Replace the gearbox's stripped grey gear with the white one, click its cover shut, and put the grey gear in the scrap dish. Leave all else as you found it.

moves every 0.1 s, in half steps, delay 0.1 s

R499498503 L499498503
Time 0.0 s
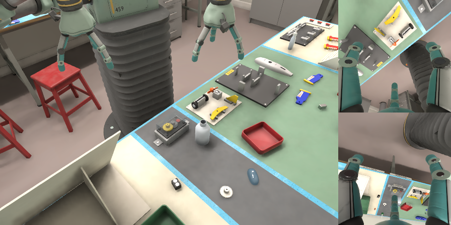C544 R430589400500600500586500550142t500418647i571541647m429541647e364553391 L528596416500600500414500450142t500582647i571459647m429459647e561543479

B503500497
B510499489
B520497478
B530495468
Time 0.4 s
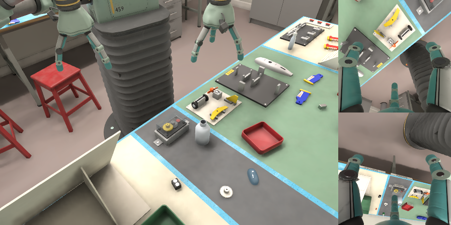C544 R428589399500600500587500549142t500418647i571541647m429541647e364553391 L527596413500600500413500451142t500582647i571459647m429459647e561543476

B538493460
R500500496 L500500496 B544492453
B548491448
B550490446
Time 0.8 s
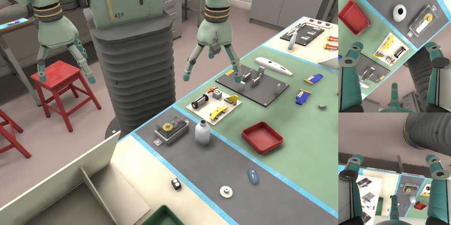C544 R420589383500600500593500538142t500418647i571541647m429541647e356553385 L520597385500600500407500463142t500582647i571459647m429459647e561543447

B549490447
B546492450
B541493456
B534494463
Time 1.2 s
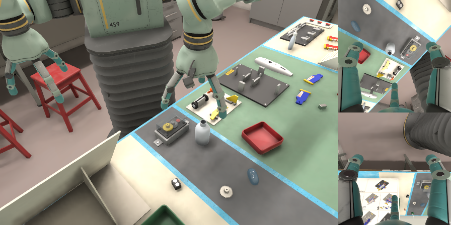C544 R407589368500600500597500523142t500418647i571541647m429541647e343553380 L505597355500600500403500477142t500582647i571459647m429459647e556543409

B525495473
B515498483
hold
hold
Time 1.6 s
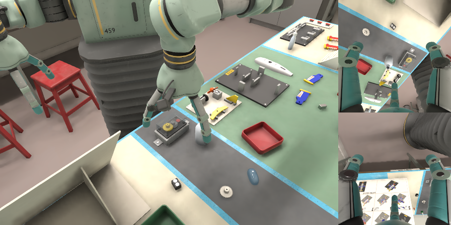C544 R399589361500600500599500516142t500418647i571541647m429541647e336553377 L497597341500600501401500484142t500582647i571459647m429459647e551542389

hold
hold
hold
hold
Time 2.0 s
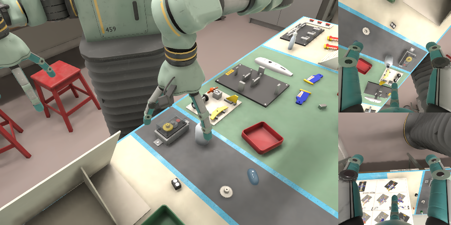C544 R400589363500600500599500516142t500418647i571541647m429541647e336553377 L498596343500600500401500484142t500582647i571459647m429459647e551542389

hold
hold
R517504504500494500500t500502500i499499500m501499500 L497504518500492500500t500498500i498501500m502501500
R532514499500486500500t500510500i492495500m508495500 L491514531500484500500t500490500i491505500m509505500
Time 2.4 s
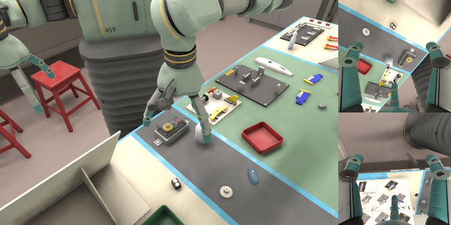C544 R400589362500600500599500516142t500418647i571541647m429541647e336553377 L498596342500600500401500484142t500582647i571459647m429459647e550543389

R554530497500474500500t500512500i490494500m510494500 L483526548500472500500t500488500i490506500m510506500
R571540493500466500500t500510500i491495500m509495500 L478534559500464500500t500489500i490506500m510506500
R581546494500460500500t500507499i491495499m509495499 L474538568500460500500t500493500i491505500m509505500
R586546494500458500500t500506500i491495500m509495500 L473540571500460500500t500494500i490506500m510506500
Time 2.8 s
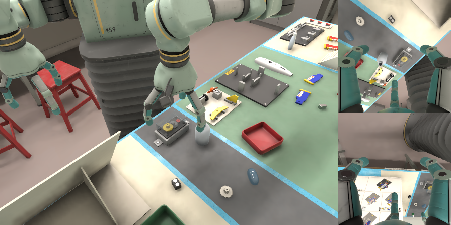C544 R410595361500600501595500532123t500431647i560534647m440534647e342556372 L494601350500600500406500467121t500569647i560466647m441466647e552546389

R586546494499458498500t500505500i491495500m509495500 L473540571500458500500t500495500i490506500m510506500
R586546494499458498500t500506500i490494500m510494500 L475542570501458502500t500494500i490505500m510505500
R581544494499460498500t500507500i490494500m510494500 L476546564501460502500t500493500i496502500m504502500
R572540495498464501500t500508500i490494500m510494500 L480546555500464500500t500492500i496502500m504502500
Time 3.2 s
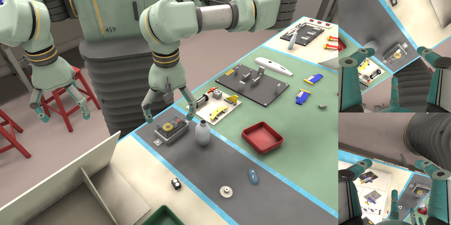C544 R425603359500600501584500555100t500438647i549528647m451528647e355560364 L490609362500600500417500444099t500562647i548472647m452472647e554554389

R554530497498472501500t500508500i490494500m510494500 L487542539500472500500t500492500i497502500m503502500
R538520497499482498500t500508500i490494500m510494500 L490532522500482500500t500499500i495503500m505503500
R522510501499490498500t500508500i489494500m511494500 L495518510t500486499i477513496m523513496
Rt500508500i489494500m511494500 Lt500498500i499501500m501501500
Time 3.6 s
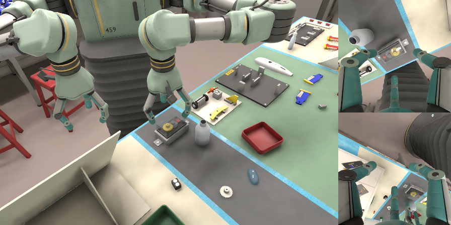C544 R434609359500600500574500568075t500448647i537521647m463521647e365562360 L487616368500600500427500432088t500555647i543475647m457475647e554561389

Rt500511500i489494500m511494500 L499500503t500498500i504498500m496498500
Rt500512500i495497500m505497500
Rt500512500i495497500m505497500
Rt500512500i497498500m503498500
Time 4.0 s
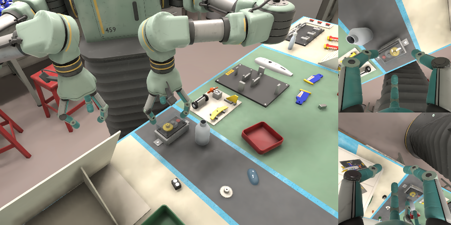C544 R435609359500600500573500569051t500461647i527515647m473515647e366563360 L487617369500600500427500432083t500550647i543475647m457475647e554562389

Rt500504499i494497498m506497498
R499496503t500515495i479488491m521488491
R498494504t500503500i498499500m502499500 L499496503
Rt500511497i489494495m511494495
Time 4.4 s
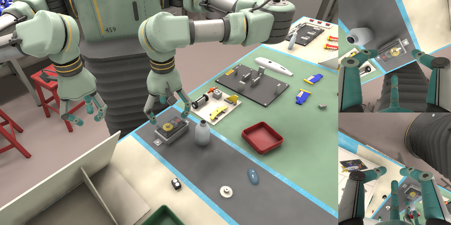C544 R435609359500600500573500569023t500474644i514508643m486508643e366563360 L487617368500600500427500432085t500551647i543475647m457475647e554562389

R499496503t500497502i510506504m490506504
hold
hold
Rt500498501 L499516503t500495500i496503500m504503500
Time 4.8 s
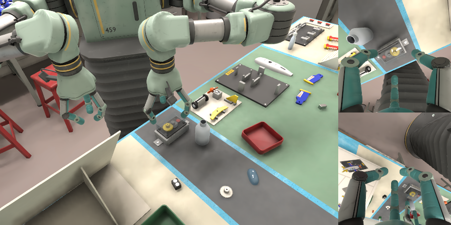C544 R435609359500600500573500569033t500474646i520512646m480512646e366563360 L487617369500600500427500432085t500551647i543475647m457475647e554562389

L499534503
L499556503t500495500i496502500m504502500
L501562502t500495500i496502500m504502500
Ri501500500 L501556502t500495500i496502500m504502500
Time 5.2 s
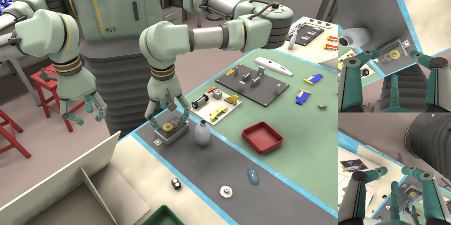C544 R435609359500600500573500569037t500473646i523513646m477513646e366563360 L487622369500600500427500432076t500546647i540477647m460477647e554565389

L501542502t500495500i496502500m504502500
L499522503t500494500i496502500m504502500
Lt500494500i496502500m504502500
Lt500494500i496503500m504503500
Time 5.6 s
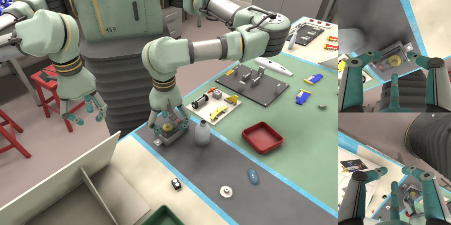C544 R435609359500600500573500569038t500473646i523513647m477513647e366563360 L487631369500600500427500432065t500539647i536479647m464479647e554571389

Lt500494500i496503500m504503500
Lt500494500i496503500m504503500
Lt500499499i495502500m505502500
Li499500500m505502500
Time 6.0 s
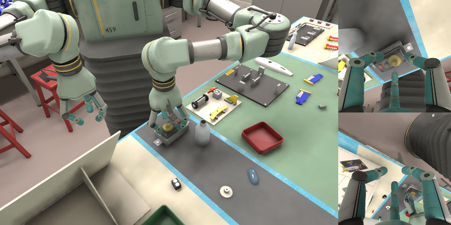C544 R435609359500600500573500569038t500473646i523513647m477513647e366563360 L487631369500600500427500432054t500534647i531482647m469483647e554571389

Lt500493498i494503498m506503498
Lt500481494i481511492m519510492
L501498502t500471489i468518484m530517484
Lt500469486i465520481m533519481
L502496503t500471487
L502486503i467519482
R503498505 L502474503m533518482e499492498
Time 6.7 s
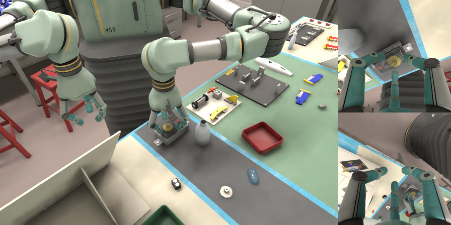C544 R434609359500600500573500569038t500473646i523513647m477513647e366563360 L487631368500600500427500432048t500531646i529484646m471484646e554571389

R516498507 L502458503i467518482e502484499
R537502510 L503448505
R567504513 L518432510
R592510518 L539420518
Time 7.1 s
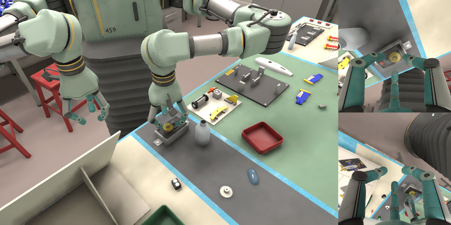C544 R437609359500600500573500569038t500473646i523513647m477513647e368563359 L487625369500600500427500432048t500530646i529484646m472484646e554568389

R611510523 L572430535
R620512526 L598452547
R623512527 L615476556
R625514526 L621488554
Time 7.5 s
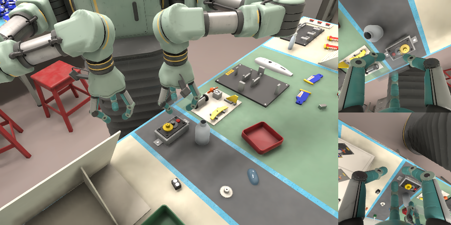C544 R455611363499600500573500569038t500473646i523513647m477513647e387564355 L498614373500600500427500432048t500530646i529484646m472484646e564560396

R622518525 L624494548
R615522525 L627498537
R596530522 L629498526
R574536517 L629496518
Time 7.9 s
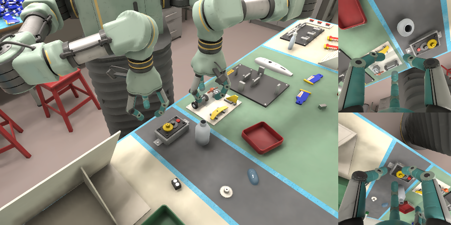C544 R474614366499600500573501569038t500473646i524513647m477513647e409566356 L517613381499600500427499432048t500530646i529484646m472484646e580559417

R544538510 L630496511
R522532505 L630496504
L630496497
R499508503 L631498494
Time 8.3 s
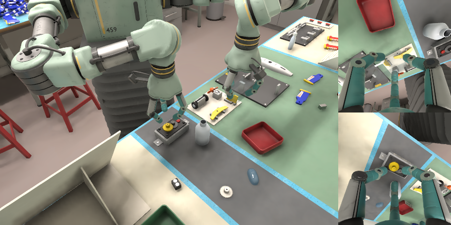C544 R487621369499600500573501569038t500473646i524513647m477513647e418570358 L540613384499600500427499432048t500530646i529484646m472484646e589558437

R498500501 L630506492
L628518493
L616542494
L600568494
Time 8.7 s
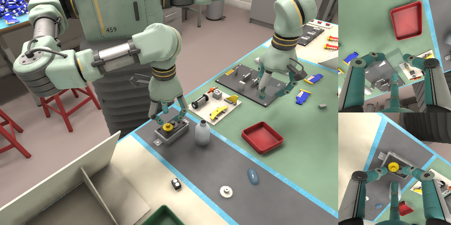C544 R488623369500600500573500569038t500473646i524513647m477513647e419571358 L567614383499600500427500432048t500530646i529484646m472484646e592559448

L570586494
L541592498
L517580501
L504562502
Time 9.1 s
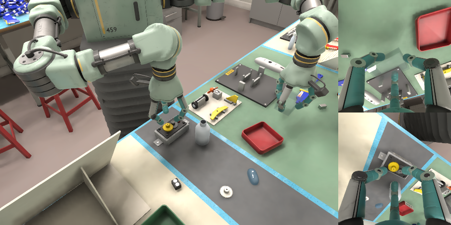C544 R488623369500600500573500569038t500473646i524513647m477513647e418571358 L581628381499600501427500432048t500530646i529484646m472484646e593563451

L498542501
L497528502
L498514501
Lt500473488i466518482
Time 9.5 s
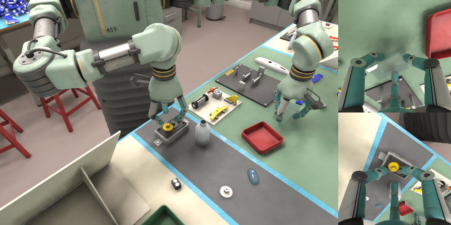C544 R488623369500600500573500569038t500473646i524513647m477513647e418571358 L582638382500600500427500432048t500530646i529484646m472484646e593566450

hold
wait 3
R496498500 L496498500
Li466518481m534518481
hold
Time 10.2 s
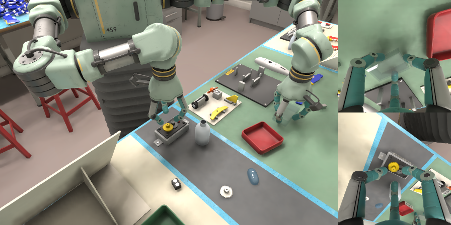C544 R487623369500600500573500569038t500473646i524513647m477513647e418571358 L582639381500600500427500432048t500530646i529483646m471484646e592566450

L497498502
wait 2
R496514500t500505500i496498500m504498500 Lt500486495i481510493m519510493
R494530499e500534504 Lt500499500i499500500m501500500
R494540499t500505500i496498500m504497500e499540506 Lt500501500i501499500m499499500
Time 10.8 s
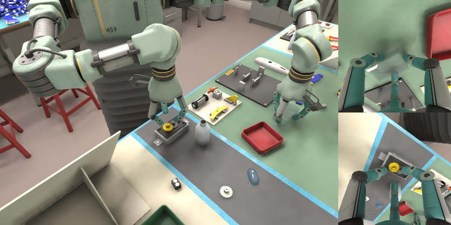C544 R487623369500600500573500569036t500474646i523513647m478513647e418572358 L582639381500600500427500432048t500530646i529483646m471484646e592566450

R497534499t500505500i496498500m504497500e500530504 L497496502t500503500i502499500m498499500
R498520501t500505500i496498500m504497500 L497482502t500503500i502499500m498499500
Rt500505500i496498500m504498500 L499464503t500510500i506497500m494496500
Rt500505500i496498500m505498500 L498442501t500511500i508495500m492495500
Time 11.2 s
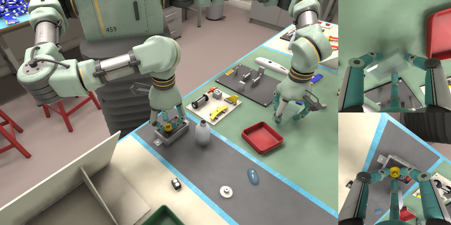C544 R487630368500600500573500569024t500481646i518510647m483510647e418577359 L582638382500600500427500432054t500533646i532482646m469482646e592566450

Rt500505500i496497500m505498500 L498432501i505497500m494497500
Rt500505500i496497500m505497500 L497438502
R498498501t500505500i495497500m505497500 L498452501
Rt500505500i495498500m505497500 L498472501
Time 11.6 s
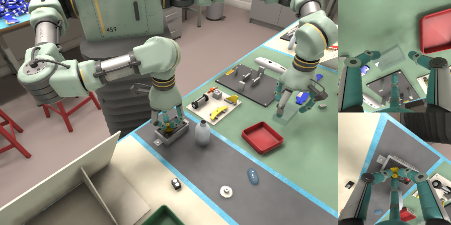C544 R487630368500600500573500569013t500487646i514508647m488507647e417577359 L582628382500600500427500432071t500543646i538478646m462479646e593563451

Rt500503500i495498500m503498500 L498484501
Rt500501499i498499498m503498498
Rt500505497i494496496m507496496
Rt500506497i492496495m508495495
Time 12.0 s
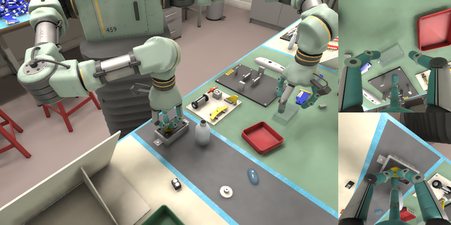C544 R487630368500600500573500569008t500489647i511506648m490506648e418577359 L582625382500600500427500432071t500544646i538478646m462479646e593562451

Rt500505498i494497497m506496496
hold
R497494502 L497494502t500496500i497502500m504501500
R498484501 L494482499t500488500i490506500m510505500
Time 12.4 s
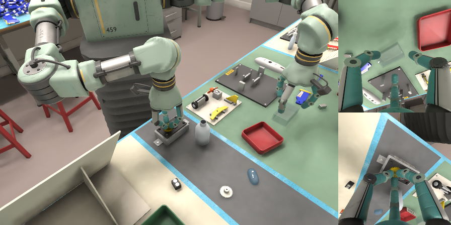C544 R487630368500600500573500569006t500489647i511506646m491505647e418577359 L582625381500600500427500432071t500544646i538478646m462479646e593562451

R498470501500502500500 L491464494
R500456496500506500500 L475446475t500488500i490506500m510506500
R501452483500512500500 L456438457t500499500i498501500m502501500
R507462451500522500500 L437446433t500495499i494503499m506504499
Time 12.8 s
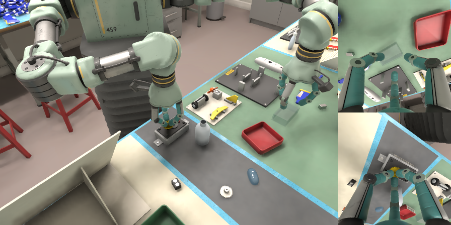C544 R487626368500600500574500568006t500489647i511506646m490505647e418575359 L581620380500600500427500432049t500532646i529484646m471483646e592561450

R512478422500532500500 L423462418t500497500i496502500m504502500e471480398
R514506406500538500500 L415478409e463484388
R514532409500540500500 L414488407t500499500e457488390
R510558433499540498500 L412494409t500495499i494504498m506504498
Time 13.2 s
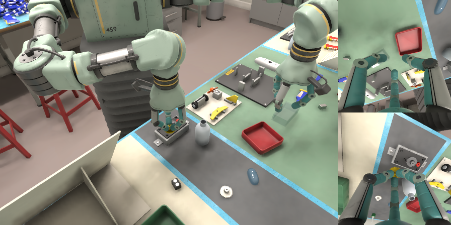C544 R489622357499600500584500554006t500489647i511506646m490505647e419571359 L569613366500600500427500432039t500527646i524486646m476486646e588558434

R505570459499536498500t500506497i493496496m507496496 L412498409t500499500i498501500m502501500
R501566483497526499500m508496496 L412498409t500501501i501500501m499500501
R497552495497518499500i492495496m509496496 L412496409
R498536501t500506497e503520505 L412496409
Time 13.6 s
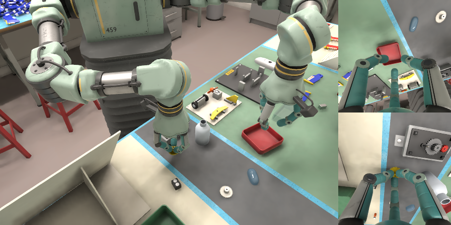C544 R491632347500600501593500536006t500490647i510506646m490505646e422578360 L556613352500600501427500432033t500525646i521488646m479488646e579557415

R497524502t500504497i495497497m506497497e504510502 L412498409
R499512503t500504498e504502502 L412504409
L414514412
Ri494497497 L421536419
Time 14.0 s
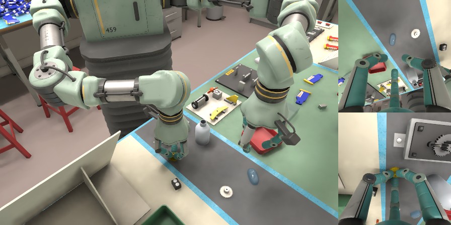C544 R491639347500600500595500531006t500490646i511506646m491506647e422581361 L541613335500600501427500432038t500527647i523487647m477487647e565556398

R497498502 L433558431
L453572451
L470572471
L486558490
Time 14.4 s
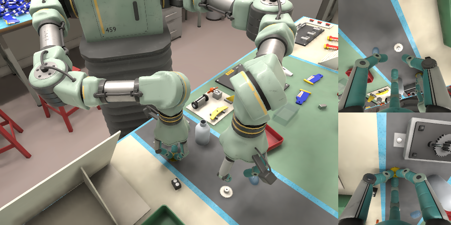C544 R491639347500600500595500531006t500490646i511506646m491506647e422581361 L527622320500600501427501432038t500527647i523487647m477487647e550561386

L494542499
L497522502
hold
hold
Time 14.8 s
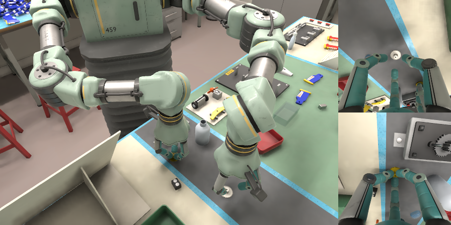C544 R491639347500600500595500531006t500490646i511506646m491506647e422581361 L526631318500600500427500432038t500527647i523487647m477487647e548567385

hold
hold
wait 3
L499496506
hold
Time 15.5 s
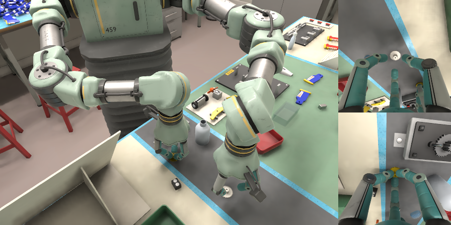C544 R491639347500600500595500531006t500490646i511506646m491506647e422581361 L525632318500600500427500432038t500527647i523487647m477487647e548567385

hold
hold
Rt500504498i496498498m504497498 L497506502t500495500i496502500m504502500
R499496503t500501499i498499499m501499499 L494518501t500494500i495503500m505503500
R499494503t500499500i501500500m499500500 L492528503t500494500i495503500
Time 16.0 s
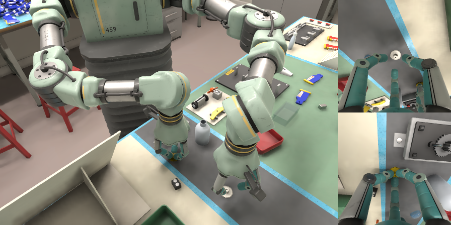C544 R491639347500600500595500531006t500490646i511506646m491506647e422581361 L526632318500600500427500432036t500526647i523487647m477487647e548567385

R498490501t500498500i502501500m498501500 L495532503t500495500i495503500m505503500
R497478502t500497500i503502500m497502500 L497526502t500497498i496502498m504502498
R496460505500502500500t500496500i504502500m497502500 L498520504t500493497i492505496m508505496
R497430518500504500500t500488500i510506500m490506500 L497510502t500498499i498501499m502501499
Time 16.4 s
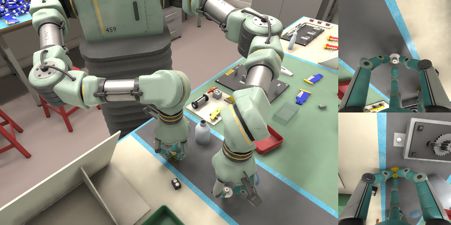C544 R491638347500600500595500531011t500487646i513507646m489507647e422580361 L525637318500600500427500432022t500519647i517491647m483490647e547571385

R498410539502506499500t500487500i509506500m489506500 Lt500496500i495502499m504502499
R499418574502508499500 Lt500497499i495502498m505503498
R500444602500508500500 L498496504t500496499i495503498
R499474612501508502500i502501500 Lt500504501i504498502m496498502
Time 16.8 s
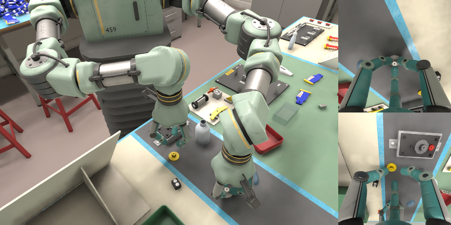C544 R491625352500600500596500528034t500474646i522512646m479512647e421572359 L525639318500600500427500432011t500514645i511493644m488493644e547572385

R500492602501508502500 Lt500505502i506497503m494496503
R499506574 Lt500505502i507496503m494496503
R498512546 Lt500502501i503498501m498498501
R496510524
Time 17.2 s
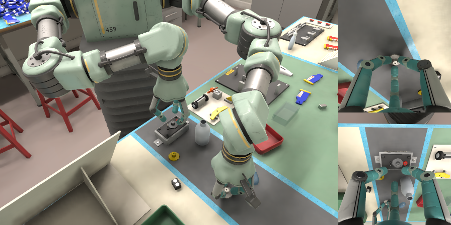C544 R491622370500600500597500524038t500473646i523513646m477513647e423573360 L525639318500600500427500432019t500518646i515491646m485491646e547572385

hold
Lt500499500
hold
hold
R498508501t500505500i496498500m505497500 Lt500495500i496502500m504503500
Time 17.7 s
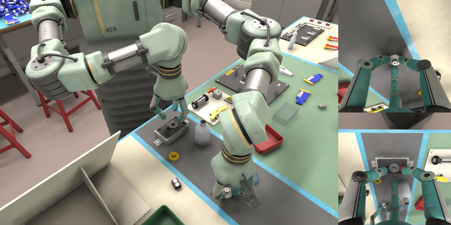C544 R491624373500600500597500523038t500473646i523513646m477513647e423575360 L525639318500600500427500432020t500518647i516491646m484491646e547572385

R497518499
R496530498i496498500m505497500 Lt500495500i496502500
R496532498t500505500i496498500m505497499 Lt500495500i496503500m504502500
R497528499i496498500m505497499 Lt500495500i496503500m504502500
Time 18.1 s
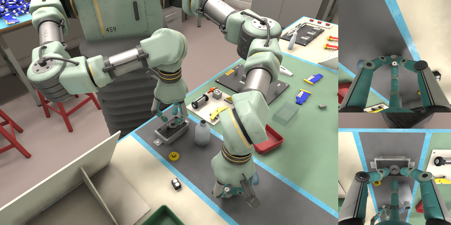C544 R491628372500600500597500523028t500478646i520511646m482511647e423577360 L525639318500600500427500432011t500513647i512493647m488493646e547572385

R498520501t500504500i496498500m505497500 Lt500495500i496503500m504502500
R498510501t500505500i496498500m504498500 Lt500498499i497501499m502501499
Ri496498500m504498500 Lt500495497i493504496m506504496
Rt500505500i496498500m504497500 Lt500494496i491505494m509505494
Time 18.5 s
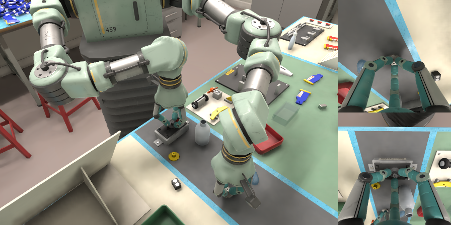C544 R491632372500600501597500523017t500484646i515509647m487508647e422580361 L525639318500600500427500432007t500510647i511494648m489494647e547572385

Rt500505500i496497500m504497500
Rt500505500i496497500m504497500 Lm508504496
Rt500505500i496497500m505498500
Rt500501499i498499499m502499499
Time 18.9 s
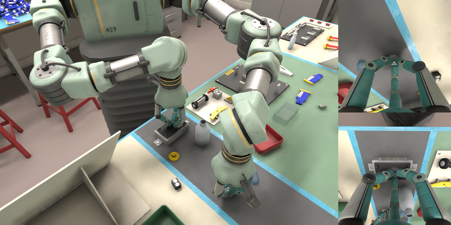C544 R491632372500600500597500523008t500489647i512507647m490505647e422580361 L525639318500600500427500432006t500510646i510494646m490495646e547572385

Rt500504497i494497496m506497496
Rt500506496i491495494m509495494
Ri492495495
hold
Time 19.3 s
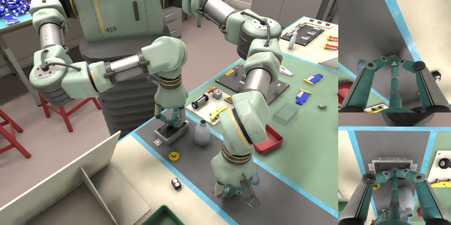C544 R491632372500600500597500523006t500489646i511506646m491505646e422580361 L525639318500600500427500432006t500510646i510494646m490495646e547572385

hold
hold
R497484502
R497468502 L498494504
R494450501499498498500 L498478504500498500500
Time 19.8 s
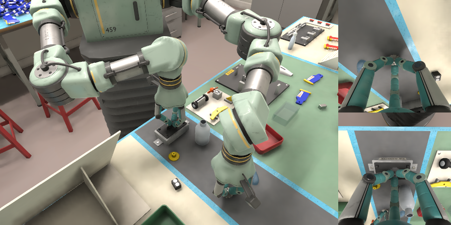C544 R491631372500600500597500523006t500489646i511506646m491505646e422580361 L525639318500600500427500432006t500510646i510494646m490495646e547572385

R487442499500494500500 L496456505500496500500
R459446483500482500500 L490424511500490500500
R427454463500468500500 L480402522500484500500
R402470448500460500500 L461398543500478500500
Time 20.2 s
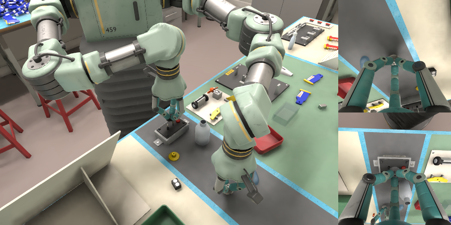C544 R490624372500600500597500526006t500489646i511506646m491505646e421573359 L525635318500600500428500431006t500510646i510494646m490495646e548568385

R390482444500456500500 L440412563500476500500e525468513
R387492443500456500500e386486487 L423440584500474500500e525486513
R387496443500456500500 L416468595502474499500e516502511
R389498442500456500500 L415488605502474499500e515514509
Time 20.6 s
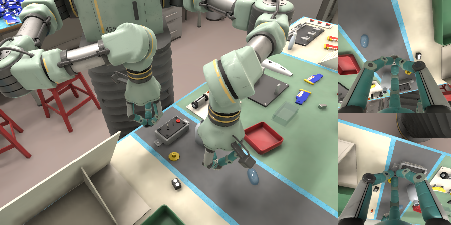C544 R473619363500600500588500548006t500489646i511506646m492505646e402568355 L517619326500600500437500422006t500510646i510494646m490495646e553561388

R391496443500456500500 L417494608503476501500
R400496449500460500500 L425496615501476502500
R412500458501466502500 L433498620501476502500
R435498468499474503500 L446502625501474502500
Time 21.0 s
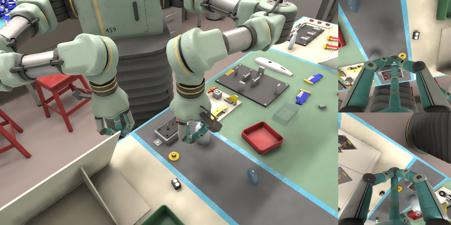C544 R452619351500600500570499571006t500489646i511506646m492505646e382565356 L501616346500600500452500412006t500510646i510494646m490495646e556563390

R456498478498482501500 L457508624503474501500
R476498489 L470522606503478501500
R491498496500496500500 L478536582503482501500
L487542548501488502500
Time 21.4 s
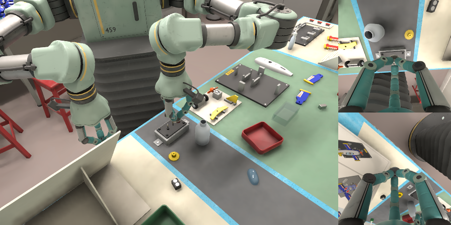C544 R443619346500600500560500580006t500489646i511506646m492505646e374563357 L493618367500600500466500406006t500510646i510494646m490495646e558568392

L493538523
L499524506
R499496503 L499512503502500499500
Lm508503496
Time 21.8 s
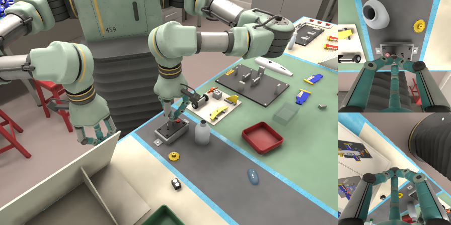C544 R443619346500600500560500580006t500489646i511506646m492505646e374563357 L491625373499600500471500404006t500510646i510494646m490495646e558574392

hold
hold
hold
hold
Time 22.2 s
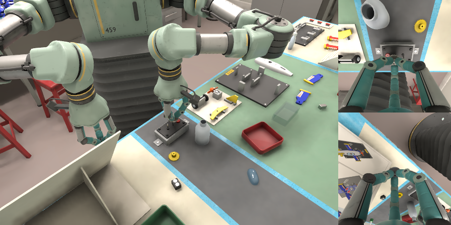C544 R443619346500600500560500580006t500489646i511506646m492505646e374563357 L491625373500600501471500404006t500509646i510494646m490494646e558574392

hold
L500498500
hold
Ri492496496m507495496
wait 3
L497500499
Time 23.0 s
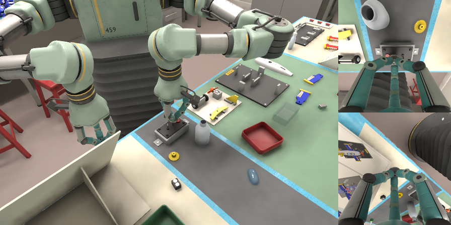C544 R443619346500600500560500580006t500489646i511506646m491504646e374563357 L491625373500600501471500404006t500509646i510494646m490494646e558574392

hold
L498502497
L499504498
L499508498
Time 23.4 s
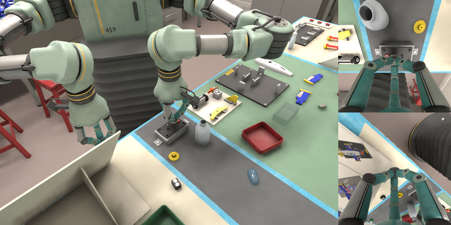C544 R443619346500600500560500580006t500489646i511506646m491504646e374563357 L491626372500600501471501404006t500509646i510494646m490494646e558574392

L498510501
L498510501
L499510503
L499510503
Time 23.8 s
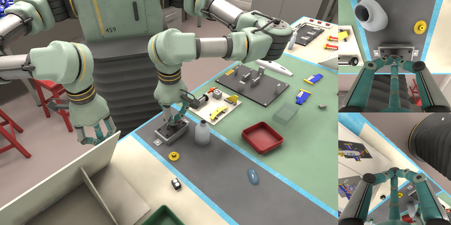C544 R443619346500600500560500580006t500489646i511506646m491504646e374563357 L491628372500600501471501404006t500509646i510494646m490494646e557575392

L499510503
L499510503
Ri493495496m508497496 L499508503
L499508503
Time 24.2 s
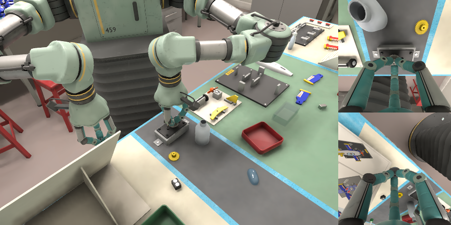C544 R443619346500600500560500580006t500489646i511506646m491504646e374563357 L491630372500600501471501404006t500509646i510494646m490494646e557577392

L498508501
hold
hold
Rt500504498i495497497m505497497
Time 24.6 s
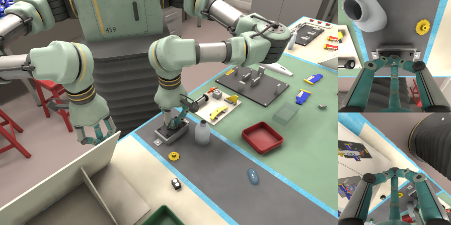C544 R443619346500600500560500580006t500489646i511506646m492505646e374563357 L491632372500600501471500404006t500509646i510494646m490494646e557578393

hold
hold
L501496502t500497499i496502498m504502498
L501494502t500501500i499500500m501500500
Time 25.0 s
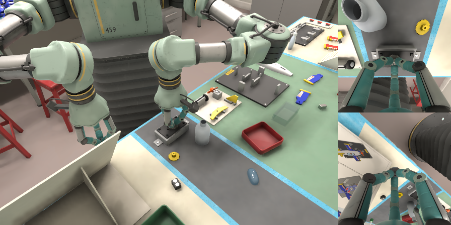C544 R443619346500600500560500580006t500489646i511506646m492505646e374563357 L491632372500600501471500404006t500509646i510494646m490494646e557578393

Lt500502500i501499500m499499500
L499492503t500503500i502499500m498499500
L499480503t500503500i503498500m497498500
L499464498t500508500i507496500m493496500e497486495
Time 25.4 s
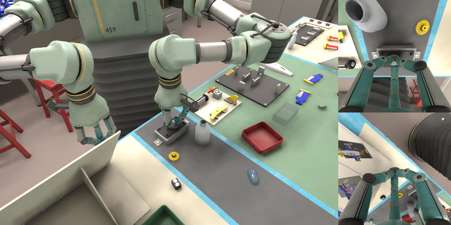C544 R443619346500600500560500580006t500489646i511506646m492505646e374563357 L491631372500600501471501404010t500512647i512493647m488493647e557578393

L498450471498496501500t500514500i511494500m489493500
L500448439500494500500
L500464406500490500500
L501488391500490500500m497499500
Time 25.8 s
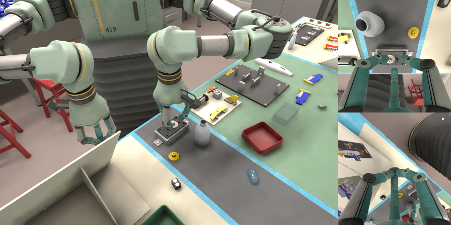C544 R443619346500600500560500580006t500489646i511506646m492505646e374563357 L491623365500600500473500404034t500525647i522488647m479487647e556574391

L500518401500490500500
L500540425499492498500
L500546458
L499540484497498499500
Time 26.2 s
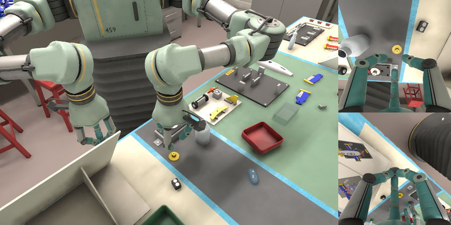C544 R443619346500600500560500580006t500489646i511506646m492505646e374563357 L491627349500600501478501402037t500527647i523487647m477487647e550572387

L501524497
hold
hold
hold
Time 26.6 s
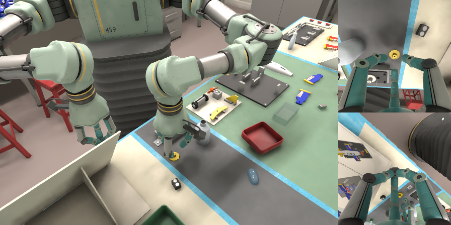C544 R443619346500600500560500580006t500489646i511506646m492505646e374563357 L491631347500600500479500402037t500527647i523487647m477487647e549575387

Ri494498497
L499498503t500496500i496502500m504502500
L499508503t500495500i495503500
L499518503t500495500m504502500
L501528502t500495500i495503500m504503500
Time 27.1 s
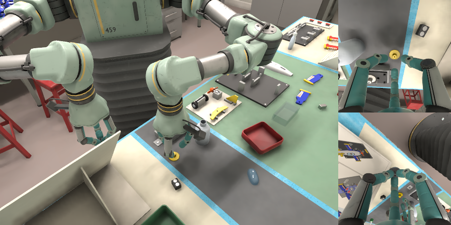C544 R443619346500600500560500580006t500489646i511506646m491505646e374563358 L491632347500600500479500402032t500524647i521488647m479488647e549576387

L500532500t500499500i499501500m501501500
Ri494496497 L498530501t500496499i494503498m505503498
L499522503t500498500i498501500m502501500
Rt501505498i493496497 Lt500497499i496502499m504502499
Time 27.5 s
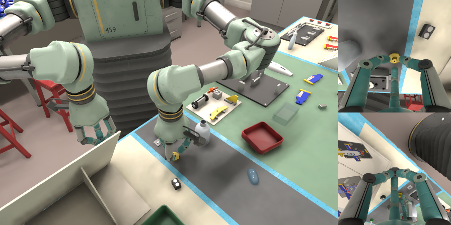C544 R443619346500600500560500580006t500489646i511506646m491505646e374563358 L491637347500600500479500402025t500520647i517490647m482490647e549579387

Rt501505498 L501504502t500495498i493504497m507503497
Lt500500501i501500500m500500501
Lt500501501
hold
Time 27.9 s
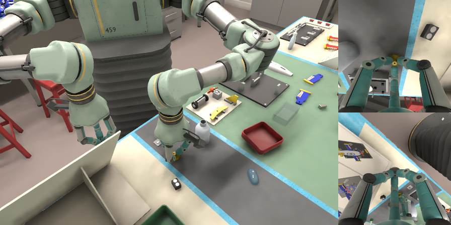C544 R443619346500600500560500580006t500489646i511506646m491505646e374563357 L491639347500600500479500402013t500516645i512493645m488493645e549580387

Lt500496500i498501501m502501500
L499496503t500495500m505503500
Lt500495500i496502500
Lt500495500i495502500m504502500
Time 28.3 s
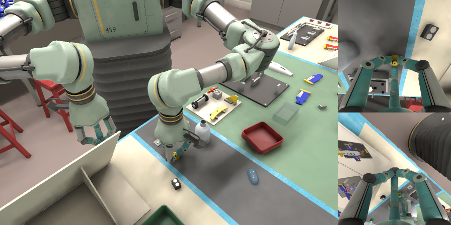C544 R443619346500600500560500580006t500489646i511506646m491505646e374563357 L491639347500600500479500402014t500514647i513493647m487492647e549580387

Lt500495500i496502500m505503500
Lt500500499i498501500m501500500
Lt500497498i496503497m505503497
Lt500494496i492505495m509506494
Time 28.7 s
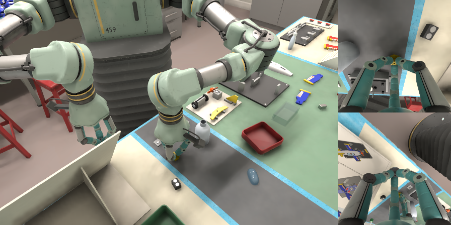C544 R443619346500600500560500580006t500489646i511506646m491505646e374563357 L491639347500600500479500402008t500511647i511494647m490494648e549580387

Lt500493497
Lm508505495
hold
hold
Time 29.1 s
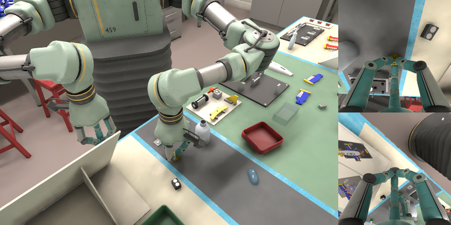C544 R443619346500600500560500580006t500489646i511506646m491505646e374563357 L491639347500600500479500402006t500511646i510495646m490495647e549580387

L499482503
L499464503
L499444503500506500500
L499434506500514500500e501464494
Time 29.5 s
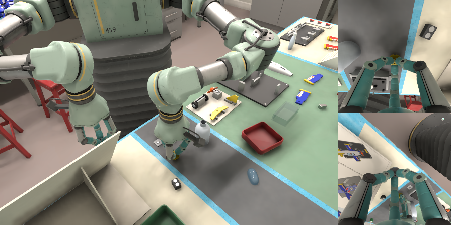C544 R443619346500600500560500580006t500489646i511506646m491505646e374563357 L491637347500600500479500402006t500511646i510495646m490495646e549579387

L498434515500526500500
L495440526500534500500
L493454542500540500500
L490466556500542500500
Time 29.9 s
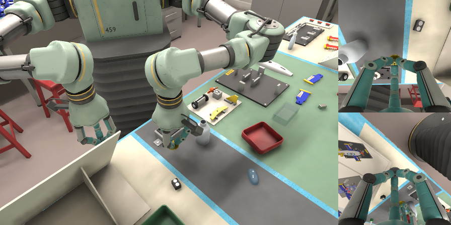C544 R443619346500600500560500580006t500489646i511506646m491505646e374563357 L491627348500600500469500405006t500511646i510495646m490495646e550572387

L488480564500542500500
L489490566500542500500
L489496566502540499500
L490500563502538499500
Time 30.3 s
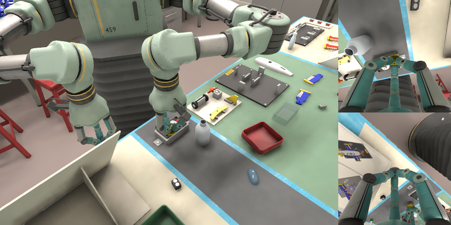C544 R443619346500600500560500580006t500489646i511506646m491505646e374563358 L489622359500600499444500417006t500511646i510495646m490495646e553568388

L491506550503530501500
L494510536501522502500
L497508521
hold
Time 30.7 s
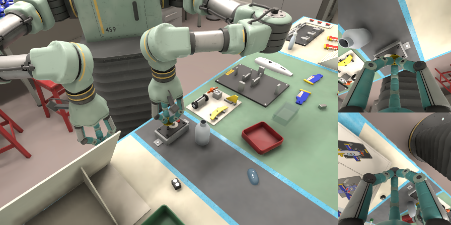C544 R442619346500600500560500580006t500489646i511506646m491505646e374563358 L487623368500600500428500430006t500511646i510495646m490495646e554568389

L499500503
hold
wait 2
L498502501
L497504499
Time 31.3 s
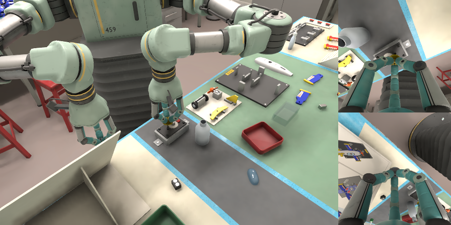C544 R443619346500600500560500580006t500489646i511506646m491505646e374563357 L487624369500600500427500432006t500511646i510495646m490495646e554569389

L497506499
L499504498
L500506500
L498508501i492503496
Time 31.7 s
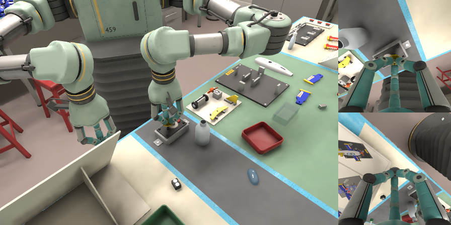C544 R443619346500600500560500580006t500489646i511506646m491505646e374563357 L487625368500600500427500432006t500511646i510495646m490495646e554570389

L498510501
Rt501505498i492496496m505497498 L498510501
L501510502
L499510503
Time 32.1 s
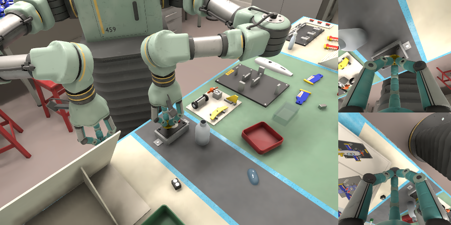C544 R443619346500600500560500580006t500489646i511506646m491505646e374563357 L487627368500600500427500432006t500511646i510494646m490494646e554571389

Rt501504498i494496497m505497498 L499510503
L499510503
L499510503
L501508502
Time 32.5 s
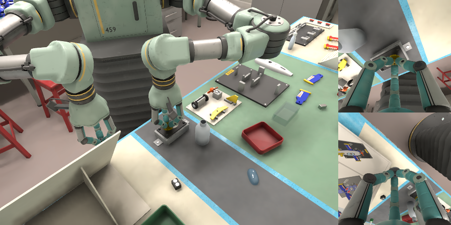C544 R443619346500600500560500580006t500489646i511506646m491505647e374563357 L487629368500600500427500432006t500511646i510494646m490494646e554572389

hold
hold
L499498503
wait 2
Lt500497499i496502498m504503498
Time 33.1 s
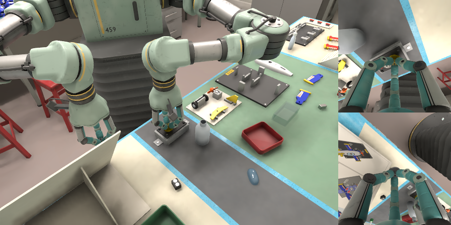C544 R443619346500600500560500580006t500489646i511506646m491505647e374563357 L487630368500600500427500431006t500511646i510494646m490494646e554573389

L499496503t500499500i499500500m501500500
Lt500502500i501499500m499499500
L499492503t500503500i503499500m498499500
L498480501t500504499i503498499m497498499
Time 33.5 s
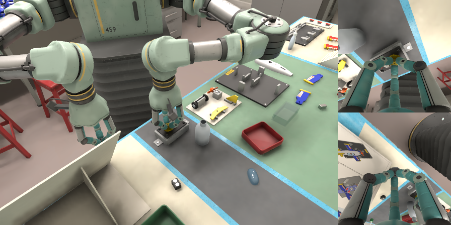C544 R443619346500600500560500580006t500489646i511506646m491505647e374563357 L487630368500600500427500432009t500512647i511494647m489494647e554573389

L501462502t500508500i507496500m493496500
L514436508t500515500i514492500m486492500
L532418518t500522500i519489500m481489500
L562418532t500525500i523487500m477487500e552454538
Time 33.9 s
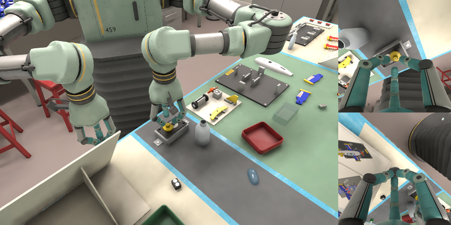C544 R442619346500600500560500580006t500489646i511506646m491505647e374563357 L488623369500600500427500431031t500524647i520488646m480488647e555569389

L587436545t500523500i521488500m479488500
Rm506497496 L607462554
L615480553
L621492550i503498500
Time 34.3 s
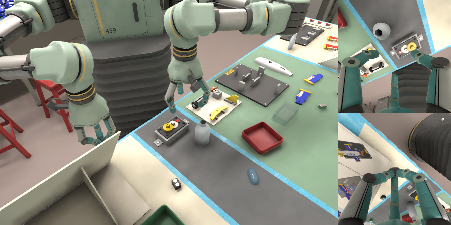C544 R443619346500600500560500580006t500489646i511506646m491505647e373563357 L504613376499600500427499432082t500550647i542476646m458476647e567562399

L624498540
L625498530
L627498522
L627498515
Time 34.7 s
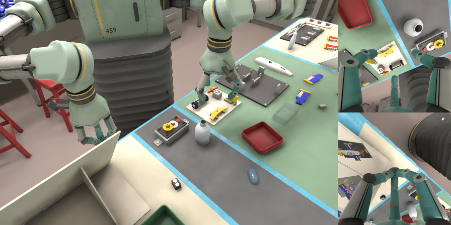C544 R443619346500600500560500580006t500489646i511506646m491505646e374563357 L526613383499600500427499432085t500551647i544475646m456475647e582561420

L628498509
L628496505
L629496499
Rt501504498m505498498 L627498496
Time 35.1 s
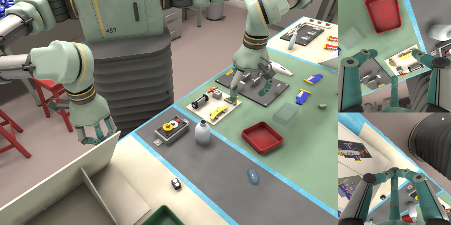C544 R443619346500600500560500580006t500489646i511506646m491505646e374563357 L549613384499600500427499432085t500551647i544475646m456475647e590560439

L628502493
L623512494
L617524495
L592542497
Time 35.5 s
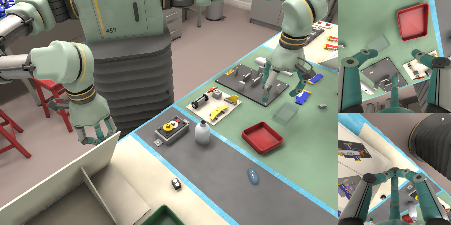C544 R443619346500600500560500580006t500489646i511506646m491505647e374563357 L569613383499600500427499431085t500551647i544475646m456475647e592560449

L564552498
L535552499
L514540500
L503522501
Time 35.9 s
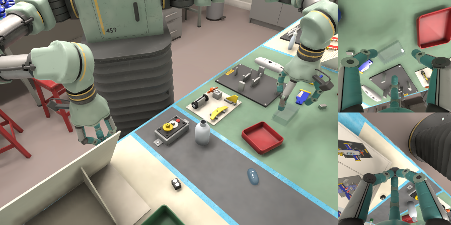C544 R443619346500600500560500580006t500489646i511506646m491505647e373563358 L583623383499600501427500432085t500551647i544475646m456475647e593563452

L497508502499500498500
hold
hold
L498496501
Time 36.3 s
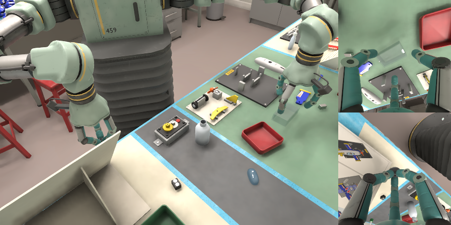C544 R443619346500600500560500580006t500489646i511506646m491505647e373563358 L583625383500600500427500432085t500551647i544475646m456475647e593564452

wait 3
L496496500
hold
hold
L498496501
hold
hold
L497512502t500495500i496503500m504502500
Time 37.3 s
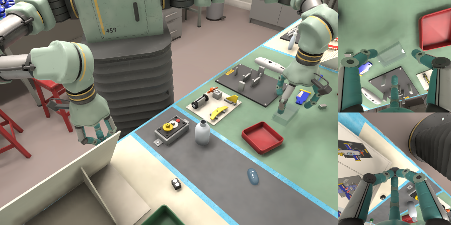C544 R443619346500600500560500580006t500489646i511506646m491505647e373563358 L583625382500600500427500432085t500551647i544475646m456475647e593563452

Rt501504498i494497497m505496497 L496532500500498500500
L496552500500496500500t500495500i496503500m504502500
L496558500t500495500i496502500m504503500
L497550502t500495500i496502500m504503500
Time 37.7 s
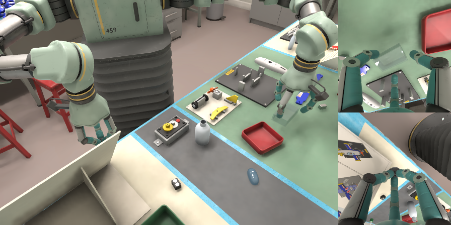C544 R443619346500600500560500580006t500489646i511506646m491504647e373563358 L583632382500600500428500431076t500546647i540477646m460477647e593565452

L497536502t500495500i496502500m504503500
L498518501t500495500i496502500m504502500
Lt500495500i496502500m505502500
Lt500495500i496502500m505502500
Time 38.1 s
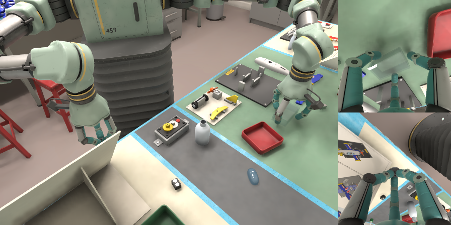C544 R443619346500600500560500580006t500489646i511506646m491504647e373563358 L583638382500600500428500430065t500539647i536479646m464480647e593567451

L498498504t500495500i496502500m504502500
Lt500495500i496502500m504503500
Lt500495500i496502500m504503500
Lt500495500i496502500m504503500
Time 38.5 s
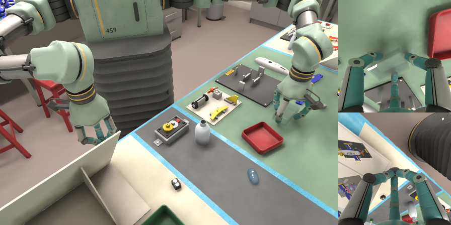C544 R443619346500600500560500580006t500489646i511506646m491504647e373563358 L583638382500600500428500430055t500534647i532482647m469482647e593567451

Rm506498497 L498496501t500495498i494504498m506503498
Lt500485494i480512492m520511492
Lt500475489i469518484m531518483
Lt500473488i466519482m534520481
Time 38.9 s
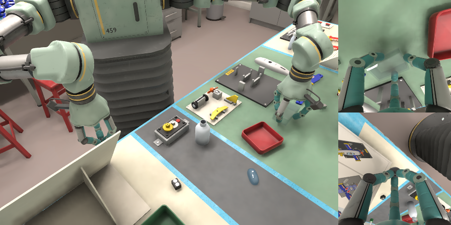C544 R443619346500600500560500580006t500489646i511506646m491505647e373563358 L583638382500600500428500430050t500531646i530483646m471483646e593567451

L498494501m534519481
L497478502
L497456502
L496422500
L489396502e502470496
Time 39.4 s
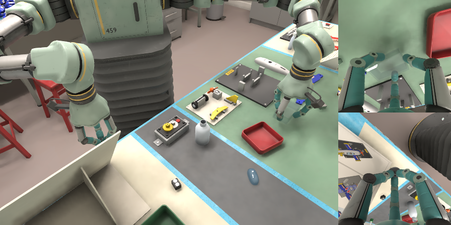C544 R443619346500600500560500580006t500489646i511506646m491505647e373563358 L583636382500600500428500430047t500529646i529484646m472484646e593566452

L463388504e497466492
L430398506e497468483
L397428508
L378454508
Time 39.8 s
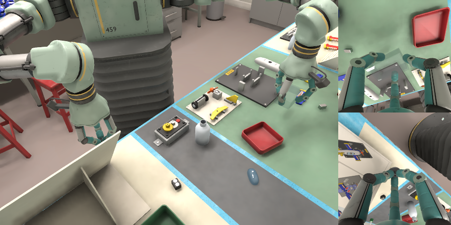C544 R443619346500600500560500580006t500489646i511506646m491505647e373563358 L579620382500600500428500430047t500529646i529484646m472484646e593561452

L367476510i466517482m534518481
L364488512500502500500
L363496510
L362498506
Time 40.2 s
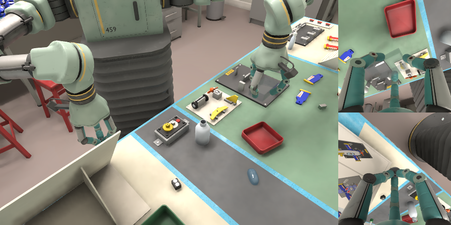C544 R443619346500600500560500580006t500489646i511506646m491505647e373563358 L558612383500600500428500430047t500529645i529484646m472484646e591560444

L362498499
L362498494
L364498486501502502500
L364496479
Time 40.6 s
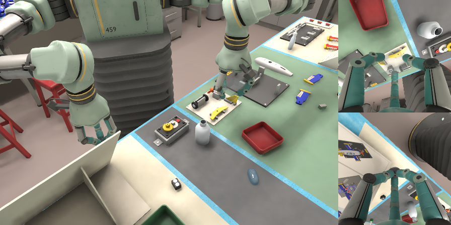C544 R443619346500600500560500580006t500489646i511506646m491505647e374563357 L531612384500600500428500431047t500529645i529483646m472484646e586560427

L367496468
L369498459
L373504452
L379512450
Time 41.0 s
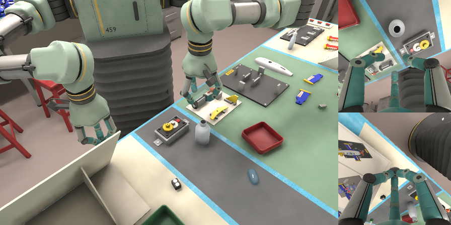C544 R443619346500600500560500580006t500489646i511506646m491505647e374563357 L511612379500600500427500432047t500529645i529483646m472484646e572561405

L398526458
L422538466
L453544482t500476489i466516482m534517481
L479538492
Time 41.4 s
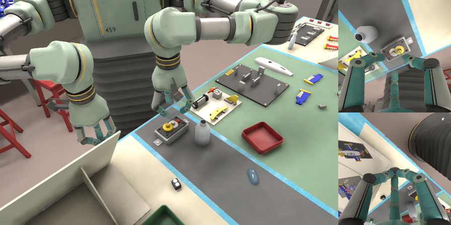C544 R442619346500600500560500580006t500489646i511506646m491505647e374563357 L491616370500600501427501432047t500529645i529483646m472484646e556564390

L494524499
Rt501503498i494496496m505497497
hold
L499498503
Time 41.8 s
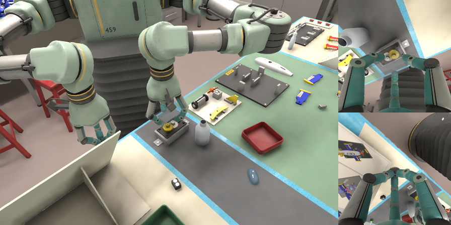C544 R443619346500600500560500580006t500489646i511506646m491505647e374563357 L487622368500600501427500432047t500529645i529483646m472484646e553568388

hold
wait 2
L500498504
Lm535516481
hold
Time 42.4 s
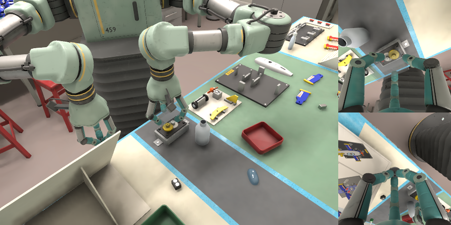C544 R443619346500600500560500580006t500489646i511506646m491504646e374563358 L487622368500600500427500432047t500529645i529483646m472484646e553568388

L501498502
hold
hold
L497514499500502500500
L496530498
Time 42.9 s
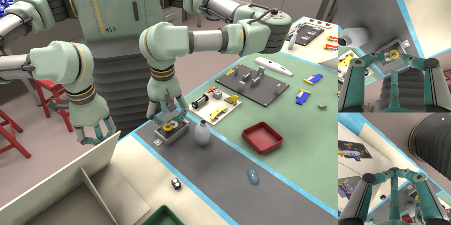C544 R443619346500600500560500580006t500489646i511506646m491504646e374563357 L487622369500600500427500432047t500528645i529483646m472483646e554568389

L496538498
L497536499i465516482
L498528501
L499524503
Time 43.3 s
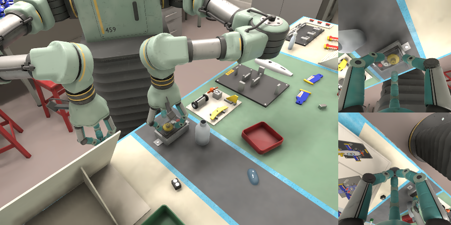C544 R443619346500600500560500580006t500489646i511506646m491504646e374563357 L486629368500600501426500432047t500528645i529483646m472483646e553572389

L501520502
L501520502
L499522503
L499528503
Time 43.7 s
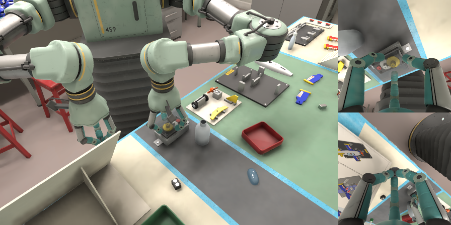C544 R442619346500600500560500580006t500489646i511506646m491504646e374563357 L486631368500600500426500432047t500528645i529483645m472483645e553574389

L501528502t500476489i468519483m533519482
hold
hold
hold
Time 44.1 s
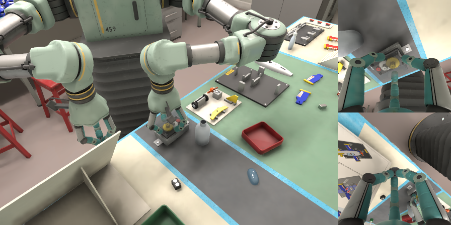C544 R442619346500600500560500580006t500489646i511506646m491504646e374563357 L486632368500600500426500432045t500526644i529484645m472484645e553574389

hold
L502510503
Ri495497498 L502500503
L502494503
L500490504
hold
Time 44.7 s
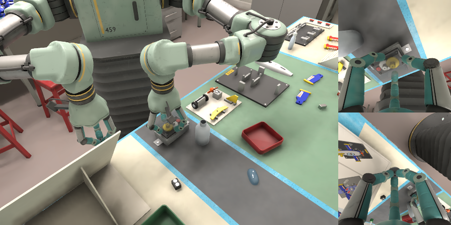C544 R442619346500600500560500580007t500489646i511506646m491504646e374563357 L486632368500600500426500432045t500526644i529484645m471484645e553574389

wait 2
L500496504t500488496i482509494m518510494
L501498502t500499500i499500500m501500500
R499498503 Lt500501500i501499500m499499500
L501496502t500502500i502499500m498499500
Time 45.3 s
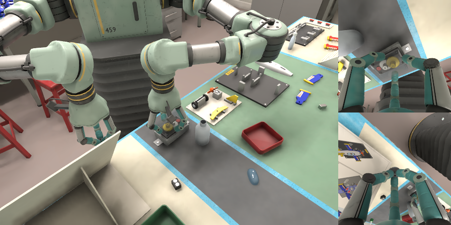C544 R443619346500600500560500580007t500489646i511506646m491504646e374563357 L486632368500600500427500432047t500528645i530484646m471484646e553574389

L499480503t500503499i502498499m498498499
R501496502 L500458504t500510500i506496500m494496500
R504484502 L503428505t500521501i514491500m486491500
R513470501 L510408508t500526502i520488501m480488501
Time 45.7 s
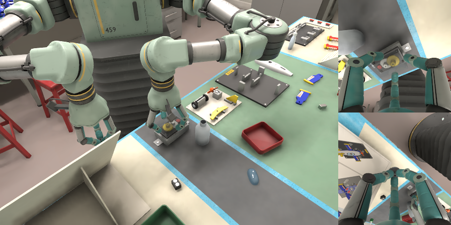C544 R443619346500600500560500580007t500489646i511506646m491504646e374563358 L486629368500600500427500432056t500533645i533482645m467482646e553572389

R537458503 L527400521t500523501i518489500m482489500
R563456503 L550406535i511493500
R591464502 L574426551m495497500
R607474502 L592450560t500502500
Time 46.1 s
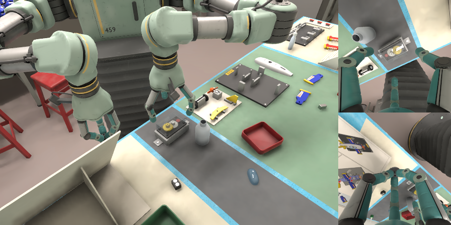C544 R448613346500600500560500580006t500489646i511506646m491504646e379559356 L490613371500600500426500432105t500561646i553470646m448470646e557561391

R613486503 L601472567
R608492503 L603488570
R592496504 L600494570
R576498505 L596498567
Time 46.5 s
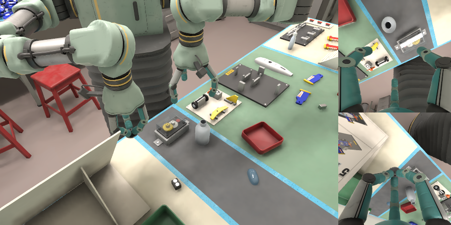C544 R467610346499600501560500580006t500489646i511506646m491504646e398557355 L507607382499600500426500432109t500563646i554469646m446469647e572557406

R556498503 L585498560
R539498502 L569498551
L549496538
R506498501 L533496527
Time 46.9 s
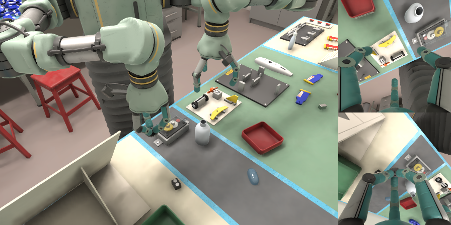C544 R478610346499600500560500580006t500489646i511506646m491504646e409556356 L522607391499600500426499432109t500563646i554469646m446469647e585557425

R498498501499500498500 L518498514
L507498507
Rt501504499i494496497
hold
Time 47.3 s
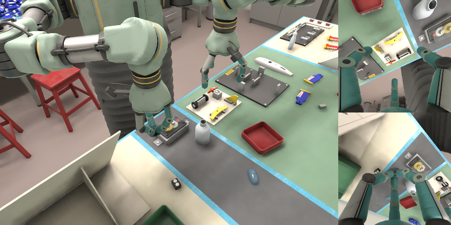C544 R480610346500600500560500580006t500489646i511506646m491504646e410556356 L528607396499600500426500432109t500563646i554469646m446469647e587557431

hold
hold
hold
L496496500
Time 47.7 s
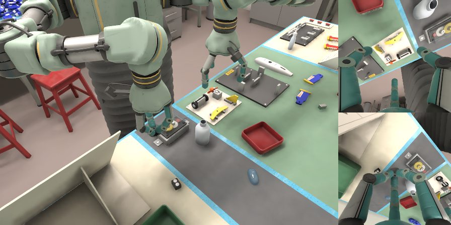C544 R480610346500600500560500580006t500489647i511506646m491504646e410556356 L528607396500600500426500432109t500563646i554469646m446469647e587557431

hold
hold
hold
B500500501
B500502508
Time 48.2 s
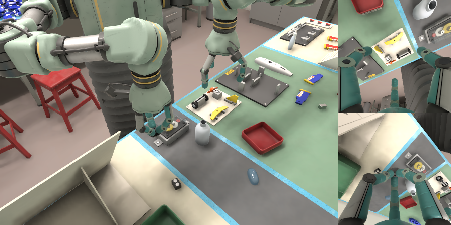C544 R480610346500600500560500580006t500489647i511506646m491504646e410556356 L528606396500600500426500432109t500563646i554469646m446469647e587557431

B500506521
B500511537
B500515551
B499518562
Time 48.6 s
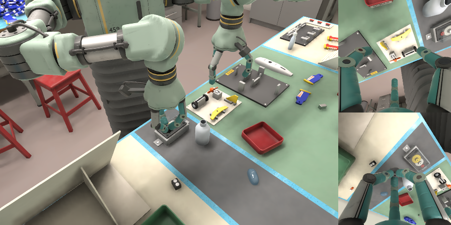C544 R491610349500600500554500584006t500489647i511506646m491504646e419556355 L535606402500600501432500427109t500563646i554469646m446469647e591557440

B499520569
B499520572
B499520572
B499519569
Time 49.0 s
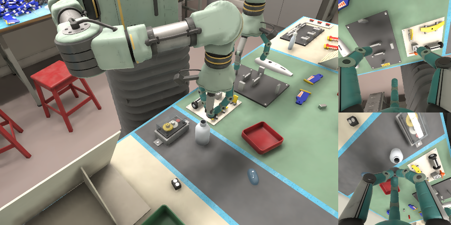C544 R523610363500600500535500594006t500489647i511506646m491504646e449556353 L555607424499600500448500415109t500563646i554469646m446469647e601557470

B500517561
B500514550
Rt501505497i494497497m504497498 B500511536
B500506521
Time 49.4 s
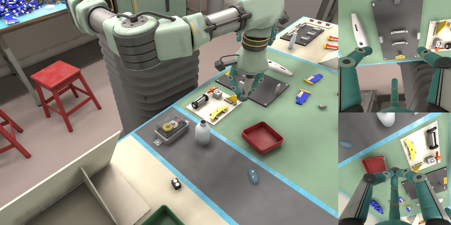C544 R545610379500600500519500598006t500489647i511506646m491504646e476556357 L567607444499600500463500407109t500563646i554469646m446469647e605557499

hold
hold
hold
hold
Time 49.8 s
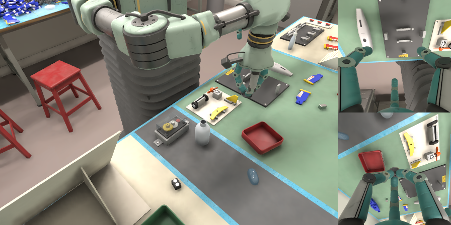C544 R547610381500600500517500599006t500489646i511506646m491504646e481556358 L568606446500600500465500406109t500563646i554469646m446469647e605557505

hold
hold
hold
hold
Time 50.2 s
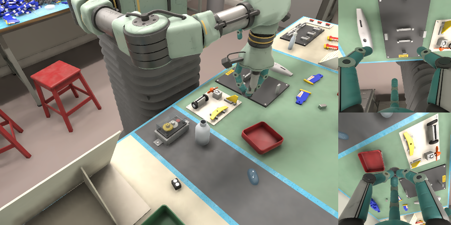C544 R548610381500600500517500599006t500489646i511506646m491504646e481556358 L569606447499600500465500406109t500563646i554469646m446469647e605557505

R503498486
R514500470
R527504445
R536512426
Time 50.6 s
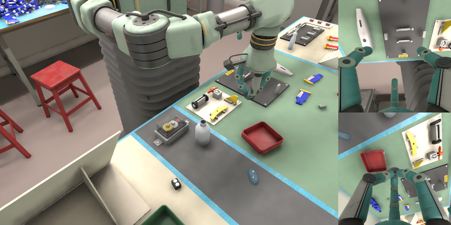C544 R550610378500600500517500599006t500489646i511506646m491504646e482556359 L568606447500600500465500406109t500563646i554469646m446469647e605557505

R541530415
R539548419
R527562438t501504498i493496496m506498497
R518564461t501505498i492496496m507497497
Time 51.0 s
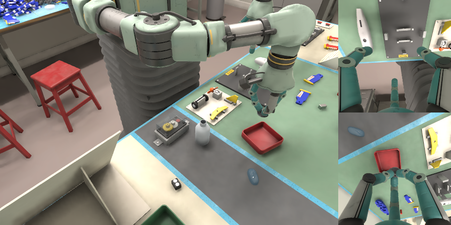C544 R557617364499600501517500599006t500489646i511506646m491504646e486558362 L568606447499600500465500406109t500563646i554469646m446469647e605557505

R507556481t501506498m508497496
R500540493t501505498m506497497
R496522498t501504499i494496497m505498498
Rt501503498
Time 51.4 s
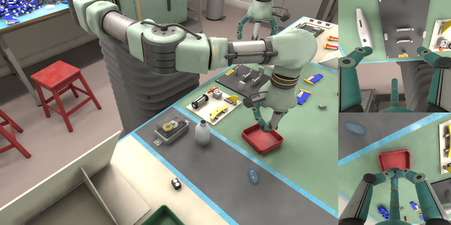C544 R559626360500600500517500599006t500490646i511506646m491505647e488564364 L568606447499600500465500406109t500563646i554469646m446469647e605557505

Rt501504498
Rt501504498
hold
R497500502
R497516502
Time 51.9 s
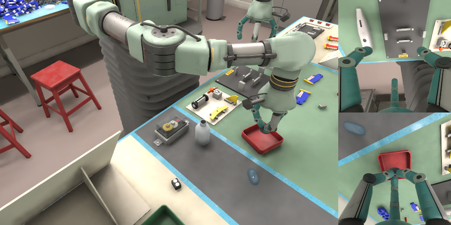C544 R559627360500600500517500599006t500489646i511506646m491505647e488565364 L568606447499600500465500406109t500563646i554469646m446469647e605557505

R497532502
R497546502
R497546499
R497540499
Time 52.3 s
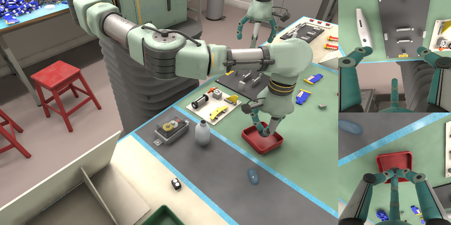C544 R559632360500600500517500599006t500489646i511506646m491505647e488568364 L568606447499600500465500406109t500563646i554469646m446469647e605557505

R498528501
R497514502
hold
R496498500
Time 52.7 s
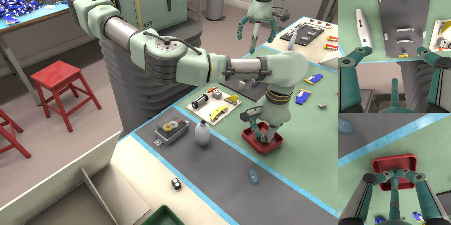C544 R559638360500600500517500599006t500489646i511506646m491505647e489572365 L568606447499600500465500406109t500563646i554469646m446469647e605557505

hold
R497498502
hold
hold
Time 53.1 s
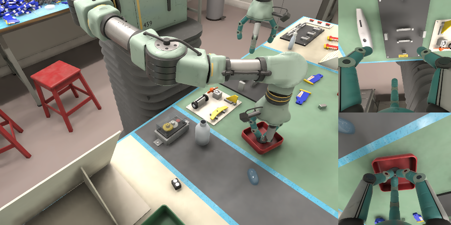C544 R559638360500600500517500599006t500489646i511506646m491505647e489572365 L568606447499600500465500406109t500563646i554469646m446469647e605557505

hold
R497496502
hold
hold
R497496502t500502499i497499498m503498498
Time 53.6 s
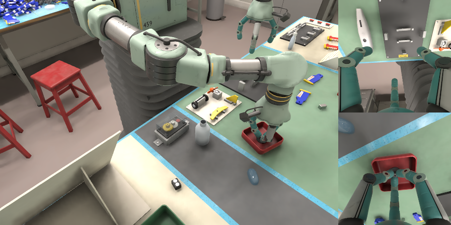C544 R559638360500600500517500599006t500489646i511506646m491505647e489572365 L568606447499600500465500406109t500563646i554469646m446469647e605557505

Rt500499500i499500500m501500500
R497494502t500498500i501501500m499501500
R496490500t500497500i502501500m497502500
R496478500t500496500i503502500m496502500
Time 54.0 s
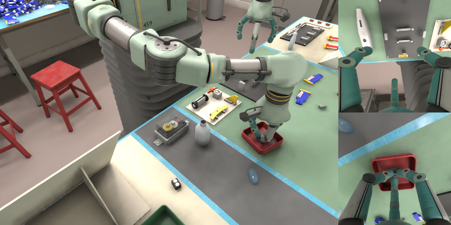C544 R559638360500600500517500599009t500488647i512507647m491505647e489572365 L568606447499600500465500406109t500563646i554469646m446469647e605557505

R496458500t500493500i507504500m492505500
R495426503t500485500i514508500m486508500
R488396507t500479500i519511500m480512500
R477378517t500483500i514508500
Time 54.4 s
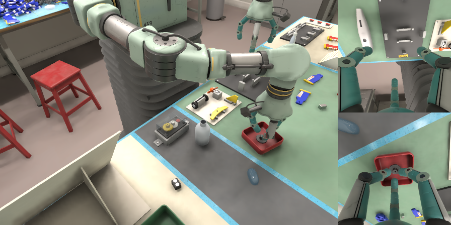C544 R559634360500600500517500599020t500482647i516509647m485508647e488568364 L568606447499600500465500406109t500563646i554469646m446469647e605557505

R461376529t500490500
R439392545i503502500e454442468
R423414558e443462462
R416446562e444480464
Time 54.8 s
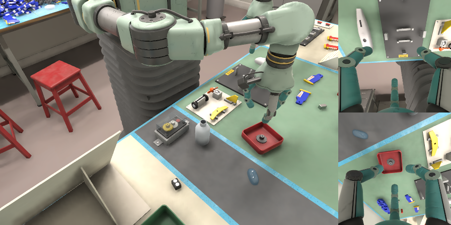C544 R554611364500600500517500599059t500463647i532518647m468519647e483555360 L568606447499600500465500406109t500563646i554469646m446469647e605557505

R421470559
R435488547 L498498501
R453494534
R472498520
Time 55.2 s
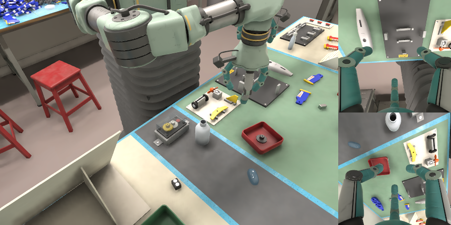C544 R540604374501600499517501599060t500462647i533519647m467519647e473552353 L568606447499600500465500406109t500563646i554469646m446469647e605557505

hold
hold
hold
hold
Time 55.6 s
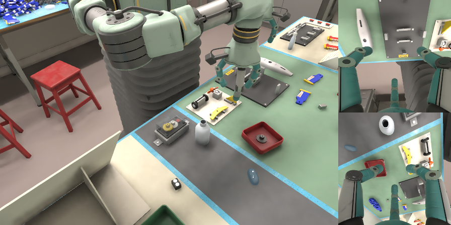C544 R537604377500600500517500599060t500462647i533519647m467519647e471552352 L568606447499600500465500406109t500563646i554469646m446469647e605557505

hold
hold
hold
hold
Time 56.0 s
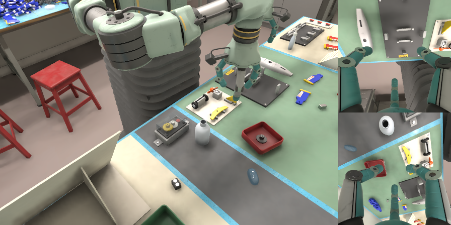C544 R537604377500600500517500599060t500462647i533519647m467519647e471552352 L568606447499600500465500406109t500563646i554469646m446469647e605557505

hold
hold
hold
hold
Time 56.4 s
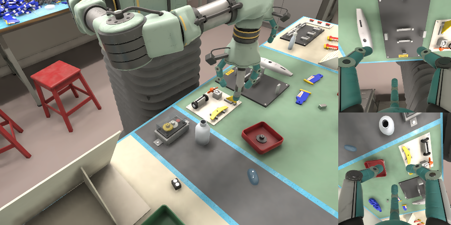C544 R537604377500600500517500599060t500462647i533519647m467519647e471552352 L568606447499600500465500406109t500563646i554469646m446469647e605557505

done
